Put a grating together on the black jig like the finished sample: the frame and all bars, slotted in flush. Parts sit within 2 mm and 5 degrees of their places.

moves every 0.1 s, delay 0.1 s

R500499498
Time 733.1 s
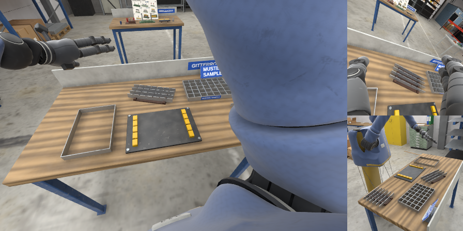C546 R417558386515539591591459503152t500408677i515590678m485590678e478446311

R500499498 B500502497
B501508489
B501516477
B502524466
B503531456
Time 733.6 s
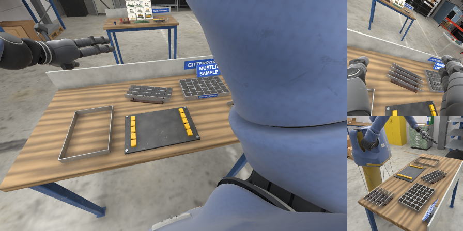C546 R416558385515539591591459503152t500408677i515590678m485590678e477446310

B504537446
B505542438
B506547432
B506551427
B507553424
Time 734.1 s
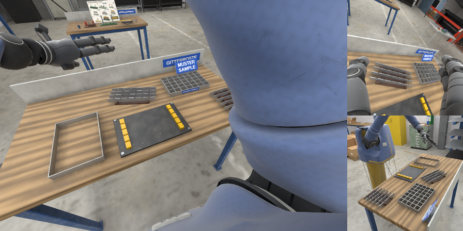C546 R417558385515539591591459503152t500408677i515590678m485590678e477446311

B507554422
B507554422
B507553423
B506550428
B505546434
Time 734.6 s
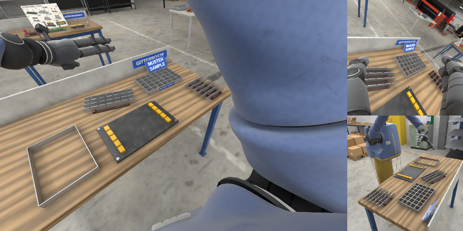C546 R417558386515539591591458503152t500408677i515590678m485590678e478446311

B505542440
B504536448
B503529459
B502522469
B501514480
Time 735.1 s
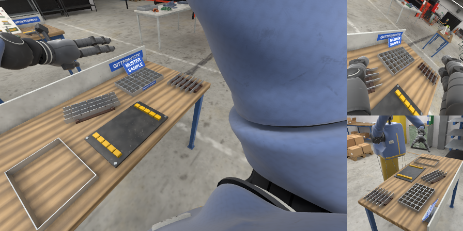C546 R417558386515539591591458503152t500408677i515590678m485590678e478446311

B501506491
hold
hold
hold
hold
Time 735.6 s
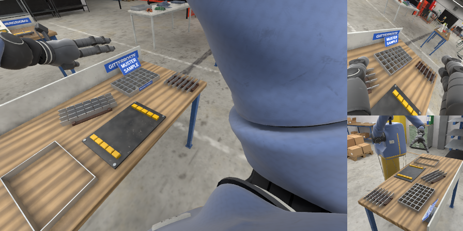C546 R417558385515539591591459503152t500408677i515590678m485590678e478446310

hold
Rt500496498i500504498m500504498
Rt500487492i500513493m500513493
Rt500478485i500522487m500522487
Rt500478483i500523485m500523485
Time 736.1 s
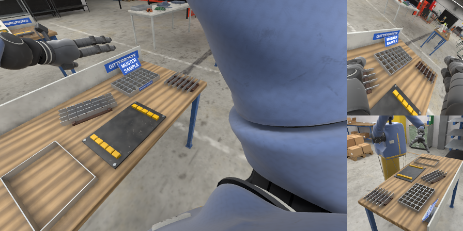C546 R417558385515539591591458503152t500396669i515602672m485602672e478446311

Rt500484487i500516488m500516488
Rt500493493
hold
hold
R499500496499499500500t500504504i500496502m500496502e499499497
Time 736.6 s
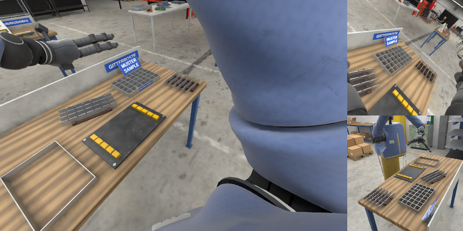C546 R417558385515539591591458503152t500381656i515617661m485617661e478446311

R498502492498499500500t500512511i500487509m500487509e500496492
R496505486496497501500i500487509m500487509e503496494
R493508480493496501500t500513510i500490507m500490507e506493494
R491511474490494501500t500514509i500488508m500488508e511492499
R489515468488493501500t500513508i500487508m500487508e515495508
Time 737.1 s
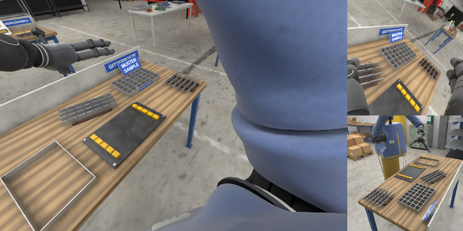C546 R414562377509548587591460513152t500398670i515602671m485602671e480442306

R487518464486492501500t500511506i500487507m500487507e517498516
R486520461484491500500t500509504i500487504m500487504e518499520
R486521459483490500500t500507502i500489502m500489502
R485521458483491500500t500506500i500488500m500488500
R485521459484491499500t500505500i500489500m500489500
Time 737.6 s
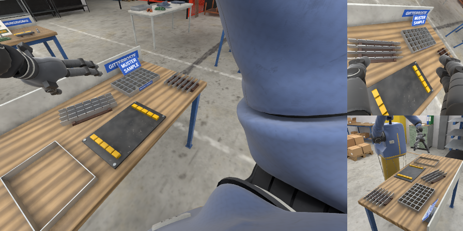C546 R406574356496570572587467537146t500413677i515581679m485581679e488442315

R485521458483490498500t500508499i500496499m500496499e509513534
R485521459483490498500t500510500i500496500m500496500e507517536
R484522459483491498500t500505501i500498500m500498500
R484522459484491497500t500507502i500489501m500489501
R484521458484490496500t500502500i500499500m500499500
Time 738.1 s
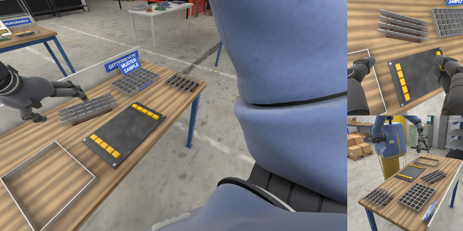C546 R398587333489588547577477560125t500424678i515571678m485571678e489449328

R484521459484490496500i500499500m500499500
R484522459484491495500t500500498i500504499m500504499
R485523461484491495500t500500499
R484523462485491495500e483526516
R486523465487492495500i500501500m500501500
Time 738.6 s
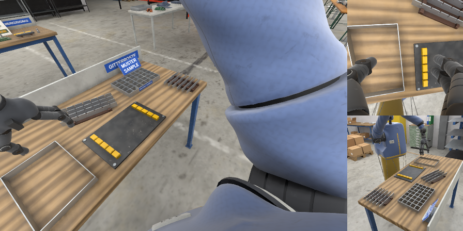C546 R390600311492598519563490577125t500425677i515573678m485573678e482461337

R487523468489494496500
R489523473491495496500
R491523477493496497500
R493522481494497498500
R494521484496498498500
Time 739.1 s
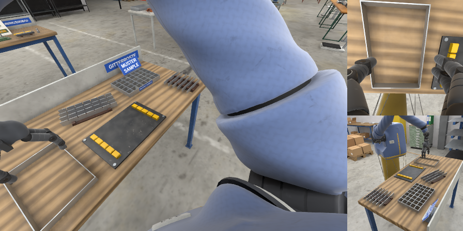C546 R384613297499600504556498583125t500425676i515573678m485573678e471473340

R496516489497499499500
R497512491498499500500
R499508494499499500500
R499504496
R499501497
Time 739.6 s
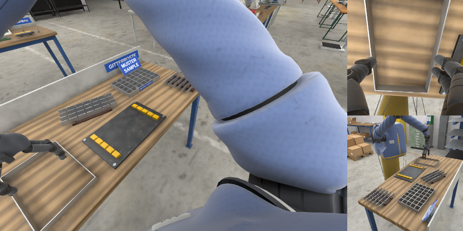C546 R383619293500600501554499584125t500425676i515573678m485573678e466478341

R500500498
hold
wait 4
R500498498
hold
hold
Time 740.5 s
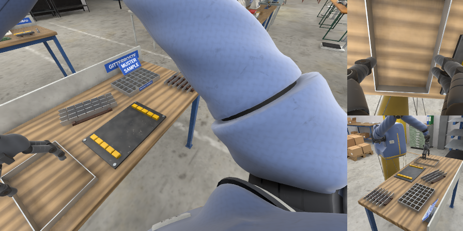C546 R383619293500600501554500584125t500425676i515573678m485573678e466478341

hold
R500502499
R499507499499500500500
R498513499
R498518500e491512501
R497522499
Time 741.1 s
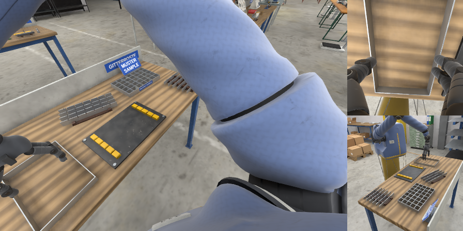C546 R382624293500600499554500584125t500425676i515573678m485573678e464482342

R498522498
R499519499500501500500
R500514499
R500509499500500500500
R501505499
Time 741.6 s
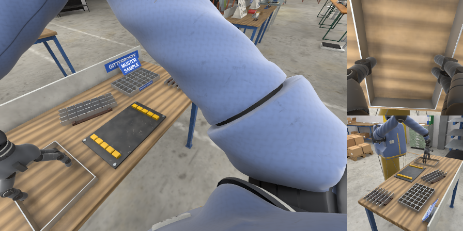C546 R381634293500600499555500584125t500425676i515573678m485573678e460488342

R501502499
hold
hold
R500499499
Rt500496500i500504500m500504500
R500500499t500488500i500512500m500512500
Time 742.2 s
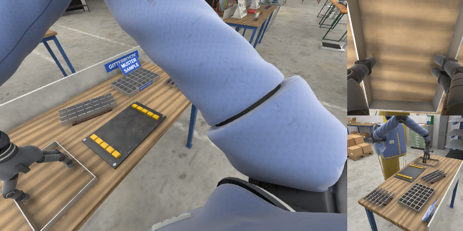C546 R381635293500600499554500584127t500424677i515574678m485574678e460489342

R500501499t500485500i500518499m500518499
R500501499
R500501499501500501500t500492499
Ri500505499m500505499
R500502499t500489496i500506498m500506498
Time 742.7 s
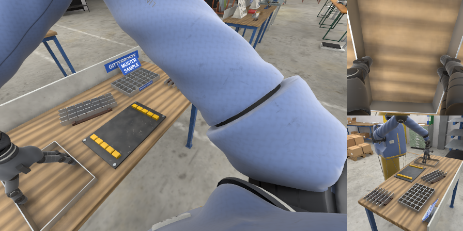C546 R381636293499600500555500584150t500415679i515587679m485587679e459489343

Rt500487494i500507497m500507497
R500502499t500485494i500508497m500508497
R500503499t500485493i500510496m500510496
Ri500511496m500511496
Ri500512495m500512495
R500500499i500513495m500513495
R500497499i500514494m500514494
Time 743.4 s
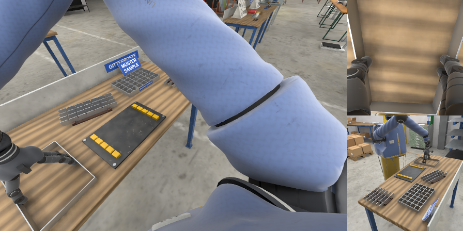C546 R381636293499600500554500584150t500415678i515587680m485587680e459489343

R501492500t500486494i500515493m500515493
R503483503500502500500
R506475505500505500500i500516492m500516492
R510472509500508500500i500516492m500516492
R514473513501510500500t500485494i500516492m500516492e522484509
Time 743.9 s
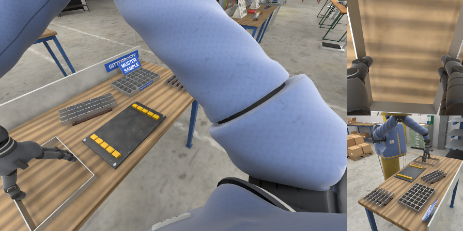C546 R384628296499600500560501580150t500417679i515589679m485589679e465485345

R518477518501512500500t500485494i500516492m500516492e526486513
R521481521500515500500i500516492m500516492e529491518
R523486523500517501500i500516492m500516492e530496521
R523490525500517501500i500516492m500516492e530498521
R524493525500517500500
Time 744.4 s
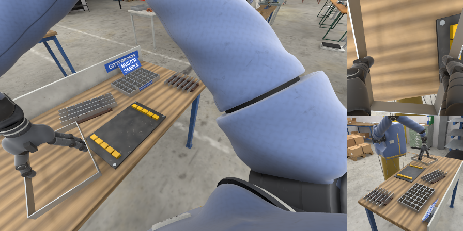C546 R395621307497600500581502559150t500419679i515591678m485591678e481480354

R524494525500518500500i500516492m500516492
R524496524500518500500
R524496524501517500500t500482493m500516491
R524496524501517500500i500516491
R523496523500517500500t500481493e529500514
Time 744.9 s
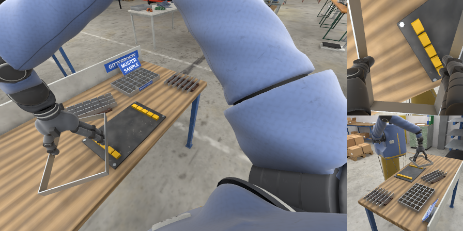C546 R408619322496600501596503527150t500419679i515592677m485592677e497482365

R523496523500517500500m500516492
R523495524501517500500
R524495524501517500500t500480492
R523496524500518501500t500479492i500515493
R523496524500518501500t500478491m500515493
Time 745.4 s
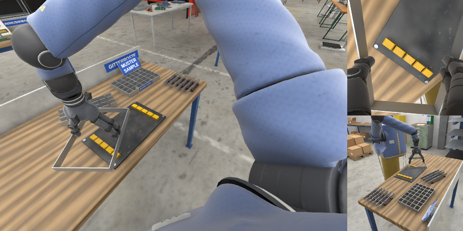C546 R421618336495600503600505493150t500420680i515592676m485592676e514483373

R524496524500517500500e531501509
R523495524500517500500t500477490
R522495524501517500500t500476490
R522498523501516500500
R520499520500515500500t500475490
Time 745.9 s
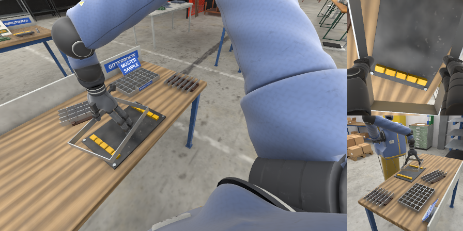C546 R433618350495600505591507460150t500419680i515592677m485592677e531485378

R517500516500512500500t500475489e521504505
R512500512500509500500
R507499507500506500500t500475488i500517492
R504499503501503500500t500474488
R502498500t500473488
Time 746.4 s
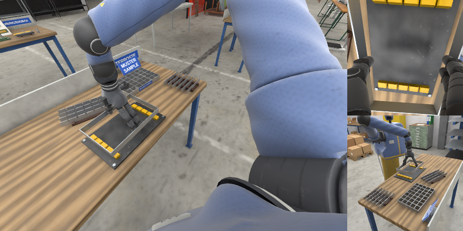C546 R439620356495600505583507445150t500418679i515591678m485591678e538487380

Rt500473488i500518491m500518492
R500496499500500499500t500473487m500518491
Ri500519490m500519490
R499497499500500500500t500473487i500520490m500520489
Rt500473487i500520489m500520489
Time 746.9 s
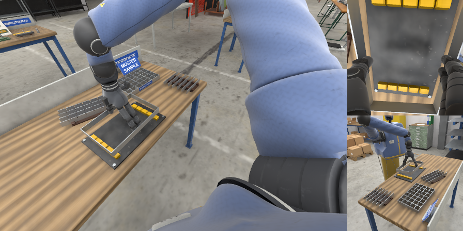C546 R440620356495600505583507445150t500417679i515589679m485589679e538487380

Ri500521489m500521489
Ri500522488m500521488
Rt500472487i500522488m500522488
Ri500522487
Rt500472486i500523487m500523488
Rm500523487
Rt500471485i500524487m500524487
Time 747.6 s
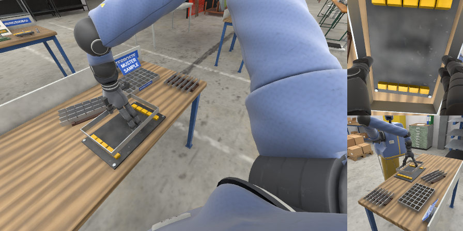C546 R440620356495600505583507445150t500417679i515590678m485590678e538487380

hold
Ri500524487
Rm500524487
hold
Rt500469485i500524487
R500498498m500524487
R500501498i500525487
R500505498501501500500m500525487
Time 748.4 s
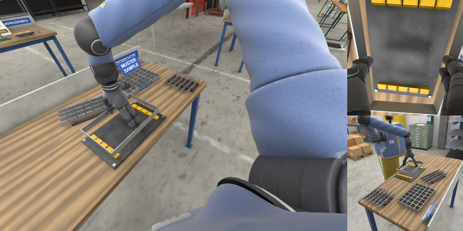C546 R440621356495600505583507445150t500418679i515591677m485591677e538488380

R500508498501501501500
R500509498501501501500
R500509499t500468485i500525486m500525486
R500507498
R500505498m500525485
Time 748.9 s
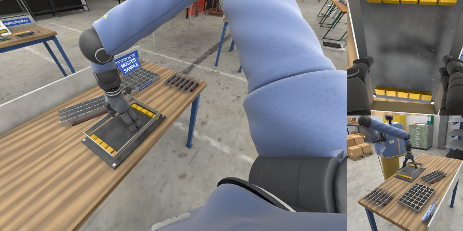C546 R440627356494600507583508444150t500419679i515592678m485592678e536492382

R500503500t500467484i500525486
R502501502e503501501
R503500503t500466484
R501499501t500466483
R499500500
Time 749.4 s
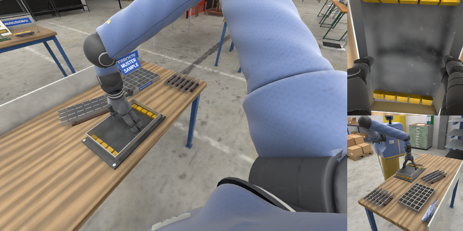C546 R441630357494600506582509444150t500419680i515592678m485592677e536493383

R497501502t500465482i500525485
R496502502500500499500t500464482
R497503501499500498500t500463481
R498504500497500497500t500463481
R499505498497500497500t500463481
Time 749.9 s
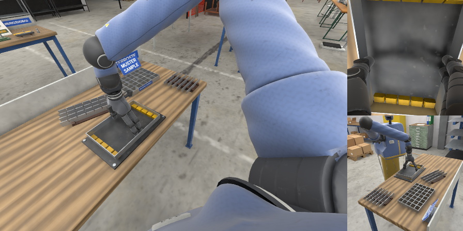C546 R439633358497600504583505444150t500419680i515591678m485591677e534495383

R500503497498500498500t500462480i500526485
R500500497499500499500m500526485
Rt500462479i500527484
hold
Rt500462478i500528483m500528484
Rt500461478i500529483
Rm500529483
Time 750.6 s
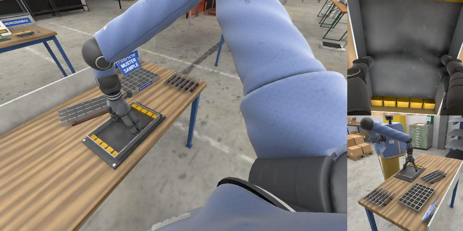C546 R439634358499600501583502444150t500416679i515589678m485589678e532496384

Rt500461478i500530483
Ri500531483m500530483
Rm500531483
Rt500460477i500531482
Ri500531482
Rt500459477i500532482m500531482
Rt500459476i500532481m500532481
Rt500458476
Rt500485492i500508494m500508494
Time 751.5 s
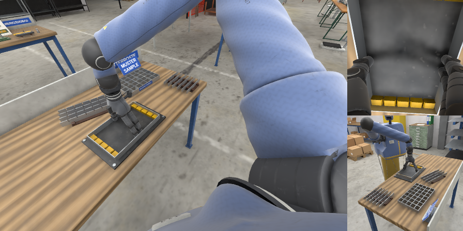C546 R439634358499600502583502444150t500417679i515590679m485590679e532496384

R500497498t500501496i500492498m500492498
R500495499500500500500t500505497i500489500m500490499
Rt500509500i500486501m500486501
R500496499t500509501i500485501m500486501
R500495498t500507500i500487500m500487500
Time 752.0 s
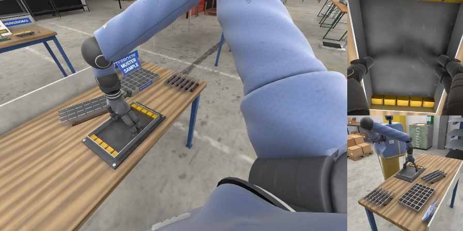C546 R439633358499600501583502444131t500423677i515576678m485577678e533496384

R498491499t500505500i500488500m500488500
R495487501500501500500t500505500i500488500m500488500
R489483503500502500500t500506500i500487500m500487500
R480482507500504500500t500508499i500487500m500488500e488492494
R470483511500505499500t500509499i500488500m500488500
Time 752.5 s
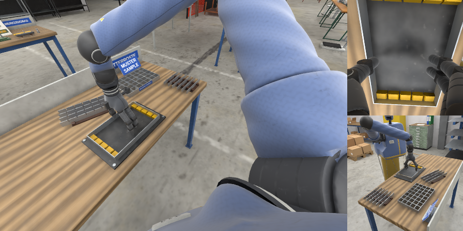C546 R437628359499600501582502443105t500431677i515558678m485559678e533493382

R461486514500507499500t500509500i500488500m500488500
R456491517500508500500t500510500i500488500m500488500
R455495517500508500500t500510500i500488500m500488500
R455498517500508500500t500510500i500488500m500488500e463508494
R454499517501509501500t500512500i500488500m500488500e462508492
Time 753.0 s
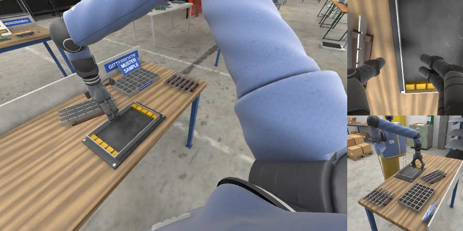C546 R414622368500600500573500431068t500448676i515538678m485539678e513493378

R454500518501509501500t500512500i500488500m500488500
R455502517501508500500t500512500i500490500m500489500
R458505516501508500500t500512500i500495500m500495500
R464506513501507501500t500512500i500497500m500496500
R473507510501505501500t500512500
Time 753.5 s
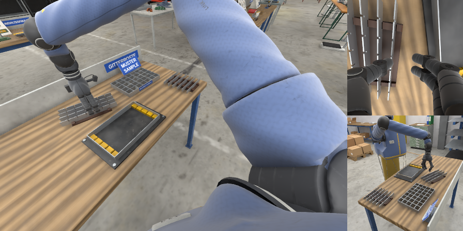C546 R391623378501600500561499421035t500466676i515523678m485524678e493500373

R483504506501503501500t500505499i500494499m500494499
R491502502t500500501i500499500m500499500
Rt500503499i500498499m500498499
Rt500513496i500492497m500492497
R499499499t500503500i500502500m500502500
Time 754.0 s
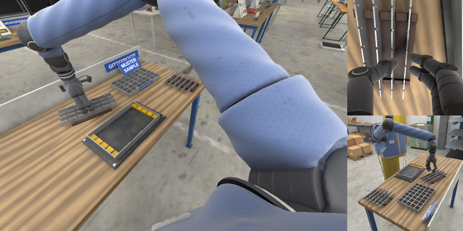C546 R384626380500600500558500418022t500475676i515520677m485520677e488502372

R499499499
R500501498t500500502i500500502m500499502
R501506499500501500500t500503501i500498501m500498501
R502511499t500504500i500496500m500496500
R502513500t500505500i500495500m500495500
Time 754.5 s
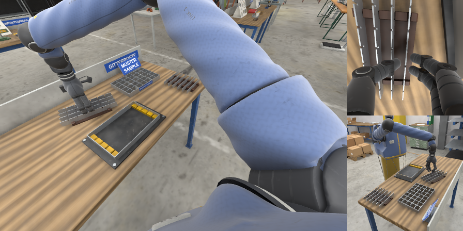C546 R384628381500600500557500418015t500481677i515518678m485518678e488505373

R501511499t500505500
R500507499t500504500i500496500m500496500
R500504498t500505500i500495500m500495500
Rt500505500m500495500
R500500499t500505500i500495500m500495500
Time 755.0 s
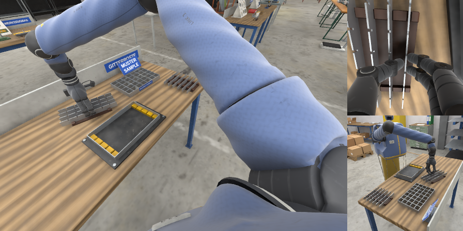C546 R385633380500600500557500418002t500488676i515512678m485512678e488507374

Rt500501499i500499499m500498499
Rt500511495i500491496m500491496
Rt500521489i500484492m500484492
Rt500525486i500481491m500480490
Ri500481491
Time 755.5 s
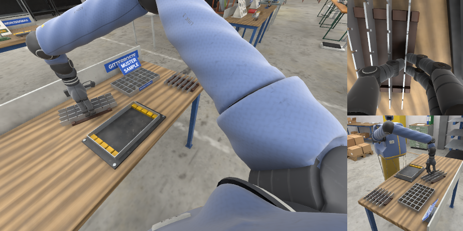C546 R385633381500600500557500418000t500490676i515510677m485510678e488507374

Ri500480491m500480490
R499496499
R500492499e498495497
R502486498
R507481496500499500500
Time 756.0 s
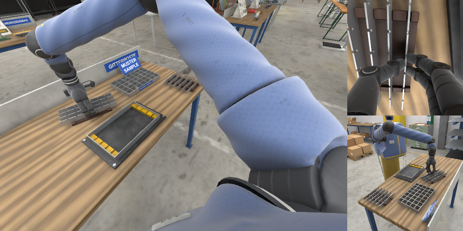C546 R385631380500600500557500418000t500491676i515510678m485510678e489505373

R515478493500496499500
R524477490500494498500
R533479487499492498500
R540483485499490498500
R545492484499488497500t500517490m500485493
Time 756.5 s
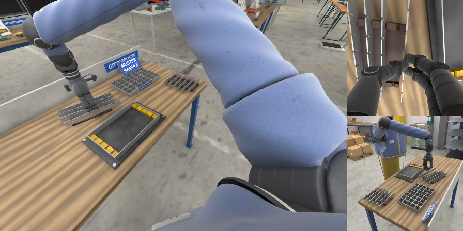C546 R398621376502600500565499424000t500497673i515505676m485505675e502495375

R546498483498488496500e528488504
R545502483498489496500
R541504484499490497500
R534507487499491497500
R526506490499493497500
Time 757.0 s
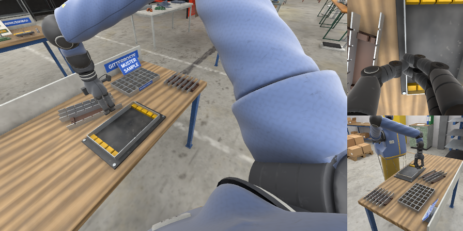C546 R421621368506600499579495439000t500497673i515505676m485505676e517490377

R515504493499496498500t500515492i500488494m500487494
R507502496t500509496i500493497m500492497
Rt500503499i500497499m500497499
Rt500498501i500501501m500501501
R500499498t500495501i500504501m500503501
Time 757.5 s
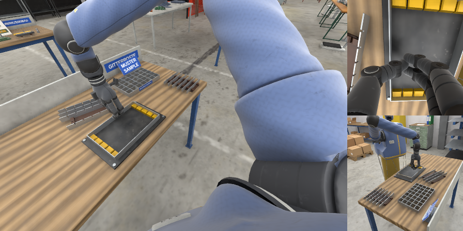C546 R427623366508600499582493444000t500495674i515506677m485506677e519490378

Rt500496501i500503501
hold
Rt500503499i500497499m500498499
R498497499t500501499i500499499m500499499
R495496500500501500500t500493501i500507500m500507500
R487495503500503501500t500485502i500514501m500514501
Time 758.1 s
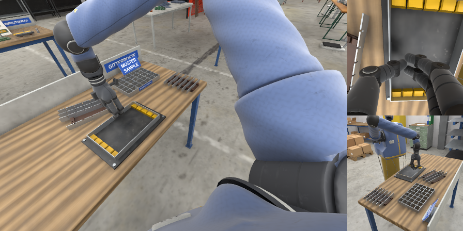C546 R427623366508600498582492443000t500492674i515508677m485508677e519490378

R478494506501505501500t500485502i500514501m500514501
R468496510501508502500t500491501i500508501m500508501
R460499512501510503500e474510497
R457504513501511503500e471513497
R457507513502511503500
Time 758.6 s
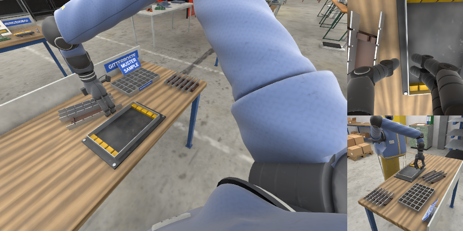C546 R411621372505600498574495433023t500477676i515522678m485521678e507493376

R462509512502510503500
R468509510502508503500
R478507506501506503500
R488504502501503502500
R495501500
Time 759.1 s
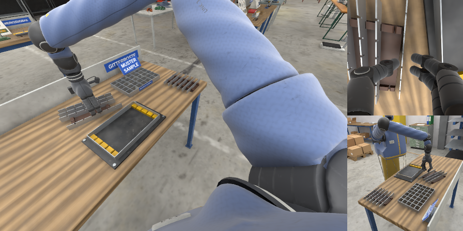C546 R395627377501600499563499422023t500477676i515522678m485522678e497500375

R498499499
hold
hold
R500506499500501500500t500501500i500498500m500498500
R500513499t500504500i500495500m500495500
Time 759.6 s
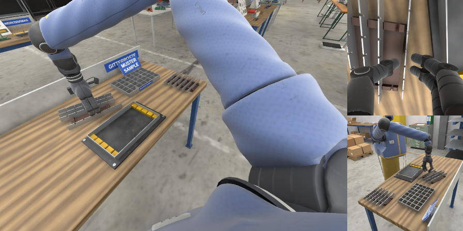C546 R394628378500600500562500422022t500477676i515522678m485521678e496501376

R500516499501501500500i500495500
R500513498t500504500i500495500m500495500
R500509498t500504500i500495500m500495500
R500504499t500504500i500495500m500495500
R500501499t500504500i500495500m500495500
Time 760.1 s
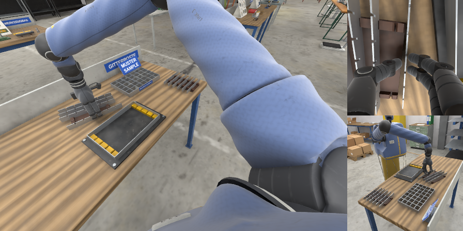C546 R394634378500600501562500421008t500483676i515514678m485514678e495505377

R500500498t500504500i500494500m500495500
Rt500504500i500494500m500495500
Rt500504500m500496500
R499499499t500505498i500496498m500496498
Rt500514493i500489494m500489494
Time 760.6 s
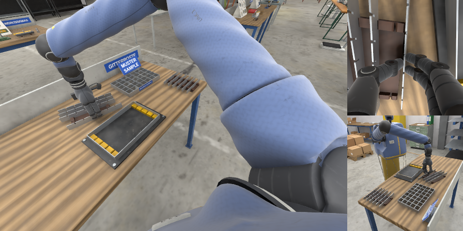C546 R394634378500600501562500421000t500487677i515509679m485509679e495506377

Rt500523487i500482490m500482490
Rt500524487i500480490m500481490
R500496499m500481491
R501492498
R502486498500499500500i500480490e501491497
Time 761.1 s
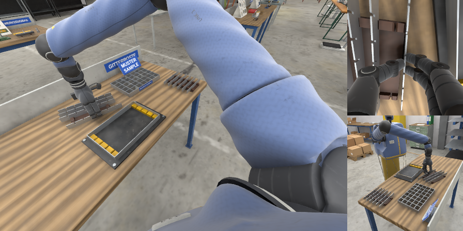C546 R394634378500600501562500421000t500489675i515508678m485508677e496505377

R505480497
R513473494500497499500
R522472491499494498500
R532475488499491498500
R540482485499489497500
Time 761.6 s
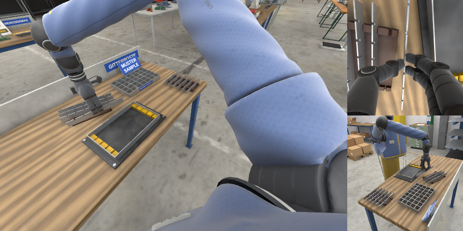C546 R404622374502600500568499427000t500489675i515508678m485508677e505495376

R544491484499489496500
R544500483498489496500e526490503
R538505485498490497500
R530506489499492497500
R518505492499495498500
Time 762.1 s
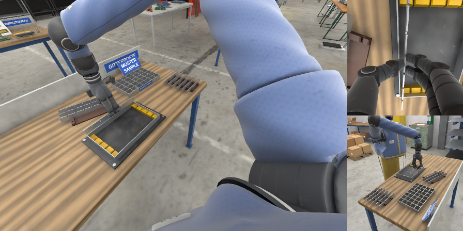C546 R425622367507600499581494441000t500489675i515508678m485508677e518490377

R510502495499497499500
R504500497
hold
R499498498500500499500
hold
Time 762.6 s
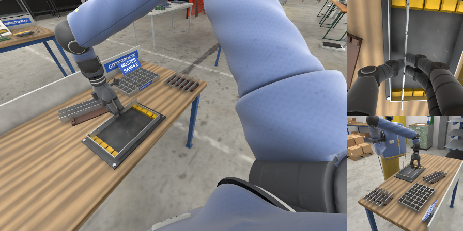C546 R428623366508600498582493444000t500489675i515508678m485508678e519490378

hold
R500500498
R501501498500500499500
R500501498
R499501498
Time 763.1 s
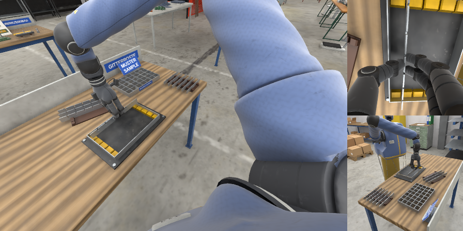C546 R428624366509600498582492444000t500489675i515508678m485508678e518490378

R499502497
R498502496
R498501496
R499501497
R499503498
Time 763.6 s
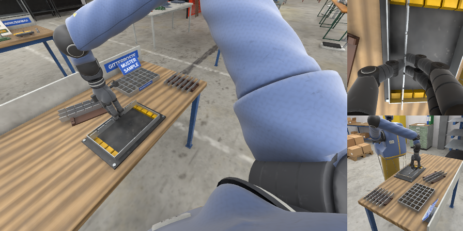C546 R427626365509600498582492444000t500489675i515508678m485508677e517491378

R499504498499500501500
R500505499
R500506499499500501500
R500506499
R501505500499500501500
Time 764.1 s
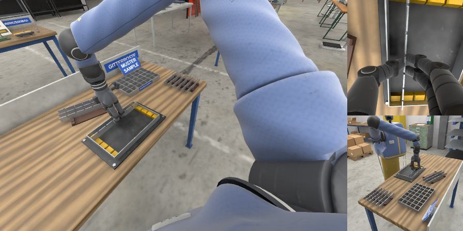C546 R427629365508600497582492444000t500489675i515508678m485508678e518494380

R501505500
R501505500
R500504499
R500503499
hold
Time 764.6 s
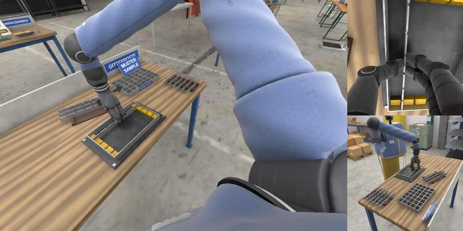C546 R428633366507600496582492444000t500489675i515508678m485508678e519497381

hold
R500499498t500512495i500490496m500490496
R499498498t500501500i500499500m500499500
Rt500499500i500501500m500501500
R499497498t500498500i500503500m500503500
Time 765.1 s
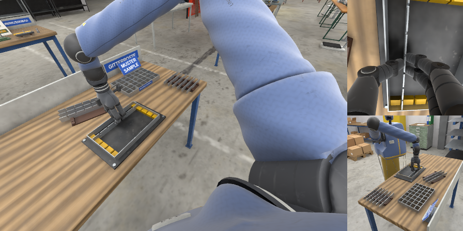C546 R427632366507600496582492444000t500487676i515509678m485510678e519497381

R500494499t500497499i500503499m500503499
R499491499t500492500i500510500m500510500
R495487501500501500500t500490500i500511500m500511500e497493496
R489483503500502500500t500494501
R479482508501504500500m500504500
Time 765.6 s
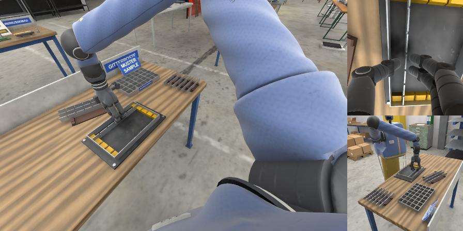C546 R425627366507600496582492443021t500477676i515521678m485521678e518493379

R470484513501507501500t500499500
R461489517502509502500
R456493519502510502500
R453497520502510502500
R453499521502510502500e462512491
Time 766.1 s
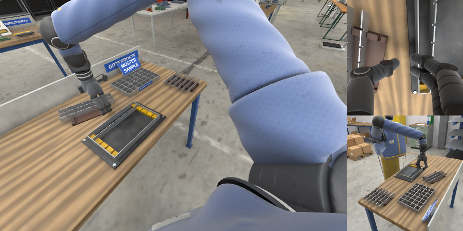C546 R404622376504600497571495430023t500477676i515522678m485522678e504496376

R455502520502510502500e462513490
R456504519503510502500
R462506516503508502500
R470507513502506502500
R480505508502504502500
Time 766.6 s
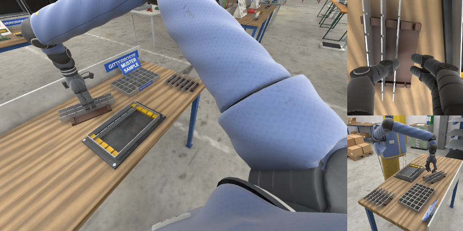C546 R383625386501600499559498419023t500476676i515522678m485522678e486503371

R489504504502503501500
hold
hold
hold
R499504499500500501500t500504500i500495500m500495500
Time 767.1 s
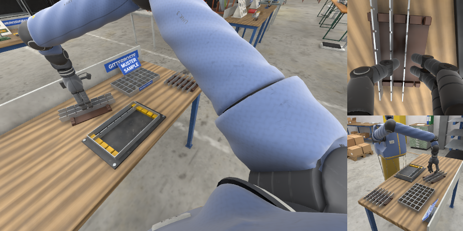C546 R380626388501600500557500418023t500476676i515522678m485522678e484504370

R498510499
R498512499500500501500i500495500m500495500
R499511499t500504501i500495500m500495500
R500508499i500495500m500495500
R500504498t500504500i500495500m500495500
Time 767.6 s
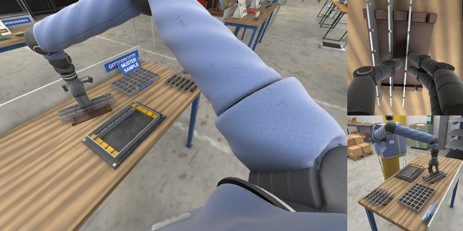C546 R380632388499600500557500418010t500482677i515515678m485515678e484509372

R499501498t500506500i500495500m500495500
Ri500495500m500495500
Rt500505500i500495500m500495500
R500499499t500504498i500496498m500497498
Rt500514493i500489495m500489495
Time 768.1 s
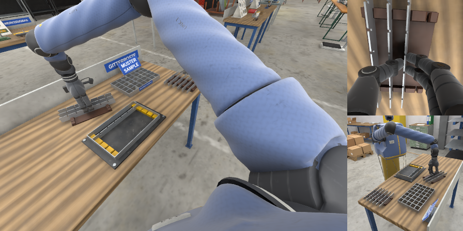C546 R380633388499600500557500418000t500487677i515510679m485510679e484509372

Rt500523487i500482491m500482491
Rt500525486i500480490m500480490
Ri500479490m500480490
R499496499
R500494499
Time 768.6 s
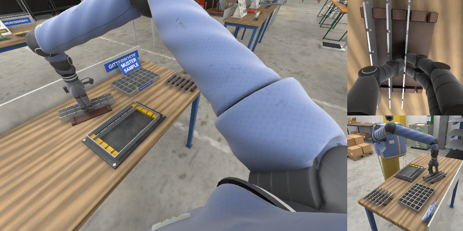C546 R380633388499600500557500418000t500490675i515509678m485509678e484509372

R501488498
R504483497501499500500
R510478493500498500500
R518477489500497499500
R528478486500495499500e521480502
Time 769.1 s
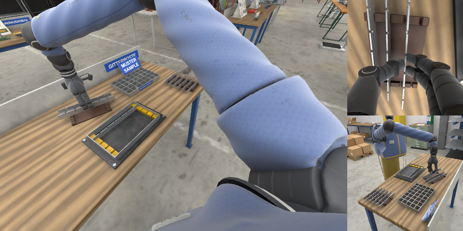C546 R384624386499600500559501419000t500490675i515509678m485509678e489502372

R535482482499493498500
R540488480499492498500
R542493479499492497500
R543496478499492497500
R542499478499492497500e528491506
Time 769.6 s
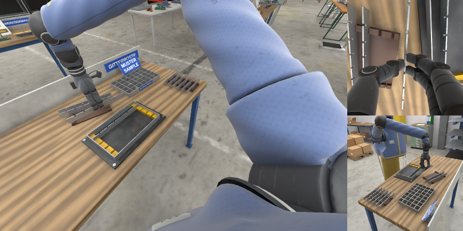C546 R405619376502600500570498429000t500490675i515509678m485509678e506493376

R542500477498492497500e528492505
R542500478498492497500e528494505
R541503479499492498500e526497505
R538505480499492498500e524498505
R531505483499494498500e517500504
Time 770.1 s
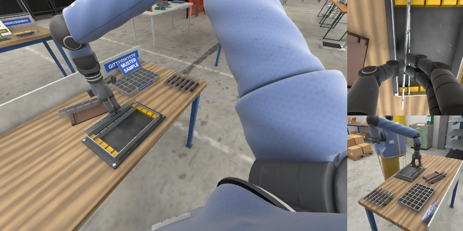C546 R428621365505600499580495440000t500490675i515509678m485509678e522489378

R524505486499495498500
R515504491
R508503495499499499500t500523488m500480490
hold
R500499498500500499500
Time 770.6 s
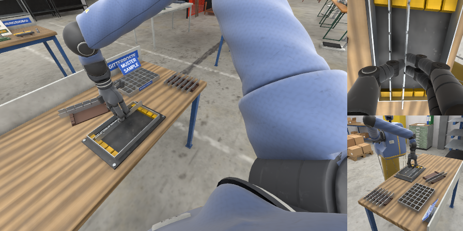C546 R436624361507600498583493444000t500490675i515509678m485509677e527490379

hold
hold
R500498498
R500499497500500499500
R500500497
R499502497
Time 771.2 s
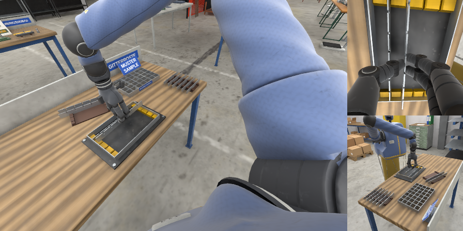C546 R436624360508600498582492444000t500490675i515509678m485509677e525489379

R498502497
R498501496
R498501496
R499502497
R499503498
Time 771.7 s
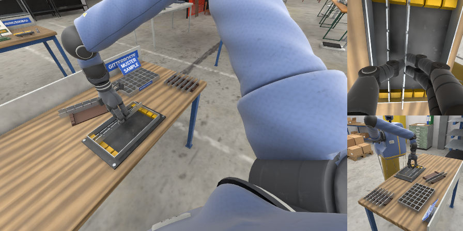C546 R435626359509600499582492444000t500490675i515509678m485509677e524491379

R499503499499500501500
R500504499
R501505499
R501506500499500500500
R500506500499500501500
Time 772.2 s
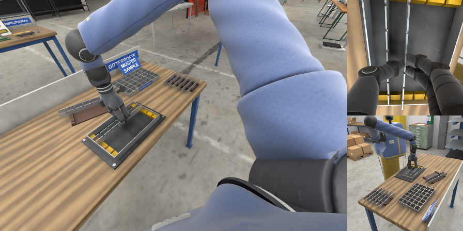C546 R435629359508600497583492444000t500490675i515509678m485509677e525494381

R500505500499500501500
R500504500
R500503499t500522489i500479489
R500503499
hold
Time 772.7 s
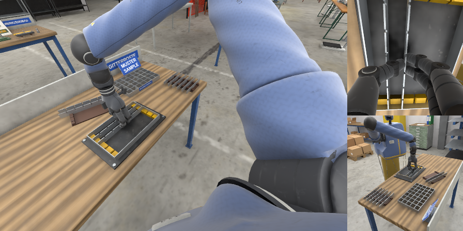C546 R436632360507600496583492444000t500490675i515509678m485509677e525496382

hold
R500499498
hold
Rt500517492i500484492m500485493
R500498499t500506498i500494498m500495498
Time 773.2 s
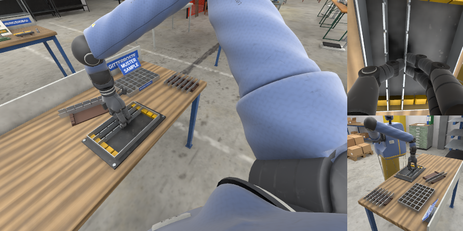C546 R436633360507600496583492444000t500489676i515509678m485509677e525496383

R499497499t500499500i500501500m500501500
R499497499t500498500i500502500m500502500
R500496499t500497499i500503499m500503499
R500494499t500497499i500504499m500504499
R499492499t500490500i500510500m500510500e500494497
R496488501m500509501
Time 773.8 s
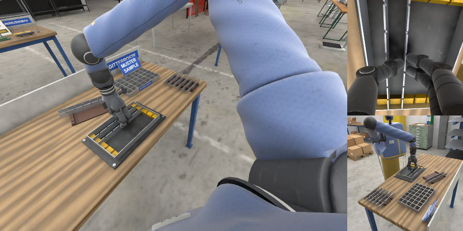C546 R435631360507600496583492444006t500485675i515514678m485514677e525495382

R491484503500501500500t500494501
R483483508500503500500i500503500
R474484514501505501500
R466488519501506501500
R460493521501507501500
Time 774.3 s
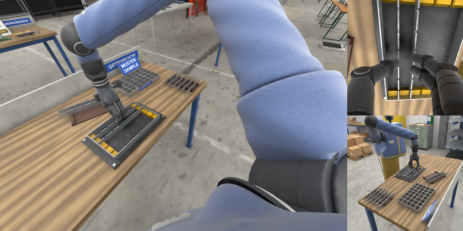C546 R427623365506600496580493440022t500477676i515522678m485521678e520492379

R457496523502508501500e467506494
R457497523502507501500e466507493
R457497523502507502500e467510494
R457499524502508502500e466513494
R457500524502508502500e464513492
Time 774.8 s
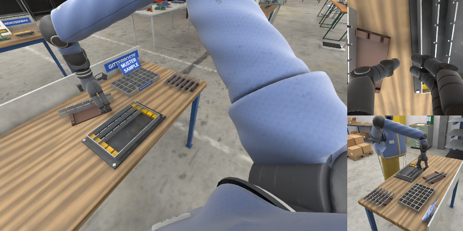C546 R404622379504600496571495429022t500477676i515522678m485521678e502496375

R458501523503507502500
R458502523503507502500
R460504522502507502500
R466506519502507502500
R473507514502505501500
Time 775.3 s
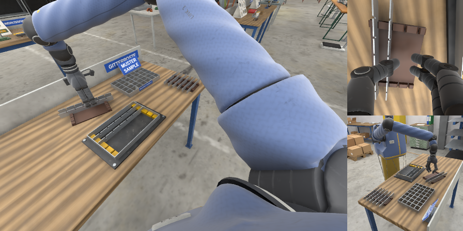C546 R381624391501600498560498420022t500477676i515522678m485521678e483504370

R483505509502503501500
R490502504
hold
R499500499
hold
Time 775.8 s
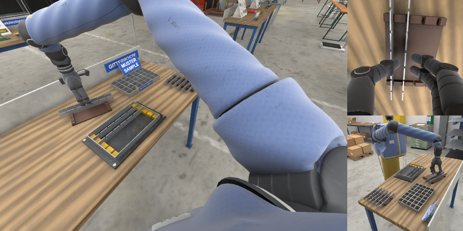C546 R375626395500600500557499418022t500477676i515522678m485521678e478507368

hold
R499504499t500504500i500496500m500496500
R499510499t500505500i500495500m500495500
R500512499501501501500t500505500i500495500m500495500
R500511499t500505500i500495500m500495500
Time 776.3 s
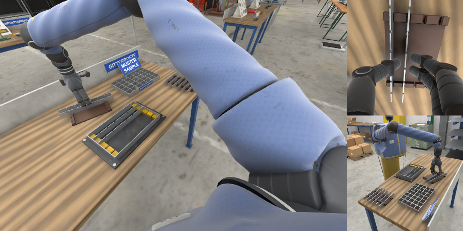C546 R375629395500600500557500418016t500480676i515519678m485519678e478509368

R500507499t500505500i500495500m500495500
R499505498t500505500i500495500m500495500
R499502498t500505500i500495500m500495500
Rt500505500i500495500m500495500
Rt500499500i500495500m500499500
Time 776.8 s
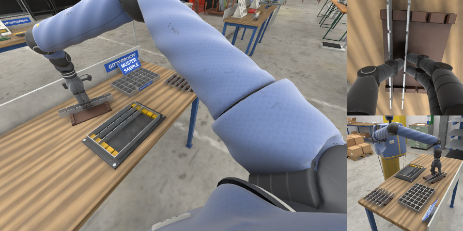C546 R374633396499600501557501418001t500488677i515512678m485511678e478512370

Rt500505498i500496498m500496498
R500500499t500515492i500489494m500488494
Rt500525487i500483491m500482491
Rt500525486i500481491m500480491
R500498499i500481491
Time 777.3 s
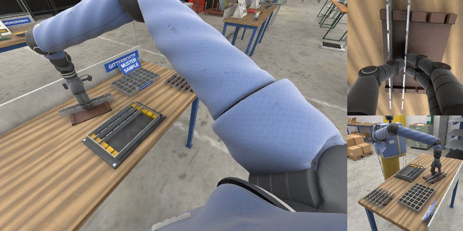C546 R375633396499600500557501418000t500490676i515510677m485510678e478512370

R500496499m500480491
R500493499t500523487
R502487497
R505481495500499499500
R513477491500498499500
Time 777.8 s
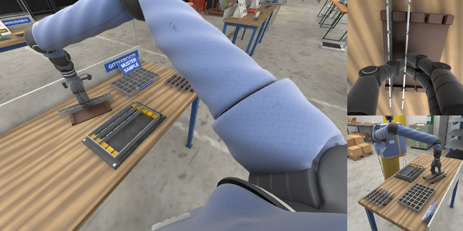C546 R376630395499600500557501418000t500490675i515510677m485510678e480509369

R521475486500497499500e518479502
R531479481499495499500e526478505
R537484476499494499500
R541490474499494498500
R543494474499493497500
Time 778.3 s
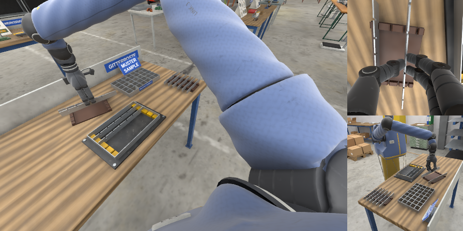C546 R391620386500600500563500423000t500490675i515510677m485510678e496497373

R543498473499493497500
R544499472499494498500e532491508
R544499473498494498500e531492507
R544499472498493497500e530493506
R543500473499493497500e528495505
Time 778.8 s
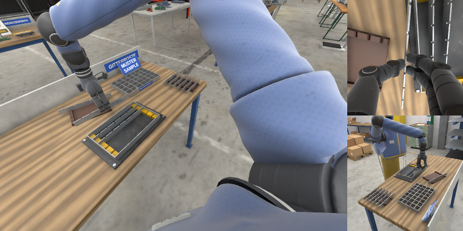C546 R414619372503600500572497431000t500491675i515510677m485510678e515491377

R543500473499493498500e529496505
R542502473498493498500e528498505
R540504475498494498500e524499504
R534506479499495498500
R526506483499496498500
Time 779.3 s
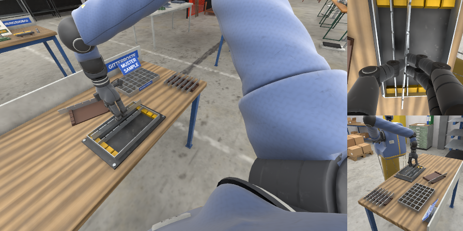C546 R437621359506600499580495441000t500491675i515510677m485510678e530488379

R516504488
R508502493499499499500
R503500496500499499500
hold
hold
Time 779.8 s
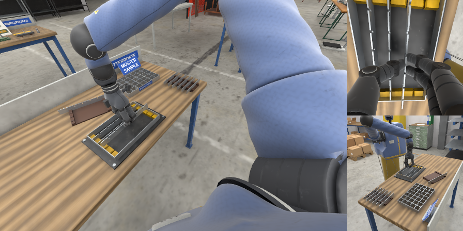C546 R443624355508600499582493444000t500491675i515510677m485510678e532489380

hold
R500499500499500500500
R501500500498500500500
R500501499498500500500
R499502498
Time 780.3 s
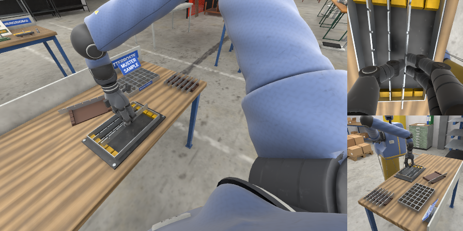C546 R444624355508600497582492444000t500491675i515510677m485510678e532490380

R498502497
R498502496
R498501496
R499502497
R500503498
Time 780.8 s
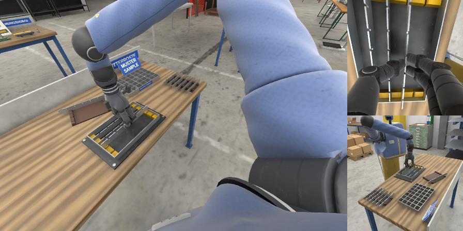C546 R443626354508600497582492444000t500491675i515510677m485510678e531492381

R500503499500500501500
R499504499499500501500
R500505500t500522488m500480489
R501506500499500501500
R501506500499500501500
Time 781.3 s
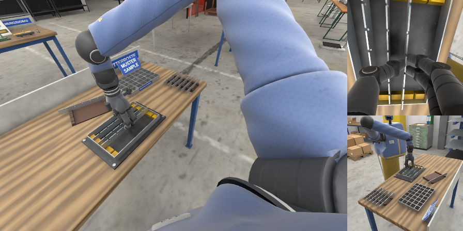C546 R443629355507600495582492444000t500490675i515510678m485509678e532495383

R501506499
R500505499499500501500e501504501
R500503499e502503501
R499501499
R499500499
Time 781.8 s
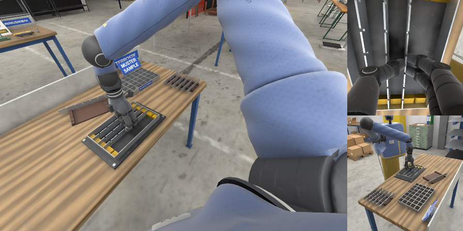C546 R444633355505600494583492444000t500490675i515510678m485510677e533496384

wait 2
R500499499t500511495i500490496m500489496
R500498499t500499500i500499500m500499500
R500497499t500499500i500501500m500501500
R500497499t500498500i500503500m500503500
R500495499t500497499i500504499m500504499
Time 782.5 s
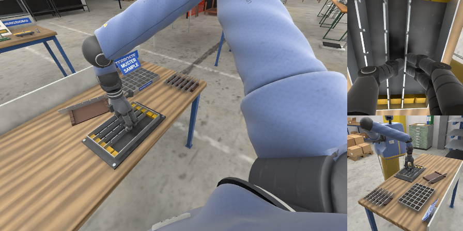C546 R444632355505600494583492444002t500488676i515512678m485512678e533496384

R499491499t500492500i500508500m500508500
R495486501t500490500i500509500m500509500
R489483505500501500500t500492501
R480483511500503500500
R470485517501505500500
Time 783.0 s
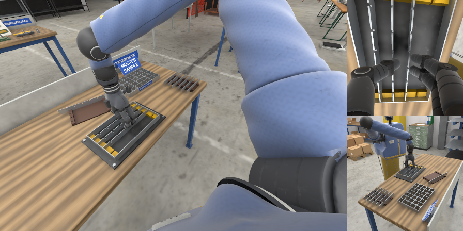C546 R439625358505600493581492442022t500477676i515521678m485521678e532493382

R463489522501505500500e473499495
R458493526502506500500e469501495
R456496527502506501500e467505495
R456498527502506501500e467508496
R456499527502507501500e465510495
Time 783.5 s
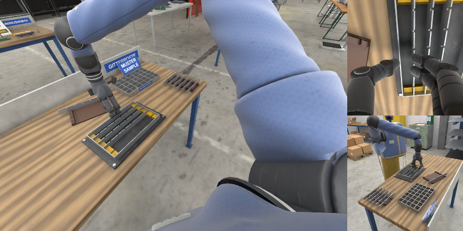C546 R417622372504600494575493434022t500477676i515522678m485522678e515494379

R456499527502507502500e465510494
R457499527503506502500
R456499528503506501500
R455500527502506501500
R455500527502506502500
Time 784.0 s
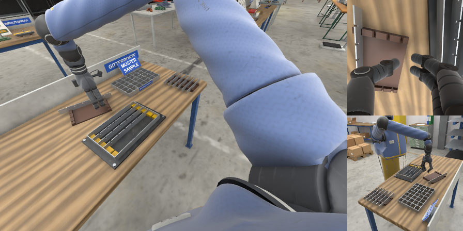C546 R395622386503600496567495426022t500477676i515522678m485522678e499498375

R457502526503506502500
R459504526503506501500
R464507522503506501500
R470507518503505501500
R481506511
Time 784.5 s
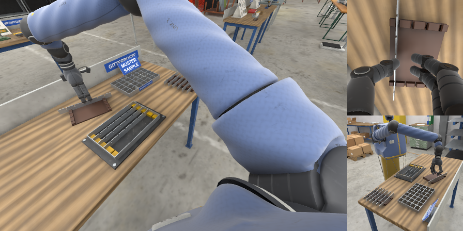C546 R373625401501600498558498418022t500477676i515522678m485522678e474510366

R490503505502501501500
R497501502
hold
R500499499
hold
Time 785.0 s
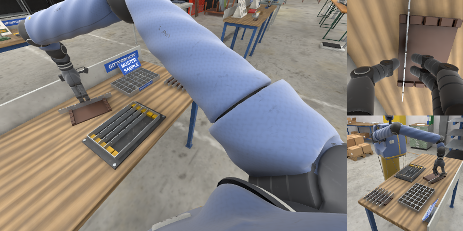C546 R370626403500600500557500418022t500477676i515522678m485522678e471511365

R499500498t500504500i500497500m500496500
R499504498i500496500
R500509499t500504500i500496500m500496500
R500511499t500504500i500496500m500496500
R500510499t500504500i500496500m500496500
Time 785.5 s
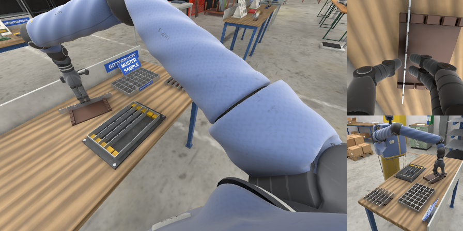C546 R370630403500600500557500418014t500481676i515518678m485518678e471513365

R499506498t500504500i500496500m500496500
R500503498t500504500i500496500m500496500
R500502498t500504500i500496500m500496500
R500501499t500504500i500496500m500495500
Rt500504500i500496500m500495500
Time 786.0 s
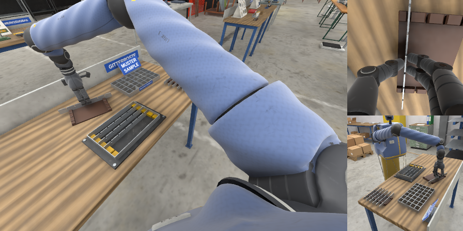C546 R370633403500600500557500418001t500488676i515512678m485512678e471515366

Rt500499500i500501500m500499500
Rt500509496i500494497m500493497
Rt500519490i500486493m500486493
Rt500526486i500481491m500481490
Rm500481490
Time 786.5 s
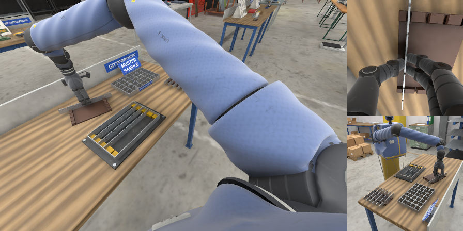C546 R370633403500600500557500418000t500490676i515510677m485510678e471515366

R500496499t500523487i500481491
R500493499m500480490
R502487497e500493497
R504482495
R511478491500499500500
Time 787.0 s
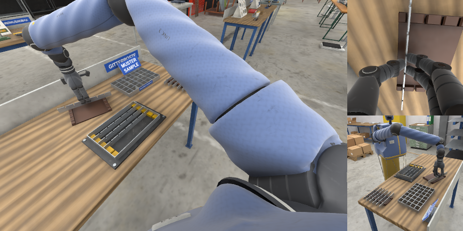C546 R371629402500600500557500418000t500491675i515510677m485510677e472511365

R519477486500498500500
R529479481499496499500
R535482476499495499500
R539488473499495498500
R540493472499495498500
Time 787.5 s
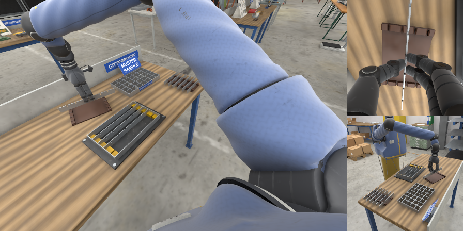C546 R386620392501600500563500422000t500491675i515510677m485510677e490500371

R541497471499495498500e533488510
R541498471498495498500e532489509
R542499471498494498500e531491508
R541499472499494498500
R542499472499495498500
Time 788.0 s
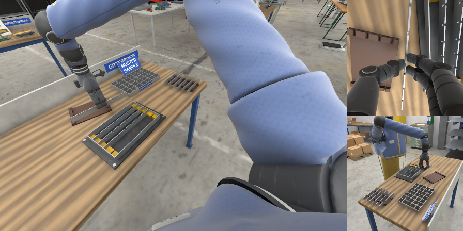C546 R409619377503600500571498429000t500491675i515510677m485510677e509493376

R541498472499495498500
R541499472498495498500e527494504
R541499471498495498500
R541499471499495498500
R541500472499494498500
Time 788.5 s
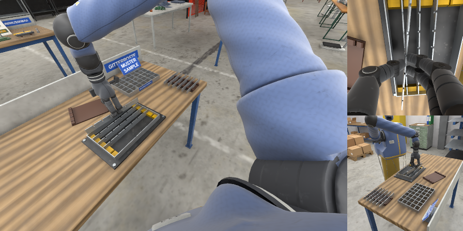C546 R431619363505600499577496436000t500491675i515510677m485510677e526489379

R539502473499494497500
R537504474499495497500e520498502
R531505478499496498500e518500502
R523504483499497499500e514503503
R515503489e509504503
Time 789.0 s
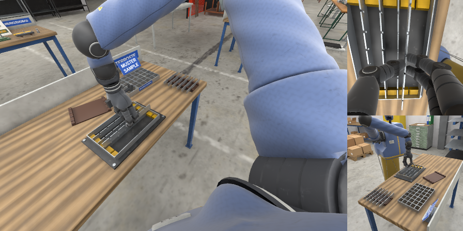C546 R450622351507600499582494443000t500491675i515510677m485510677e537488380

R508502494499499499500e504503502
hold
hold
R499498498
hold
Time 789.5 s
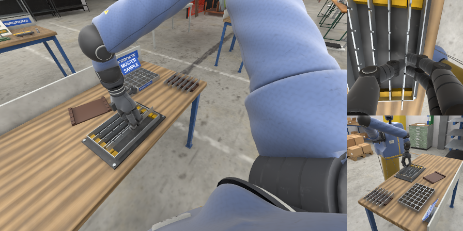C546 R452623350508600498583492444000t500491675i515510677m485510677e538488380

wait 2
R500499499
R501501499
R501502499
R499502498
R498501497
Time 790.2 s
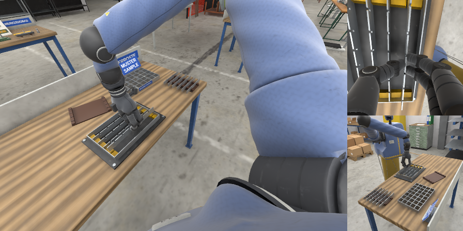C546 R452625350508600498583492444000t500491675i515510677m485510677e537489381

R498501496501499500500
R498502496
R498502497
R499503498
R500504498
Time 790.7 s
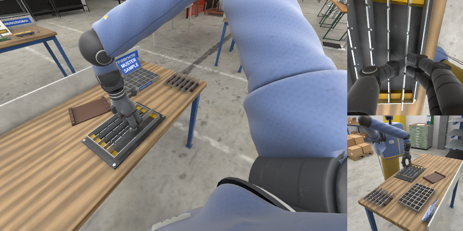C546 R451627349508600499583493445000t500491675i515510677m485510677e536490381

R500505499499501500500
R500505500
R500505500499500501500
R501505500
R501506500499500501500
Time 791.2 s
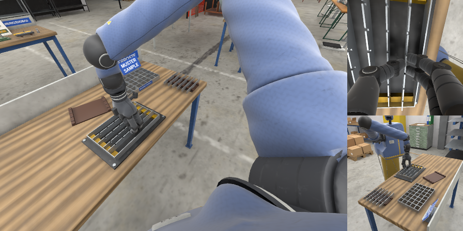C546 R452630349507600497583492445000t500491675i515510677m485510677e537494383

R500505499499500501500
R500504499
R500503499
hold
hold
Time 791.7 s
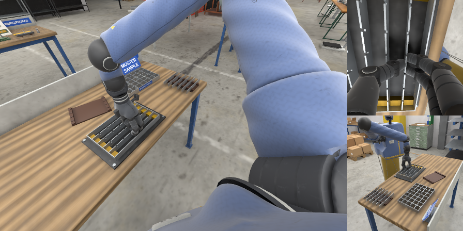C546 R452633349506600496583493445000t500491675i515510677m485510677e537496384

hold
Rt500511494i500490496m500489495
R500498499t500500501i500499500m500499500
R500497499t500499500i500501500m500501500
R499496499t500498500i500503500m500503500
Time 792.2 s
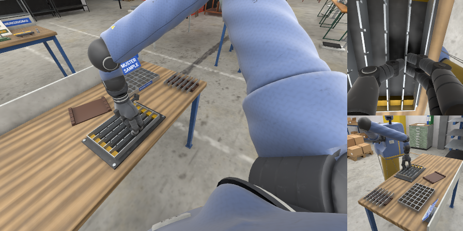C546 R452632349506600496583493445000t500489676i515511678m485511678e538496384

R499495499t500497499i500504499m500503499
R500492499t500492500i500508500m500508500e503494497
R503487502t500490500i500508500m500509500
R507483507t500492501i500506501
R514482517501500500500
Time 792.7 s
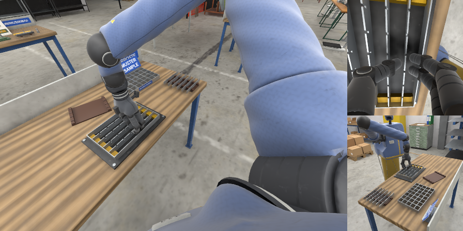C546 R453627351506600496583493445019t500479676i515520677m485520678e541492383

R521484525
R527488532501500500500i500501500e538497499
R530492537e540499498
R532496538501500500500e540503498
R532498538502500500500e539507499
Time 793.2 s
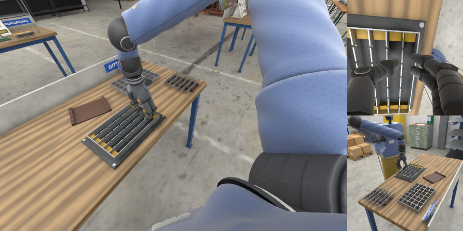C546 R468622370506600497583494445022t500477677i515522678m485522678e562490381

R531498538e535505498
R532499539502500500500e535506497
R532498539e534506496
R532498538502500500500e531507496
R532498539e529508496
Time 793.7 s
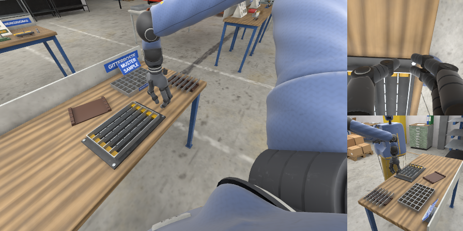C546 R486622392505600499583496444022t500477677i515522678m485522678e581493379

R531499538502500500500e527508496
R531499538e525508496
R532498539502500500500e523506495
R532498539e521508496
R532498538503500500500e519510497
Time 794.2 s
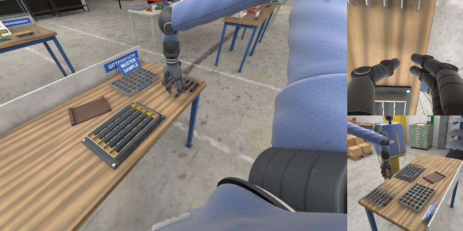C546 R503622414504600500583497444022t500477677i515522678m485522678e595497376

R532498538e517508497
R532498539e516510498
R531498539502500500500e518521501
R531500539e517522502
R531503538502500500500e510516502
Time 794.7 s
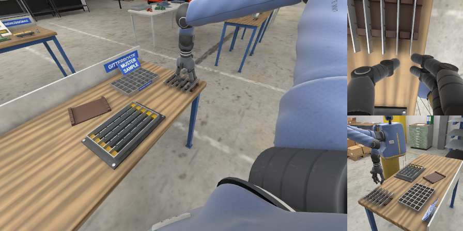C546 R521622436503600502583499444022t500477677i515522678m485522678e605504375

R530505536e506510501
R526507530503500499500
R520507524
R513505516
R506503508e502511503
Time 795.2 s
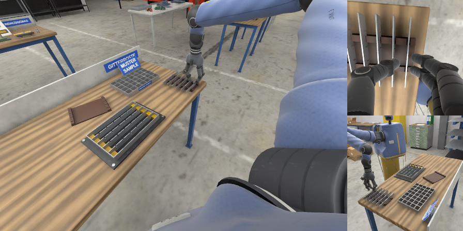C546 R534626451504600504583499444022t500477677i515522678m485522678e607508376

R502500503
hold
hold
hold
hold
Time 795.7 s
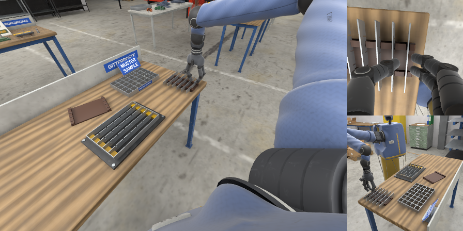C546 R534627452504600505583500444022t500477677i515522678m485522678e608510376

hold
hold
R499498498
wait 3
R501504497500500501500t500505500i500496500m500496500
R502510496500501501500
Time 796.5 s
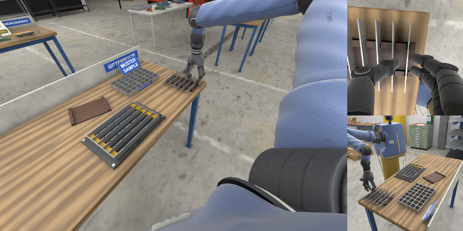C546 R534628452503600505583500444020t500478677i515521678m485521678e608510376

R502512496t500505500i500496500m500496500
R501510497t500505500i500495500m500496500
R500507498t500505500m500496500
R499504498t500505500i500495500m500496500e502512503
Rt500505500i500495500m500496500e503514503
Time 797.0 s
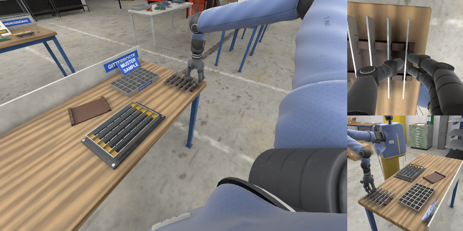C546 R535633451503600505583500444005t500487677i515514678m485515678e610514377

R500500499t500505500i500495500m500496500
Rt500504500i500495500m500496500
Rt500501499i500499499m500501500
Rt500510495i500492496m500494497
Rt500520490i500485493m500486494
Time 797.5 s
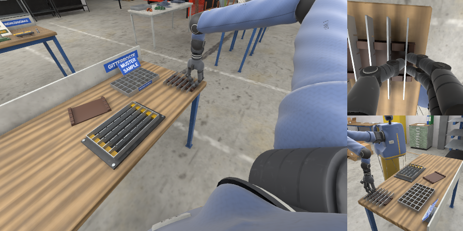C546 R535634451503600505583500444000t500490677i515511678m485512678e610516377

Rt500526485i500480490m500480491
R500497498t500524486i500480490
R500495498i500479490
R499492498
R498487497500501500500
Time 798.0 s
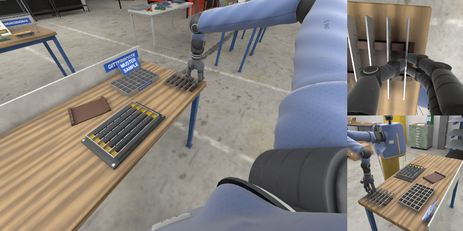C546 R535633451503600505583500444000t500492676i515511677m485511677e610515376

R496481495500502500500
R490476490500505500500
R483474484500509499500e491488501
R476478478499513498500e485486503
R470481473499516499500e483488504
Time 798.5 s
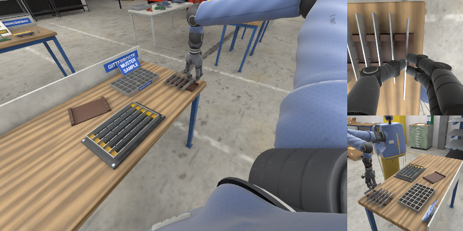C546 R528622445504600505574500433000t500492676i515511677m485511677e608510376

R469488470498517499500e482494506
R469493470498518499500e481497508
R467497470499519499500e479498509
R467498470499518499500e476493507
R467498469498518499500e475491506
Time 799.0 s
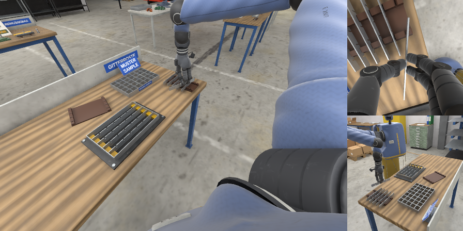C546 R511619429507600501548498412000t500492676i515511677m485511677e598505379

R467497469498518499500e475494507
R468498470499518499500e473487504
R468498470499518499500e473486503
R467497469499518499500e475496506
R468498470498518499500e477503508
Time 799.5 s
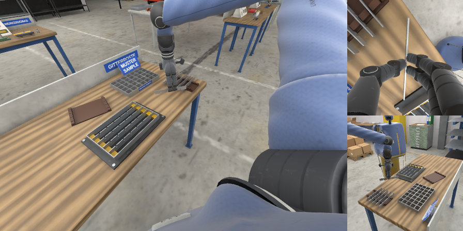C546 R494619413510600497515496401000t500492676i515511677m485511677e583499381

R468499470498518499500e477503507
R467498470499518500500e476499505
R467498470499518500500e473490501
R467498469499519499500e472490501
R468499469498519499500e475500504
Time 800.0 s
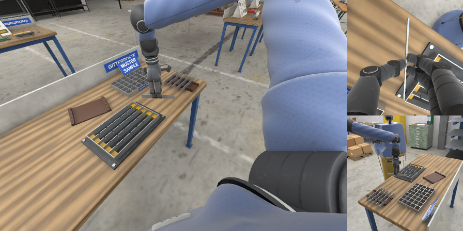C546 R476619397510599493480495402000t500492676i515511677m485511677e568495383

R468500470498518499500e477506506
R469502471499518499500e477510507
R470503472499517500500e479510506
R474504475499514500500
R479504481499511500500
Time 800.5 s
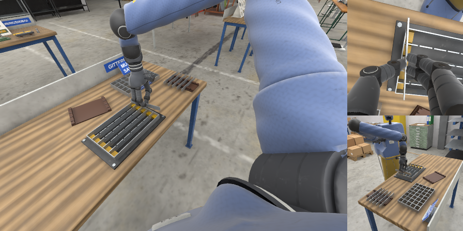C546 R460621382508599488450494414000t500492676i515511677m485511677e556498385

R486503487499508500500
R493502493
R497500496500502501500
R499499498
hold
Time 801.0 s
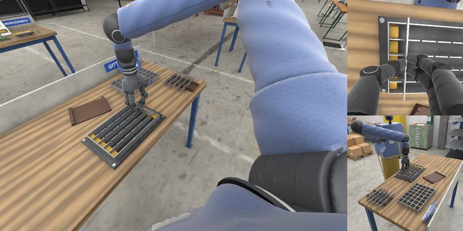C546 R456622378507599487443493418000t500492676i515511677m485511677e553501386

hold
R501501499501500500500
R502503500502500501500
R501503500
R500503499
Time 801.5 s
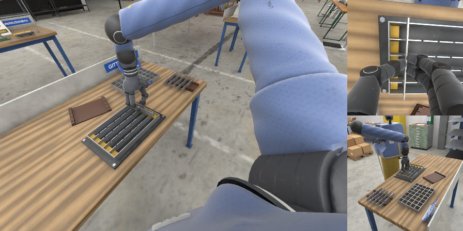C546 R456624379506599489443494418000t500492676i515511677m485511677e554501387

R499503499
R498504500
R498504500
R499504499
R500503498
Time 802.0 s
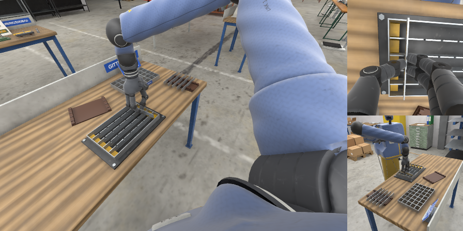C546 R456627379506599488443494418000t500492676i515511677m485511677e553503387

R500503498t500523487m500480490
hold
R499500499
hold
hold
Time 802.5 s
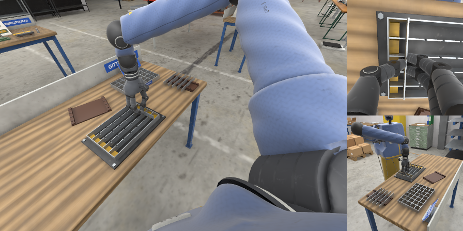C546 R456628379506599489443494418000t500492676i515511677m485511677e553504388

hold
Rt500512495i500489496m500490496
R500498499t500499500i500499500m500499500
R500497499t500499500i500501500m500501500e498497499
R500496499t500498500i500503500m500503500e499497499
R500492499501499500500t500498499i500504499m500504499
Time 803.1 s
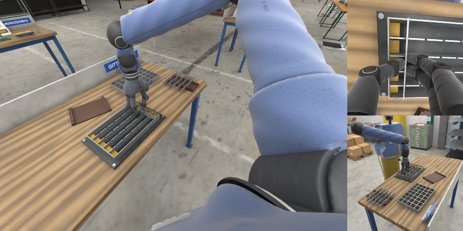C546 R456628379506599489443494418002t500489677i515513678m485513678e553503387

R501489501502499501500t500491500i500508500m500508500
R502488505504500502500t500489500i500508500m500508500
R504491507506500503500m500505501
R504495507507499503500t500495500
R503499506506499503500
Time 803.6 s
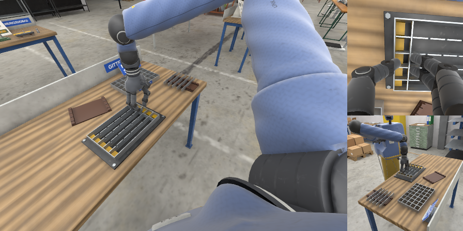C546 R457624383502600497444498417021t500478676i515521678m485521678e558500386

R501503504m500501500
R501506501502500501500
R500508500
R500507499
R500505498
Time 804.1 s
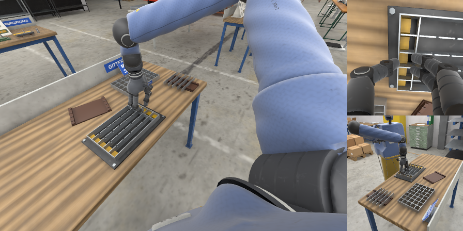C546 R458627385500600500445500417023t500477676i515522678m485522678e559503387

R500503498
hold
R500501499
hold
Ri500501501
Rm500500501
R500498498
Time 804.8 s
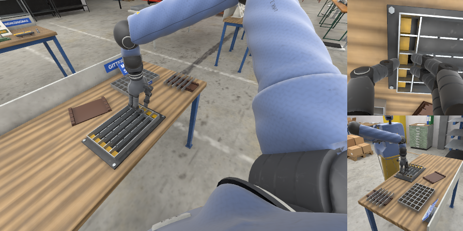C546 R458628385500600500445500417023t500477676i515522678m485522678e559503387

R500494499
R502488502500498500500e504492496
R506483506500496500500e509490495
R513483512500492500500
R520488518500487499500
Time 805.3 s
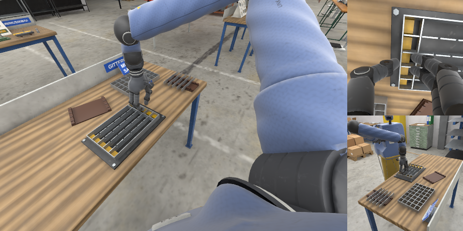C546 R460623387500600500449500414023t500477676i515523678m485522679e564499385

R525493525501484499500
R527497528501482499500e522499496
R529499529500481499500e522500496
R529499529501481499500e521500496
R529499529501481499500e519501496
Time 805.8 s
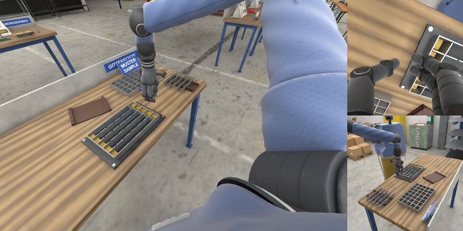C546 R474621402501600500479500402023t500477676i515523678m485522679e576498383

R529500529501481499500e517501496
R529500529501481499500
R528499529501482499500
R529499529501482498500
R529499529501481499500
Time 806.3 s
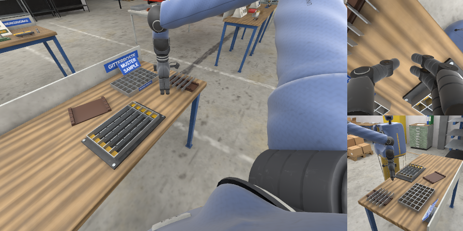C546 R490621418502600501514500401023t500477676i515523678m485522679e585499380

R528500528501481499500e513500496
R529500528502482499500e514508499
R529499529502481499500e516517502
R529500529501481499500e513513501
R529500529501481499500e508505499
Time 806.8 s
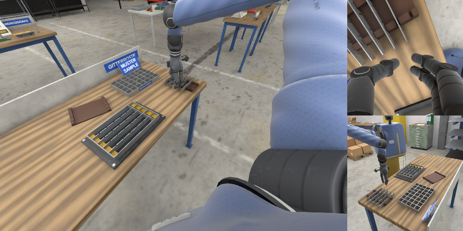C546 R507622435503600502548501412023t500477676i515523678m485522679e594502379

R528501528501482499500
R528503528501482499500
R528505528502482499500e511518503
R525507525502484499500e509519504
R521508520501487499500
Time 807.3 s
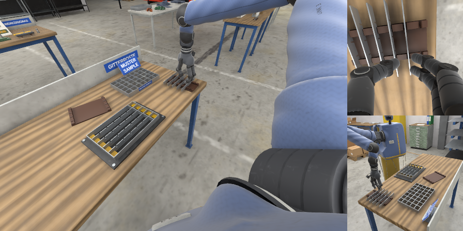C546 R522625451503600504575500434023t500477676i515523678m485522679e599507379

R513505513501491499500
R507502506501495499500
hold
R501499499
hold
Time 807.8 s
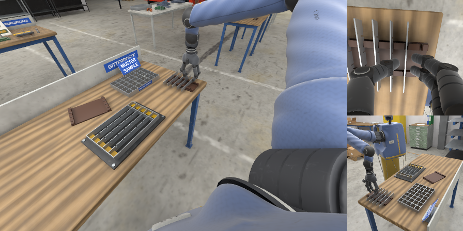C546 R527627457504600505582500443023t500477676i515523678m485522679e599508379

hold
R499503499500499500500t500504500i500495499m500495499
R499508499i500494499m500494499e501515505
R500510499t500504501i500494500m500494500e504519505
R501510499t500504500i500495500m500495500e504517504
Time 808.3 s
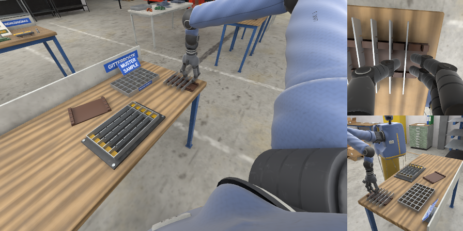C546 R528630457504600505583500444016t500480676i515518678m485518678e600512380

R500507498t500505500i500496500m500495500
R499503498t500506500i500495500m500495500
R499501498t500505500i500495500m500495500
Rt500505500i500495500m500495500
Rt500505500i500495500m500495500
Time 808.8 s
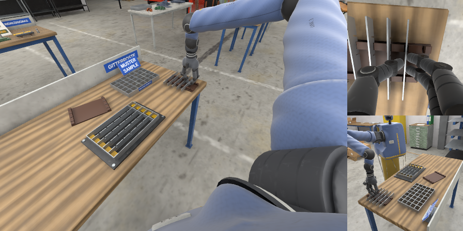C546 R528634457504600505583500444002t500487677i515511678m485511678e601515381

Rt500505497i500497498m500496498
R500499499t500514492i500489494m500489494
Rt500523487i500482491m500481490
Rt500524487i500481491m500480490
hold
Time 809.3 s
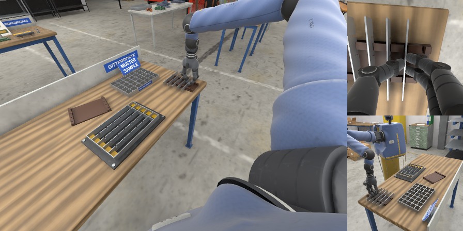C546 R528634457504600505583500444000t500490676i515509677m485509678e600515381

R499495499
R499492498
R498486497501501500500
R496481494501502500500
R490476488500505500500
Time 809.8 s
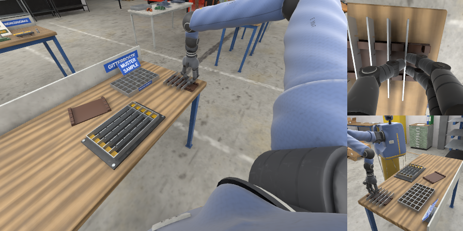C546 R527631456504600505582500443000t500490676i515509677m485509678e601513380

R484474482499509500500e493488499
R477476474499513499500e487485500
R472481468499516498500e485487501
R469488464499517499500e483493504
R468493464498518499500e484497505
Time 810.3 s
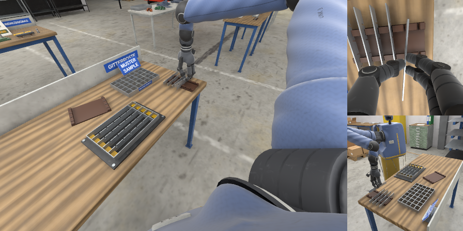C546 R516620444506600504568499427000t500490676i515509677m485509678e597506379

R469497464498518499500e482500507
R468498463498519499500e480497506
R468499463499519499500e477493505
R467498463499518499500e477497506
R467498463498518499500e475491504
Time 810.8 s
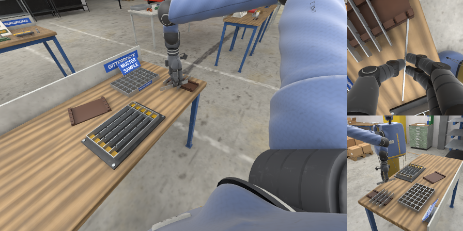C546 R499619424508600501538497408000t500490676i515509677m485509678e586502382

R468499464498518499500e472487502
R468498463498518499500e474492503
R469498463499518499500e478500505
R468498464499519499500e478502506
R468499464498519499500e477504506
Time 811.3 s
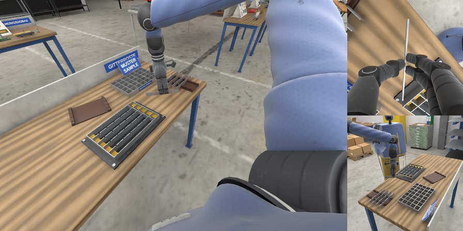C546 R482619405510599496505496400000t500490676i515509677m485509678e572498383

R468499463498518500500e474496502
R468498463499518500500e473488498
R468498463499518499500e473495501
R468499464499518499500e476506505
R470502466498518499500e478509506
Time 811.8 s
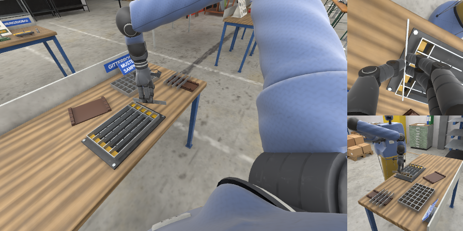C546 R467619387510599492473495404000t500490676i515509677m485509678e560494383

R471504467498517500500e478510505
R475506471499515500500e481510505
R480505476499512500500
R487503484499507500500
R493502491500504500500
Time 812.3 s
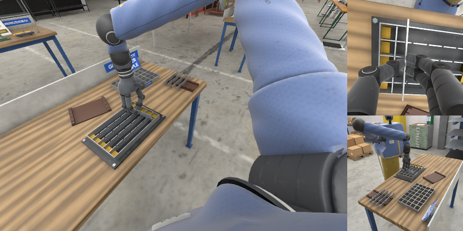C546 R452622371508599487446494416000t500490675i515509677m485509678e547499386

R497501496
hold
hold
hold
R499500499
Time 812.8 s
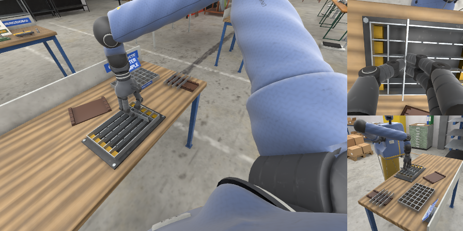C546 R451623369508599487444494418000t500490676i515509677m485509678e547500386

R498501499500499501500
R498502499
R499502499
R499503499
R499504499
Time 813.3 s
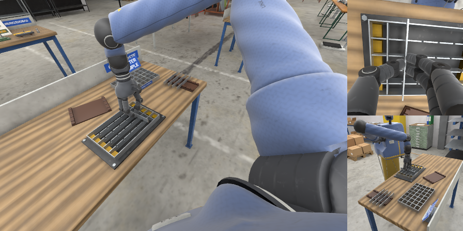C546 R450625370507599487444493417000t500490676i515509677m485509678e546501387

R499504499
R499504500
R499504499
R499503499
R500501499
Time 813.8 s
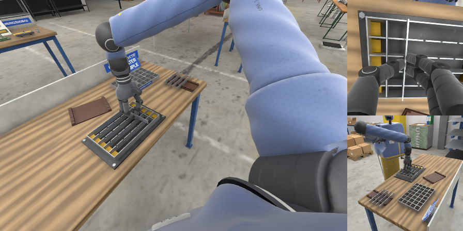C546 R450628370507599487444493417000t500490676i515509677m485509678e546503387

R500501498
R500500498
hold
hold
Rt500517492i500486494m500485493
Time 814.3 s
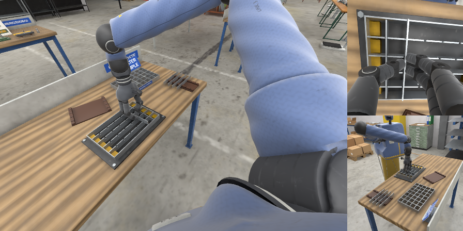C546 R450628370507599487444493417000t500490676i515509677m485509678e546503388

R499497499t500506498i500495498m500495498
Rt500499500i500501500m500501500
R499496498t500498500i500502500m500502500
R500494498t500497500i500503500m500503500
R501491499500499500500t500497499i500504499m500504499
R503487503500498500500t500491500i500509500m500510500
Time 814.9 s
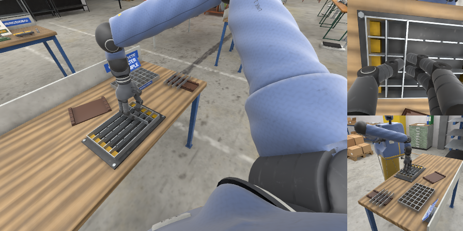C546 R450627370507599487444493417003t500486676i515512678m485512678e546502387

R506484508500496501500t500491500i500509500e509491496
R513485517500491501500i500506501e514489495
R520488525501487501500m500503500e517490495
R524493532501484501500
R528497536501482501500i500501500m500501500
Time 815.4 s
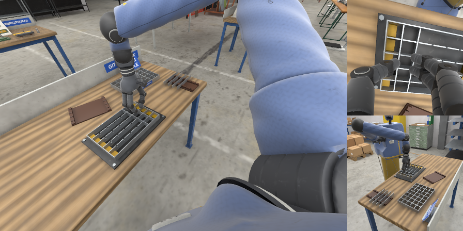C546 R457620379507599489458493409022t500477676i515521678m485521678e555497385

R529499537501481501500
R529500538502481501500e518497497
R529500537502481500500e517495496
R529499537502481501500e517496496
R529500537502481501500
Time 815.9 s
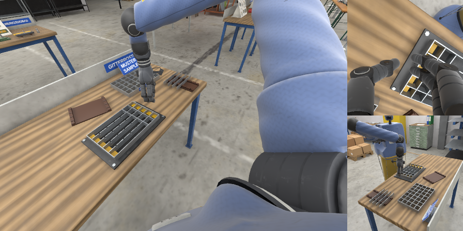C546 R471621398508599492489493401023t500477676i515522678m485522678e564495383

R529500538502481501500
R529500537502481501500
R529499537502481501500
R529499538502481501500e513499497
R529500537502481501500e515507500
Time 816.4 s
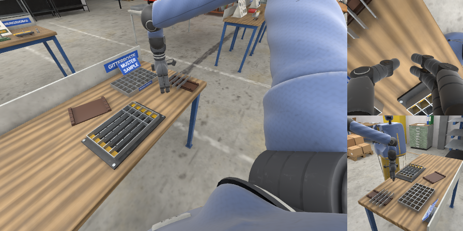C546 R489621422508600497529495404023t500477676i515522678m485522678e575494381

R529500537503481501500e520517503
R529500537502481501500
R529500538502481501500
R529501537502481501500e515517503
R529503536502482501500e515520504
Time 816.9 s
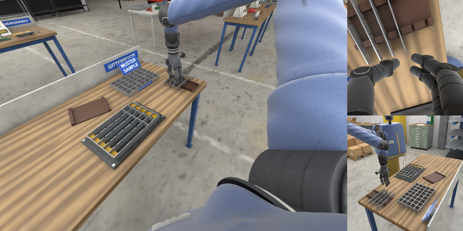C546 R505622443506600501561497421023t500477676i515522678m485522678e585501381

R529506536502482501500e510516504
R524507532503484500500e509519505
R519508524502487500500e508521505
R513506516501492500500
R507503508501496500500
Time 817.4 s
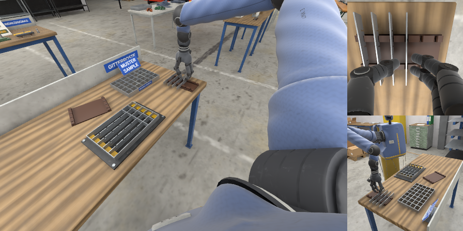C546 R518627461503600504581499442023t500477676i515522678m485522678e590509383

R502500502502498500500
hold
hold
R499498499500500500500
hold
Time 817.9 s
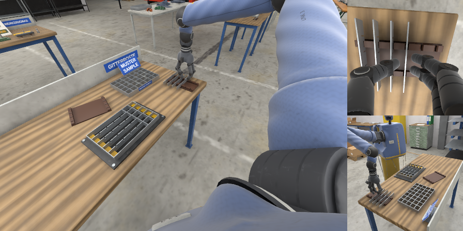C546 R519627462503600505583500444023t500477676i515522678m485522678e590509383

R499499499t500503500i500496500m500496500
R500503498i500495500
R501508498t500504500i500495500m500496500
R501510498t500504501i500495500m500496500
R500510499i500495500m500496500e500515505
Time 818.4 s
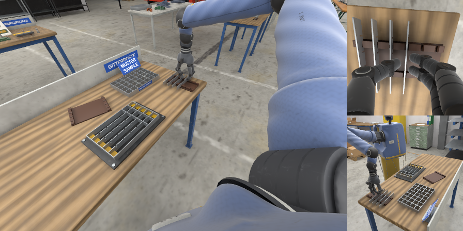C546 R520630462503600505583500444016t500480676i515518678m485518678e591510383

R499507499t500504500i500495500m500496500e501517505
R500504498t500505500i500495500m500496500e501514504
R500501498t500505500i500495500m500495500e500509503
Rt500505500i500495500m500495500
Rt500502500i500499500m500495500
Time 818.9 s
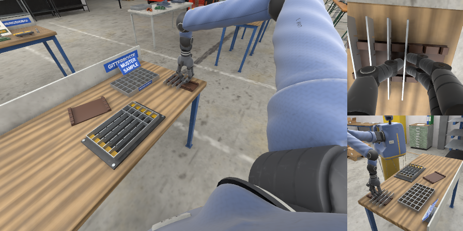C546 R520634462503600505583500444002t500487677i515511678m485512678e592515384

Ri500498499m500499500
Rt500511495i500491496m500493497
Rt500520490i500484493m500486493
Rt500526485i500479489m500481490
Rm500481490
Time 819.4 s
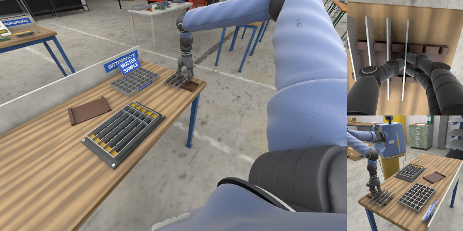C546 R520634462503600505583500444000t500490676i515509678m485509678e592515384

R499495499t500524487i500478490
R499492498m500481491
R498486497500501500500
R496480494500502500500
R490476487500505500500
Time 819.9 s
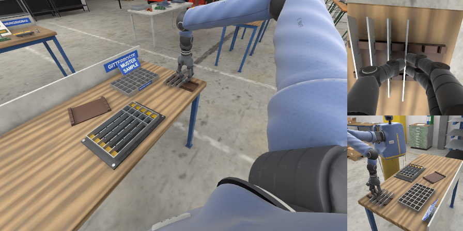C546 R519630461503600505582500443000t500490676i515509678m485509677e592513383

R485474478500509499500e494485497
R478477470499513499500e489484498
R473482464499516498500e488489500
R470489460499517498500
R469494458498518499500
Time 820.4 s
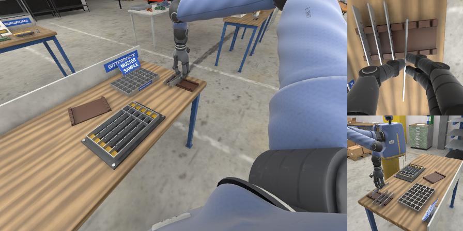C546 R509620448506600504568499426000t500490676i515509678m485509678e589506382

R469498457498519499500e483496504
R468499457498519499500e480493503
R467498456498518499500e476488502
R468498456498518499500e475487501
R469497457498518499500e477492502
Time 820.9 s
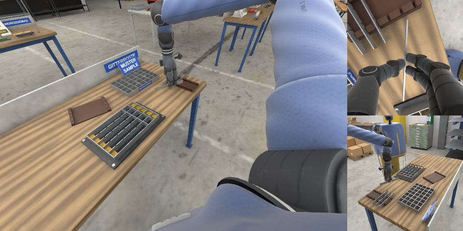C546 R492619425508600500539497408000t500490676i515509678m485509678e579500383

R468499457498519499500e478501505
R469499458498519499500e477501505
R468499457498518499500e473489500
R468498457499518499500e473489499
R468497457499519499500e476498502
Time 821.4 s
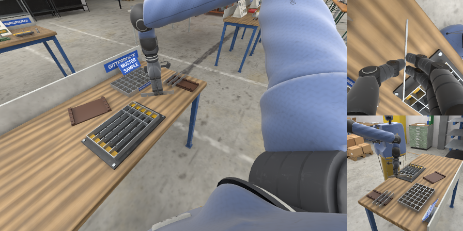C546 R475619402510599495505495400000t500490676i515509678m485509678e565495383

R469499457498519499500e478504505
R469499458498518499500e477506505
R469499458498518499500e476507505
R469500457499518499500e476508505
R470501459499518499500e476509505
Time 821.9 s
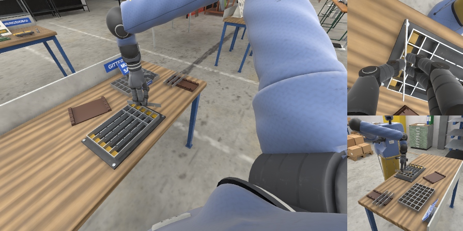C546 R459619380510599491470494405000t500490676i515509678m485509678e552497385

R471504460498517500500e476510504
R475506466498515500500e480513505
R480505473499512500500e483512504
R488504483499507500500
R493502490499504500500
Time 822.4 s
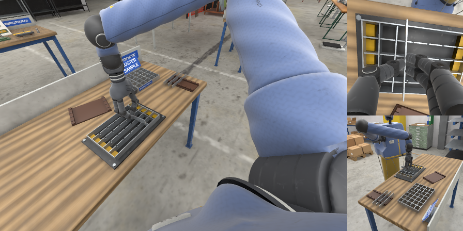C546 R446622362508599487445494417000t500490676i515509678m485509678e541501386

hold
R499499498
hold
hold
R499501499501501500500
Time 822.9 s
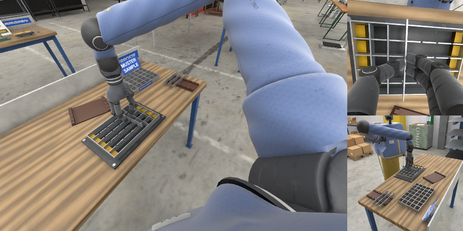C546 R445623361508599486443493418000t500490676i515509678m485509678e540502387

R498503499
R498503499
R499503499
R499503499
R499504500
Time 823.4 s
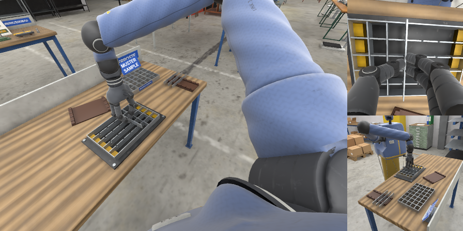C546 R444625361508599487443494418000t500490676i515509678m485509678e539503387

R498504500t500523488i500478489m500480490
R498504499
R499504498
R500503499
R500502499
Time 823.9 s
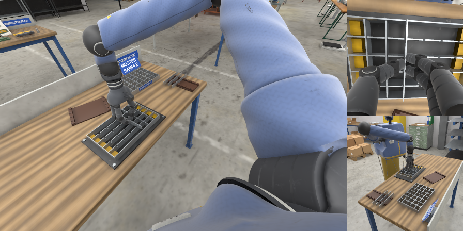C546 R444628361508599487443494418000t500490676i515509678m485509677e538505388

hold
hold
Rt500518491i500483492m500485493
R500498499t500506498i500494498m500495498
R499497499t500499500i500501500m500501500
R499496499t500498500i500502500m500502500
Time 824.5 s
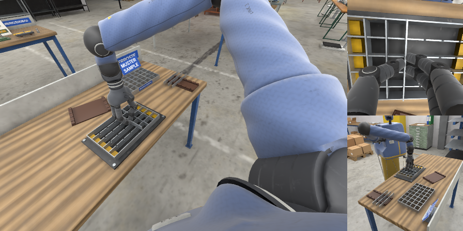C546 R444628361508599487443494418000t500488677i515510679m485510678e538505388

R500495498t500497499i500503499m500503499
R500492499t500497499i500504499m500504499
R502488502500498500500t500490500i500511500m500510500
R505484507501496500500m500509501
R511484516501493501500e514488496
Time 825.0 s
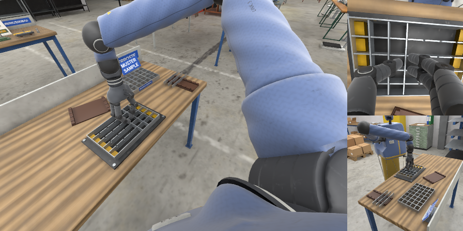C546 R445623363508599488445494417018t500479676i515520678m485519678e541502387

R517487524500489501500e518489496
R522492532500486501500e520493497
R524497538501483501500
R525499541502482501500
R526499540502482501500
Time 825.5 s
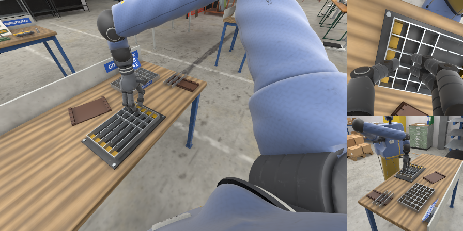C546 R457620382508599490470493405022t500477676i515522678m485522678e552498385

R526499540502482501500e519495497
R527500540502482500500
R526499540502482500500
R526500540502482501500
R527500541502482501500e517500498
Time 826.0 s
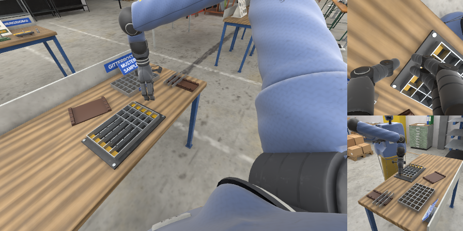C546 R471621405509599495504494400022t500477676i515522678m485522678e563496384

R527499540502483501500e514499498
R526499540502482501500e513500498
R526500540502482501500e513502499
R526500540502482501500e511502499
R527499541502482501500
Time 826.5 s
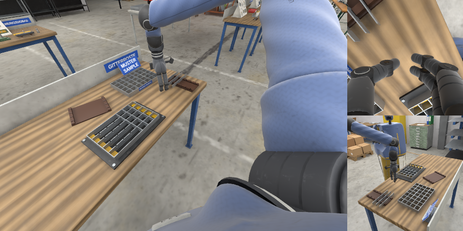C546 R486621427508600499537496407022t500477676i515522678m485522678e571496382

R527499541502482501500e514511502
R527499541502482501500e515518505
R527500541502482501500
R526501541502482501500
R525503539502483501500e508519506
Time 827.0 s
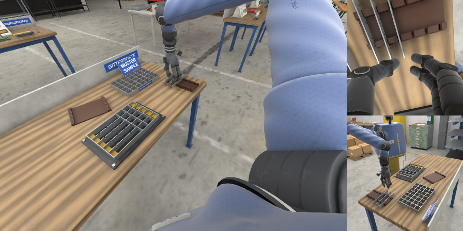C546 R501622451505600502566498425022t500477676i515522678m485522678e577500383

R524506536502484501500e508522507
R522508532502486500500e505520506
R516507525502488500500e503521507
R509505515502493500500e503519506
R506503507501496500500e501510503
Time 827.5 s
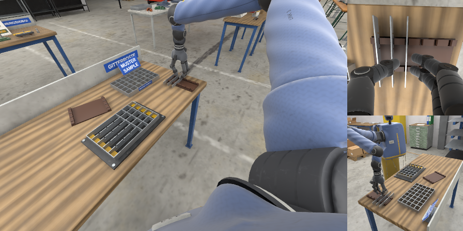C546 R511627466503600505582500443022t500477676i515522678m485522678e581510386

R502499502
hold
R499498499
hold
R500500499t500503500i500495500m500496500
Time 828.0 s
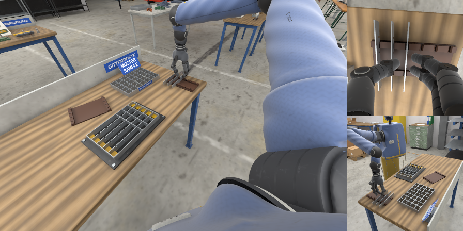C546 R511627468503600505583500444022t500477676i515522678m485522678e581510386

R500505498t500504500i500494500m500495500
R501510498t500504500i500494500m500495500
R501512498t500504500i500494499m500495500
R500511498t500504500i500494499m500495500
R499507498t500504500i500495500m500495500
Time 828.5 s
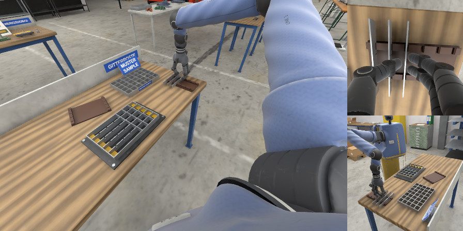C546 R512632467503600505583500444009t500483676i515513678m485514678e582513387

R499503499t500504500i500496500m500495500
R500501499t500504500i500496500m500495500
Rt500504500i500499500m500495500
R500499498t500503499i500497499m500497499
Rt500513494i500490495m500490495
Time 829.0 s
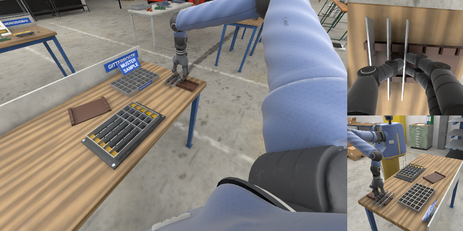C546 R512634468503600505583500444001t500487677i515510678m485510679e582514387

Rt500521488i500482491m500483491
Rt500524487i500481491m500480490
Ri500481491
R499497499
R499495499
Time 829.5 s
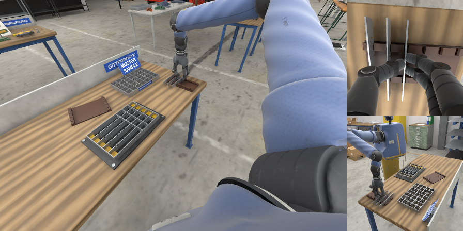C546 R512634467503600505583500444000t500489675i515509677m485509678e582514387

R499492498
R498486496501501500500
R496480493500502500500
R492476486500505500500
R487474479500508499500
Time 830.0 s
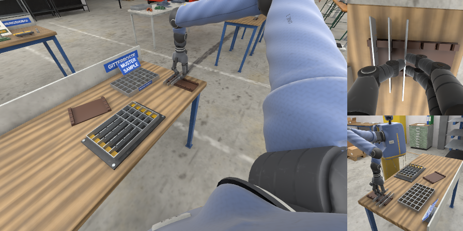C546 R510627464503600505581501441000t500489675i515509677m485509678e583510385

R480478470499512499500
R475482462499515499500e493492499
R473489458499516499500e492494500
R472493456498516499500e490498502
R472497455498517499500e488499503
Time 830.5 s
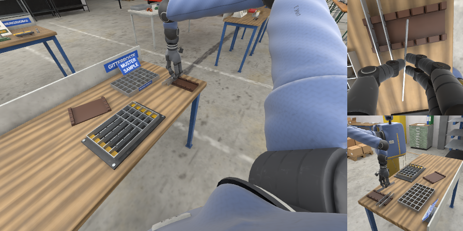C546 R497619445506600504562499422000t500489675i515509677m485509678e581506384

R472499455498517499500e483489500
R472499455498517499500e481489500
R472498456498517499500e482496502
R471499455498517499500e482499503
R471499455498517499500e478490500
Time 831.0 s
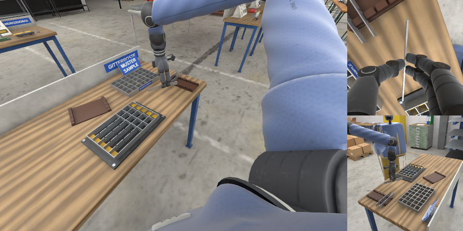C546 R483619422509600500534497406000t500489675i515509677m485509678e573501384

R471499455499517499500e477489499
R471498455499517499500e479496501
R472498455498517499500e481503504
R472498456498517500500e481504504
R472499456498517500500e477496500
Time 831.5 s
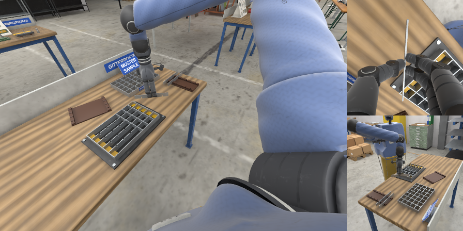C546 R468619398510599496502496400000t500489675i515509677m485509678e561497385

R472499455498517499500e473490497
R471498455499517499500e474494499
R471499455499517499500e476503502
R471500456498517500500e476507503
R473501457498517500500
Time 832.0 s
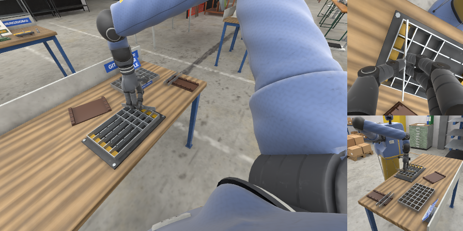C546 R452620374509599492470495405000t500489675i515509677m485509678e546495384

R473501458498516499500
R474504458499515499500
R477505465499513500500
R482505472499511500500e484510503
R489504482499507500500e490506502
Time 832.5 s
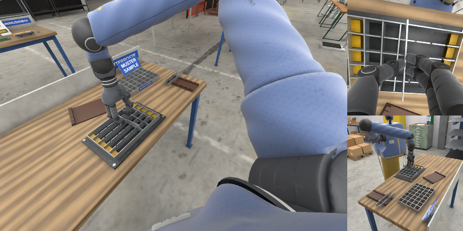C546 R440623354508599488446495416000t500489675i515509677m485509678e534499385

R494502490499503500500e496505502
R498501495e500505502
Re502502501
R500498499500500501500t500522489i500481491m500480490
R499498499
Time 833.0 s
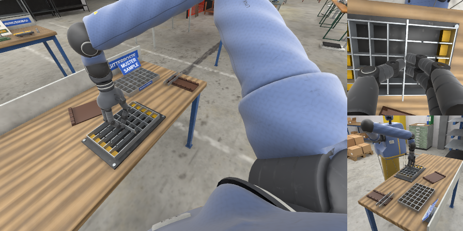C546 R439623352508599487444494418000t500489675i515509677m485509678e532500385

hold
R499499499500501500500
R499500498
R499501498
R499501499
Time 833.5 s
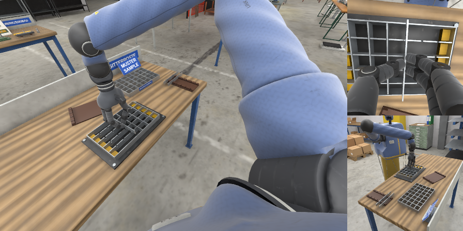C546 R438624352507599487443493418000t500490675i515509677m485509678e532501385

R499502500
R499504500
R499505499
R499504499
R499503499
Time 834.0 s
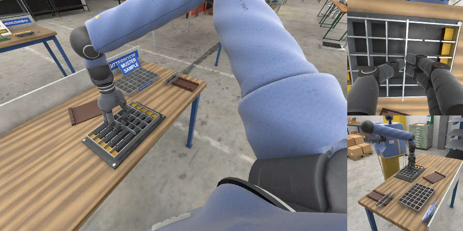C546 R438627352507599487443493418000t500490675i515509677m485509678e531503386

R499503498
R499502498
R499501499
hold
hold
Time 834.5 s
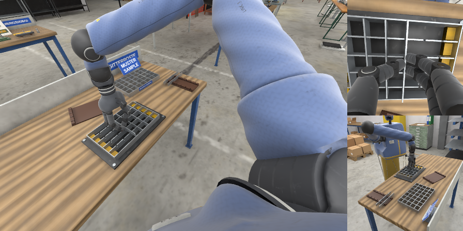C546 R438628352507599487443493418000t500490675i515509677m485509677e531504387

hold
Rt500511495i500490496m500489496
R499497499t500501500i500499500m500499500
Rt500499500i500501500m500501500
R499497499t500498499i500502499m500503499
R499495499t500497499i500503499m500503499
R500492499t500492500i500509500m500510500
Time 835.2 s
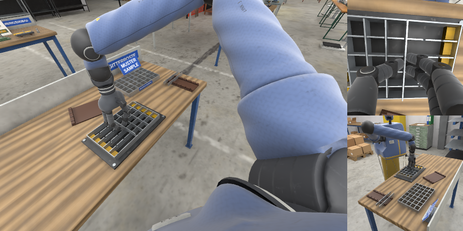C546 R438627352507599487443493418003t500486675i515511677m485512677e531503386

R503487502500499500500t500491501i500510501m500510501
R505484507500497500500
R510485516501493501500i500504500
R515488525501490501500e518489497
R519492534501487500500t500499501m500501500e521490498
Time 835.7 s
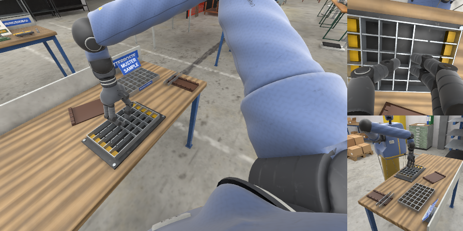C546 R442621360507599488451493413021t500478676i515521678m485521678e538498385

R522496540501485500500e521494499
R523499542501484501500t500499500e522497499
R524499542501483501500e521497499
R524500542502483500500e518497499
R523500542502484501500e517497499
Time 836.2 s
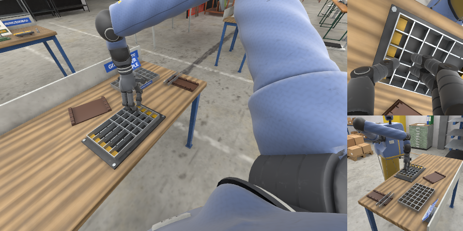C546 R455620383509599491480493402023t500476676i515522678m485522678e550495384

R523499542502484501500
R524499542502484501500
R524500542502483500500
R524500542502483500500e512499498
R524499542502483501500e512498498
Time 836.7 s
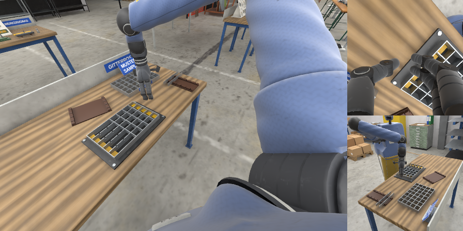C546 R468621407509599495511494401023t500476676i515522678m485522678e558494383

R524499543502484501500e512500499
R524499542502484501500e510502500
R524500542502483501500e510505501
R523499542502484501500e514514505
R524499542502484501500e513516506
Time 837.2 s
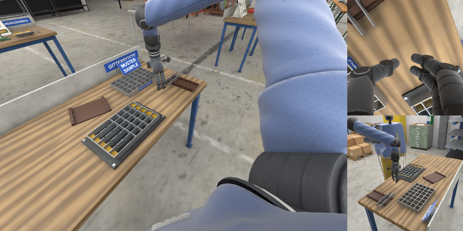C546 R481621431507600499541496409023t500476676i515522678m485522678e566496383

R525500542502483500500
R523499542502483501500e507513504
R523499542502484501500e509519506
R525501542502484501500
R523504540502484501500
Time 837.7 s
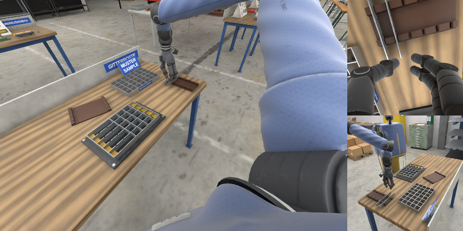C546 R494622455505600502567498426023t500476676i515522678m485522678e571502385

R521506539502485501500e503520507
R518506532502487500500e501522508
R516508526502490500500
R509505516502493500500
R504502508502496500500e499511504
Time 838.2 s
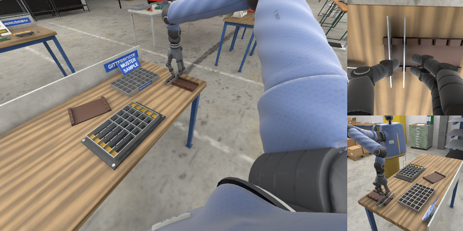C546 R504627471503600504582500442023t500476676i515522678m485522678e571509387

R501499502e500511504
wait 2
R499498498500500500500
hold
R499499499t500504500i500496500m500495500
R499505499
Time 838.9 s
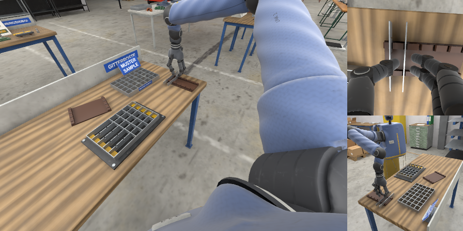C546 R504627472503600505582500443023t500476676i515522678m485522678e572510388

R498510499t500504500i500495500m500494500
R498513499t500504500i500495500m500494500
R499511499500499500500t500504500i500495500m500494500
R500507498t500504500i500495500m500494500
R500503498t500504500i500495500m500494500
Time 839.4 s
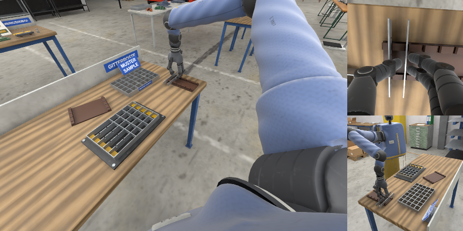C546 R504633473503600505583500444008t500483676i515514678m485513678e571514389

Rt500504500i500495500m500495499
R499500499t500504500i500495500m500499499
Rt500504498i500497499m500495498
Rt500513494i500491496m500487495
Rt500521488i500483491m500480491
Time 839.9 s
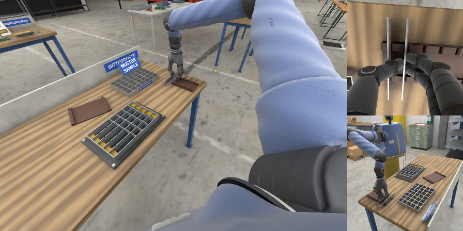C546 R504634473503600505583500444000t500487676i515510678m485509678e571514389

Rt500524487i500481490m500479490
Rm500479490
R500497498
R500495498
R499492498
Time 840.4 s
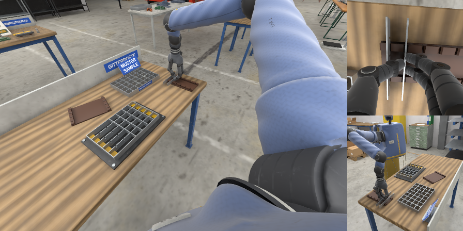C546 R504634472503600505583500444000t500489675i515508677m485508678e571514389

R498486497500501500500
R496480494500502500500
R493475486500505500500
R489474477500507499500
R483477468499510499500e497489497
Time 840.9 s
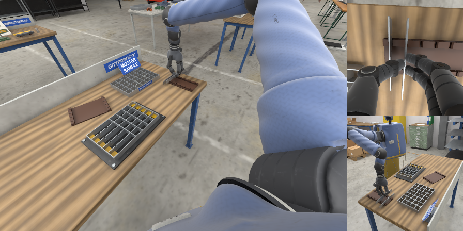C546 R502625468503600505580500440000t500489675i515508677m485508678e573509387

R478482462499513499500e496492498
R476488456499515499500e496497500
R474493454499516499500e495500501
R475496454498516499500e492501502
R474498454498515499500e487493500
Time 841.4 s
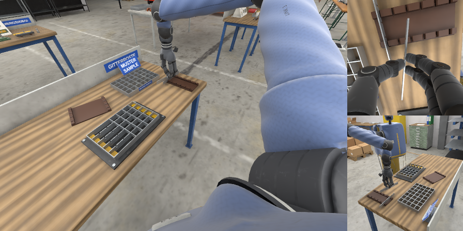C546 R490619447506600503562499421000t500489675i515508677m485508678e573505386

R474498453498516499500e483487498
R474498453498516499500e484492499
R474499453498516499500e486500502
R475498455499515499500e484494500
R475498455499515499500e480489498
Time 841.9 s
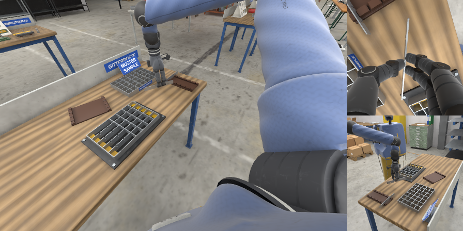C546 R476619423508600500536497407000t500489675i515508677m485508678e565499385

R474498453498516499500e480493499
R474498453498516499500e483501502
R474499453498516499500e483504503
R475499455498516499500e480497500
R475499455499516499500e477489496
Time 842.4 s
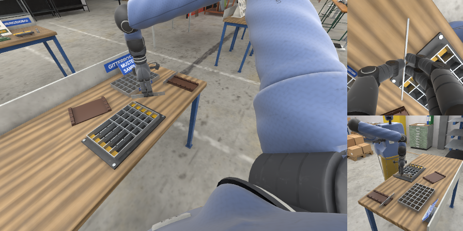C546 R463619398510599496507495400000t500489675i515508677m485508678e555496384

R474498454499515500500e478494498
R474498453498515500500e480502501
R475499454498516499500e480506503
R475500454498516499500e478508503
R475499454499516499500e478508503
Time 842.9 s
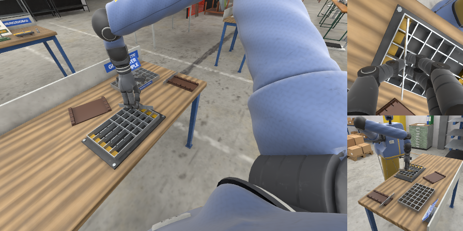C546 R449619373510599492477494403000t500489675i515508677m485508678e542495384

R475499453499516499500e477510503
R475501455499515500500e476510502
R476504458498514500500e477511502
R480505464498512500500
R485506471499510499500
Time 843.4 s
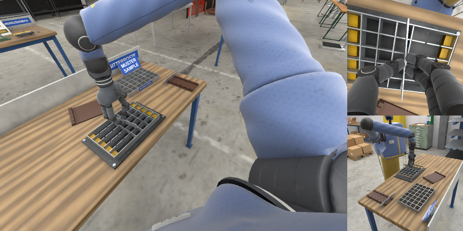C546 R436621350508599488451494413000t500489675i515508677m485508678e528499384

R490504481499506500500
R494502489499503500500
R498500495
R499499498500501500500
hold
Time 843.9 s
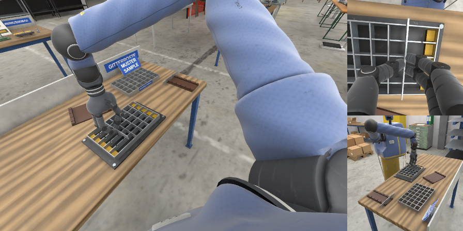C546 R433623343508599487444494418000t500489675i515508677m485508678e525501384

hold
R499501498501499502500
R498503498502499503500
R498504499
R499503499
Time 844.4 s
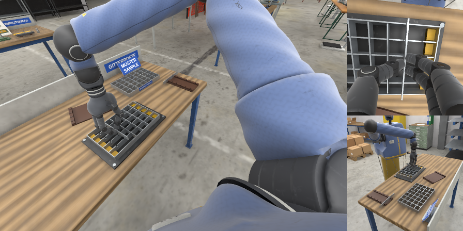C546 R432624343506599488444493417000t500489675i515508677m485508678e525502385

R499503499
R498504499
R498505499
R499505499
R500504499
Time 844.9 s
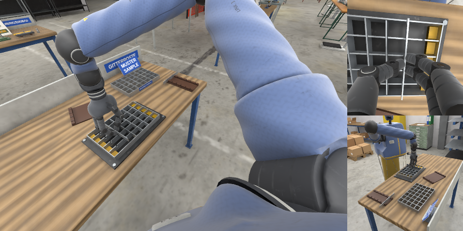C546 R432627343505599488444493417000t500489675i515508677m485508678e524504386

R500503499t500522489m500479489
hold
R499500499
hold
hold
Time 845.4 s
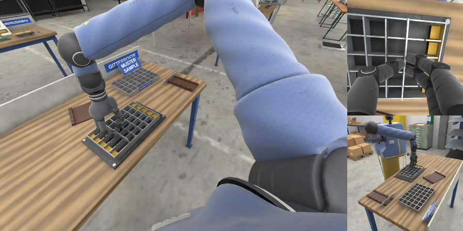C546 R432628343505599488444493417000t500489675i515508677m485508678e524505386

hold
hold
Rt500517492i500486493m500484492
R499498499t500506498i500495498m500494498
R499497499t500499500i500501500m500501500
Rt500498500i500502500m500502500
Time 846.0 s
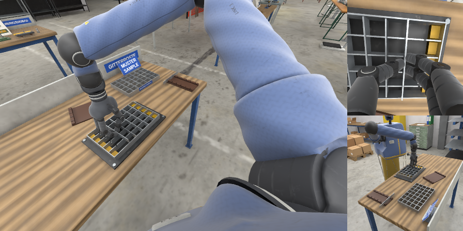C546 R432628344505599488444493417000t500488676i515510678m485509678e524505386

R500495499t500497499i500503499m500503499
R500492499t500497499i500504499m500504499e503493498
R502487502500498500500t500491501i500510501m500512500e507491498
R504485507500496500500i500509501e511492499
R509485518500494501500i500507501e516490498
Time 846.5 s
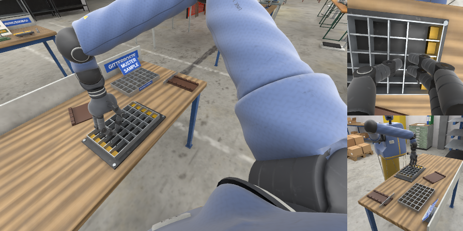C546 R433623345505599488447493416017t500479676i515519678m485519678e527501385

R513487527501491501500e520491499
R517492535501488500500e522494501
R520497541501486500500e523496501
R521499544501485500500e523497501
R521499544501485500500e521497500
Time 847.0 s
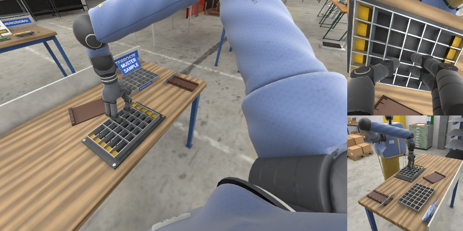C546 R442620366506599490467493406022t500477676i515522678m485522678e539497385

R521499544502485501500e520497500
R521499543502485501500e519498500
R521499543502485500500e516497499
R521500544502485500500e515499499
R520499544502485501500e514498499
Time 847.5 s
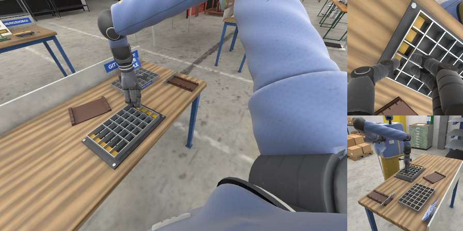C546 R454621390507600493495494400022t500477676i515522678m485522678e549495384

R521499544502485501500
R522499544502485500500
R522500543502485500500
R521500543502485501500
R521499544502485501500e507500500
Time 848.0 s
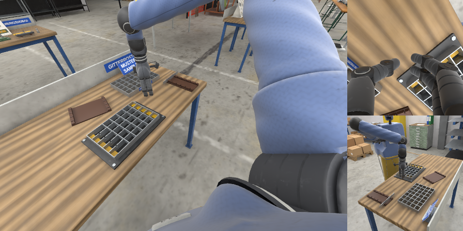C546 R466621415507600497524495403022t500477676i515522678m485522678e556495384

R521499544502485500500e504499499
R520498543502485500500e507509503
R521499544502485501500e510517507
R521500544502485501500e507514506
R521500543502485500500e502510504
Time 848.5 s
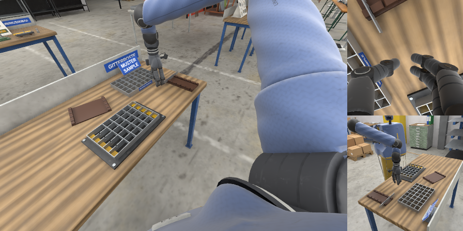C546 R477622440506600500551497414022t500477676i515522678m485522678e560498385

R521499543502485500500e504516506
R521499543502485501500e503517507
R521501543502485501500
R520504543502485501500e496517507
R518506540502486500500e496523508
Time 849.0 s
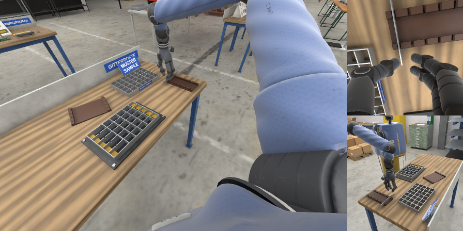C546 R489623465504600503573499432022t500477676i515522678m485522678e561505387

R516507534502488500500
R512507527502491500500e495519506
R507505517502494500500e497519506
R504503508502497500500e499516505
R501500502
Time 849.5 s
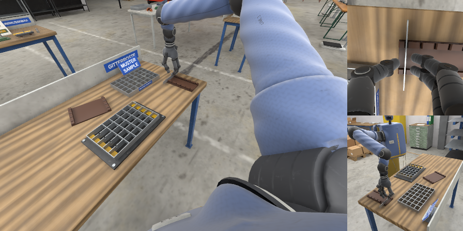C546 R495627478503600505583500444022t500477676i515522678m485522678e560513390

R500499499
hold
hold
R500504498t500504500i500496500m500496500
R501510498t500505500i500495500m500495500
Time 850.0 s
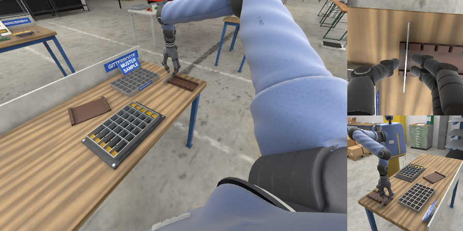C546 R495628478503600505583501444021t500478677i515521678m485522678e561514390

R501512499t500505500i500495500m500495500
R500510499500500500500t500505500i500495500m500495500
R500507498t500505500i500495500m500495500
R500503498t500505500i500495500m500495500
R500500498t500505500i500495500m500495500
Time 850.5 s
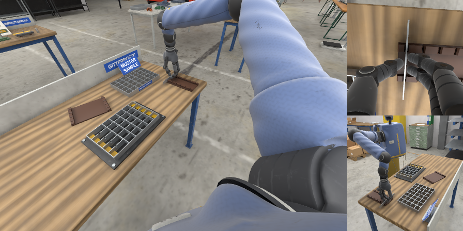C546 R496633478503600505583500444005t500486676i515513678m485514678e561516391

R499499498t500505500i500495500m500495500
R499499499t500502500i500499500m500495500
Rt500505498i500496498m500496498
Rt500514493i500488495m500489495
Rt500523487i500481491m500482491
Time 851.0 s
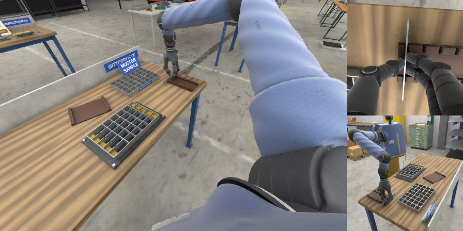C546 R496634478503600505583500444000t500490676i515510678m485510678e560517391

Rt500525486i500480490m500480490
Ri500479490
R500496498
R499492498
R498486496
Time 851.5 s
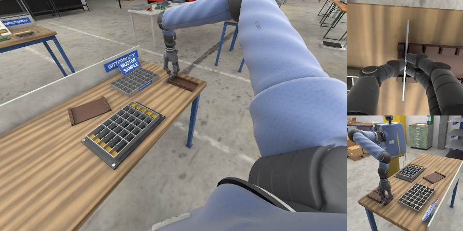C546 R496633478503600505583500444000t500491676i515510678m485510678e561516391

R497480493500501500500
R494476485500504500500
R489474477499507499500
R484476466499510499500
R480482459499512499500
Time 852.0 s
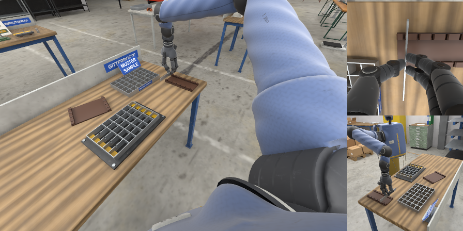C546 R491622469504600505577500436000t500491676i515510678m485510678e564510389

R479489455499514499500e500494498
R478494453498515499500
R476497452498515499500e493492498
R477498452499514499500e489487497
R477498452499514498500e489493499
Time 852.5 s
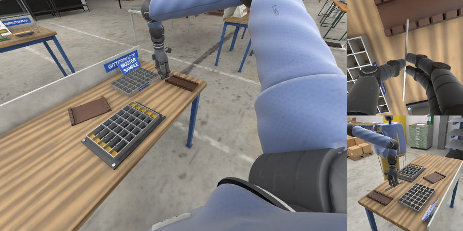C546 R479619444507600503557499418000t500491676i515510678m485510678e564504386

R477499451498515499500e489499501
R477499452498515499500e487490497
R477499452498515499500e485489497
R476498451498515499500e486497500
R477499451498515499500e487500501
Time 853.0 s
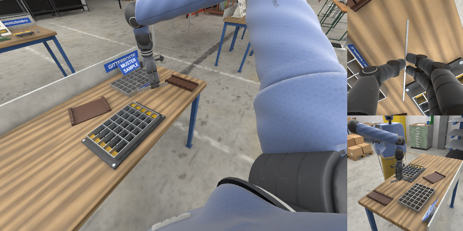C546 R467619419509600499532497405000t500491676i515510678m485510678e558499385

R478499452498515499500e482491497
R477498452499514499500e480489496
R476498451499514499500e482497499
R477499451498515499500e484504502
R477499453498515499500e484506503
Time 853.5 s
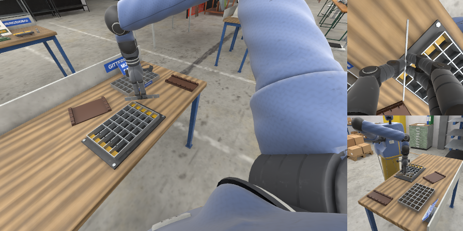C546 R456619393510599496505495400000t500491676i515510678m485510678e549495384

R477498454499515500500e483507503
R477499452499515499500e479496498
R478499451498514499500e475489493
R477498451498514499500e476495496
R477498453499515500500e479504500
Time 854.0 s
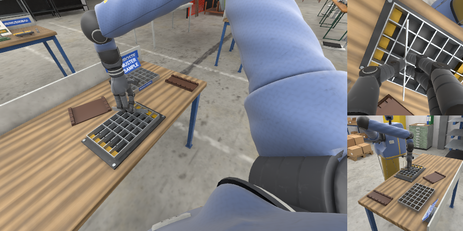C546 R443619368510599492477494403000t500491676i515510678m485510678e536493382

R477499453499515500500e478508501
R478501453498514499500e476510501
R479502454498514499500e476511501
R479503457499513500500e476511501
R482505462499511500500e478512501
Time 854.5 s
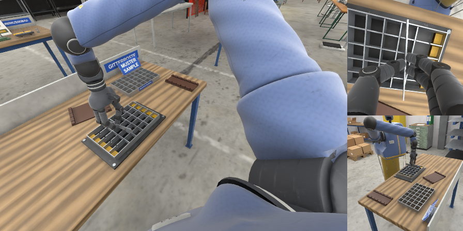C546 R432620343509599489452494412000t500491676i515510678m485510678e523496382

R486506469499509500500e482512501
R491505480499506500500
R495503490499504500500
R498500495
hold
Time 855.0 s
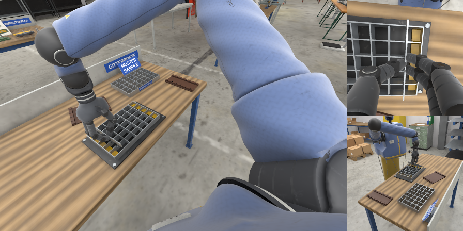C546 R428623334508599487443494418000t500491676i515510678m485510678e517500382

hold
hold
R499501499501500501500
R498502500
R498503500501500501500
R498502499
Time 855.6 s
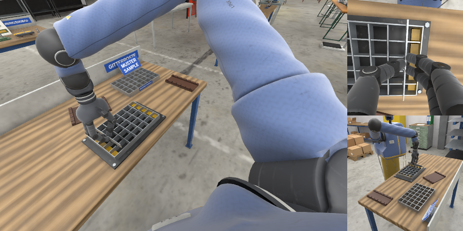C546 R427624334507599487443493418000t500491676i515510678m485510678e517500382

R499503499
R498504499
R498505499
R499504499
R499504499
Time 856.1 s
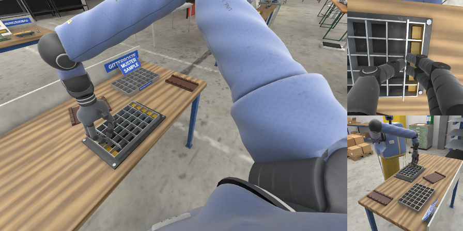C546 R426626334506599488443494418000t500491676i515510678m485510678e516502383

R500503499
R500502499
R500501498
hold
hold
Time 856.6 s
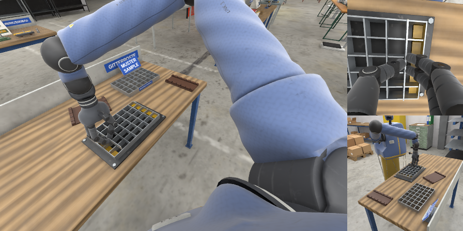C546 R426628335506599488443493418000t500491676i515509678m485510678e515503383

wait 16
Rm500479490
hold
Rt500518491i500485493m500484493
R500499499t500506497i500495498m500495498
R499498499t500499500i500501500m500501500
Rt500498500i500502500m500502500
R499497499t500497500i500503500m500503500
R500495499t500497500i500504500m500504500
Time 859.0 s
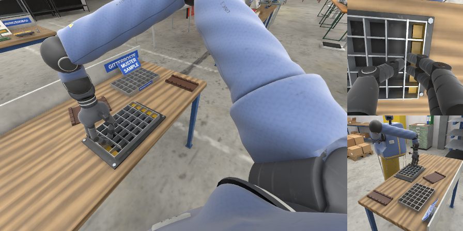C546 R426628335506599488443493418002t500488676i515512678m485512678e515503383

R500493499t500488500i500512500m500512500
R500489498501500501500t500481500i500519500m500519500
R500483498502500501500t500480500i500519500m500519500e505488496
R500476498503500503500e511482495
R500470498505500505500
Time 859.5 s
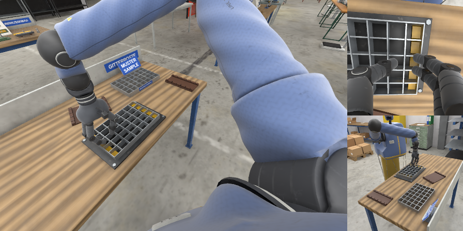C546 R426622334505599490443494418042t500467676i515532678m485532678e518497381

R501467500508500508500
R502467503510500510500
R502470506512500511500
R502476510512500512500e525482494
R502481515513500512500
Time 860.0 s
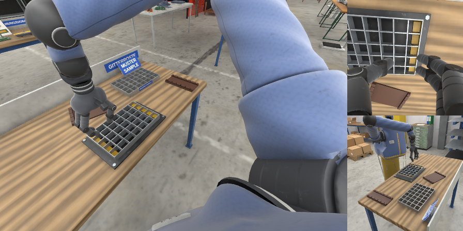C546 R427606337487599507444499417049t500463676i515535678m485535678e530486378

R503486518513501512500
R503488519513501513500
R503489520513500513500
R503489520513500513500
R503489520513500513500
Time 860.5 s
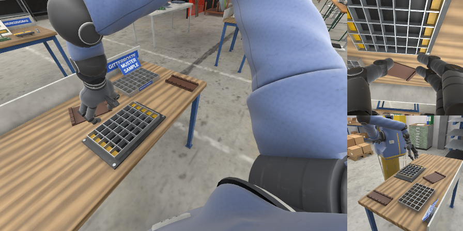C546 R428599349465589529443505418050t500463676i515535678m485535678e543484378

R503490520513501513500e520505503
R503490520513501512500e518506503
R502490520513500512500e517511505
R502491519512500512500
R502492516511500510500
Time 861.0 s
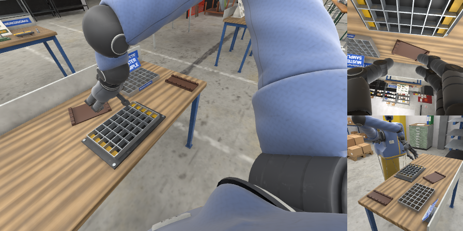C546 R429593361446569548441510420050t500463676i515535678m485535678e552487380

R502494512509501508500
R501496507506501505500
R500497503503500503500
R500498500502500502500
R500499499
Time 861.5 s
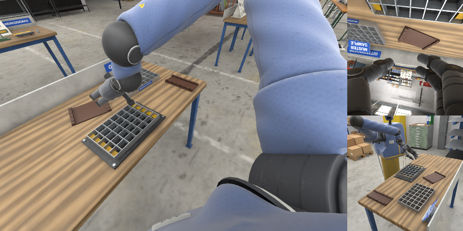C546 R429590367440558555439512421050t500463676i515535678m485535678e555491382

hold
hold
hold
hold
hold
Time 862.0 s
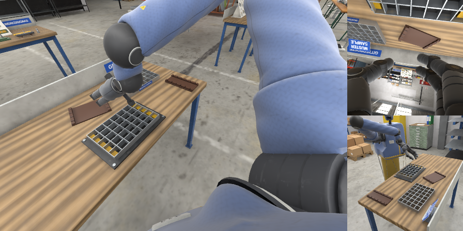C546 R429590367439557556439512422050t500463676i515535678m485535678e554491382

hold
hold
hold
hold
hold
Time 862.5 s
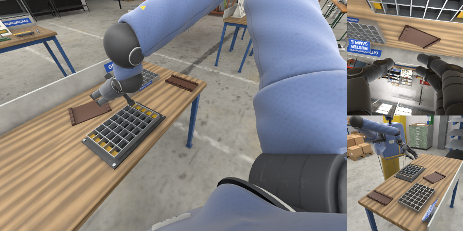C546 R429590367439557556439512422050t500463676i515535678m485535678e554491382

done
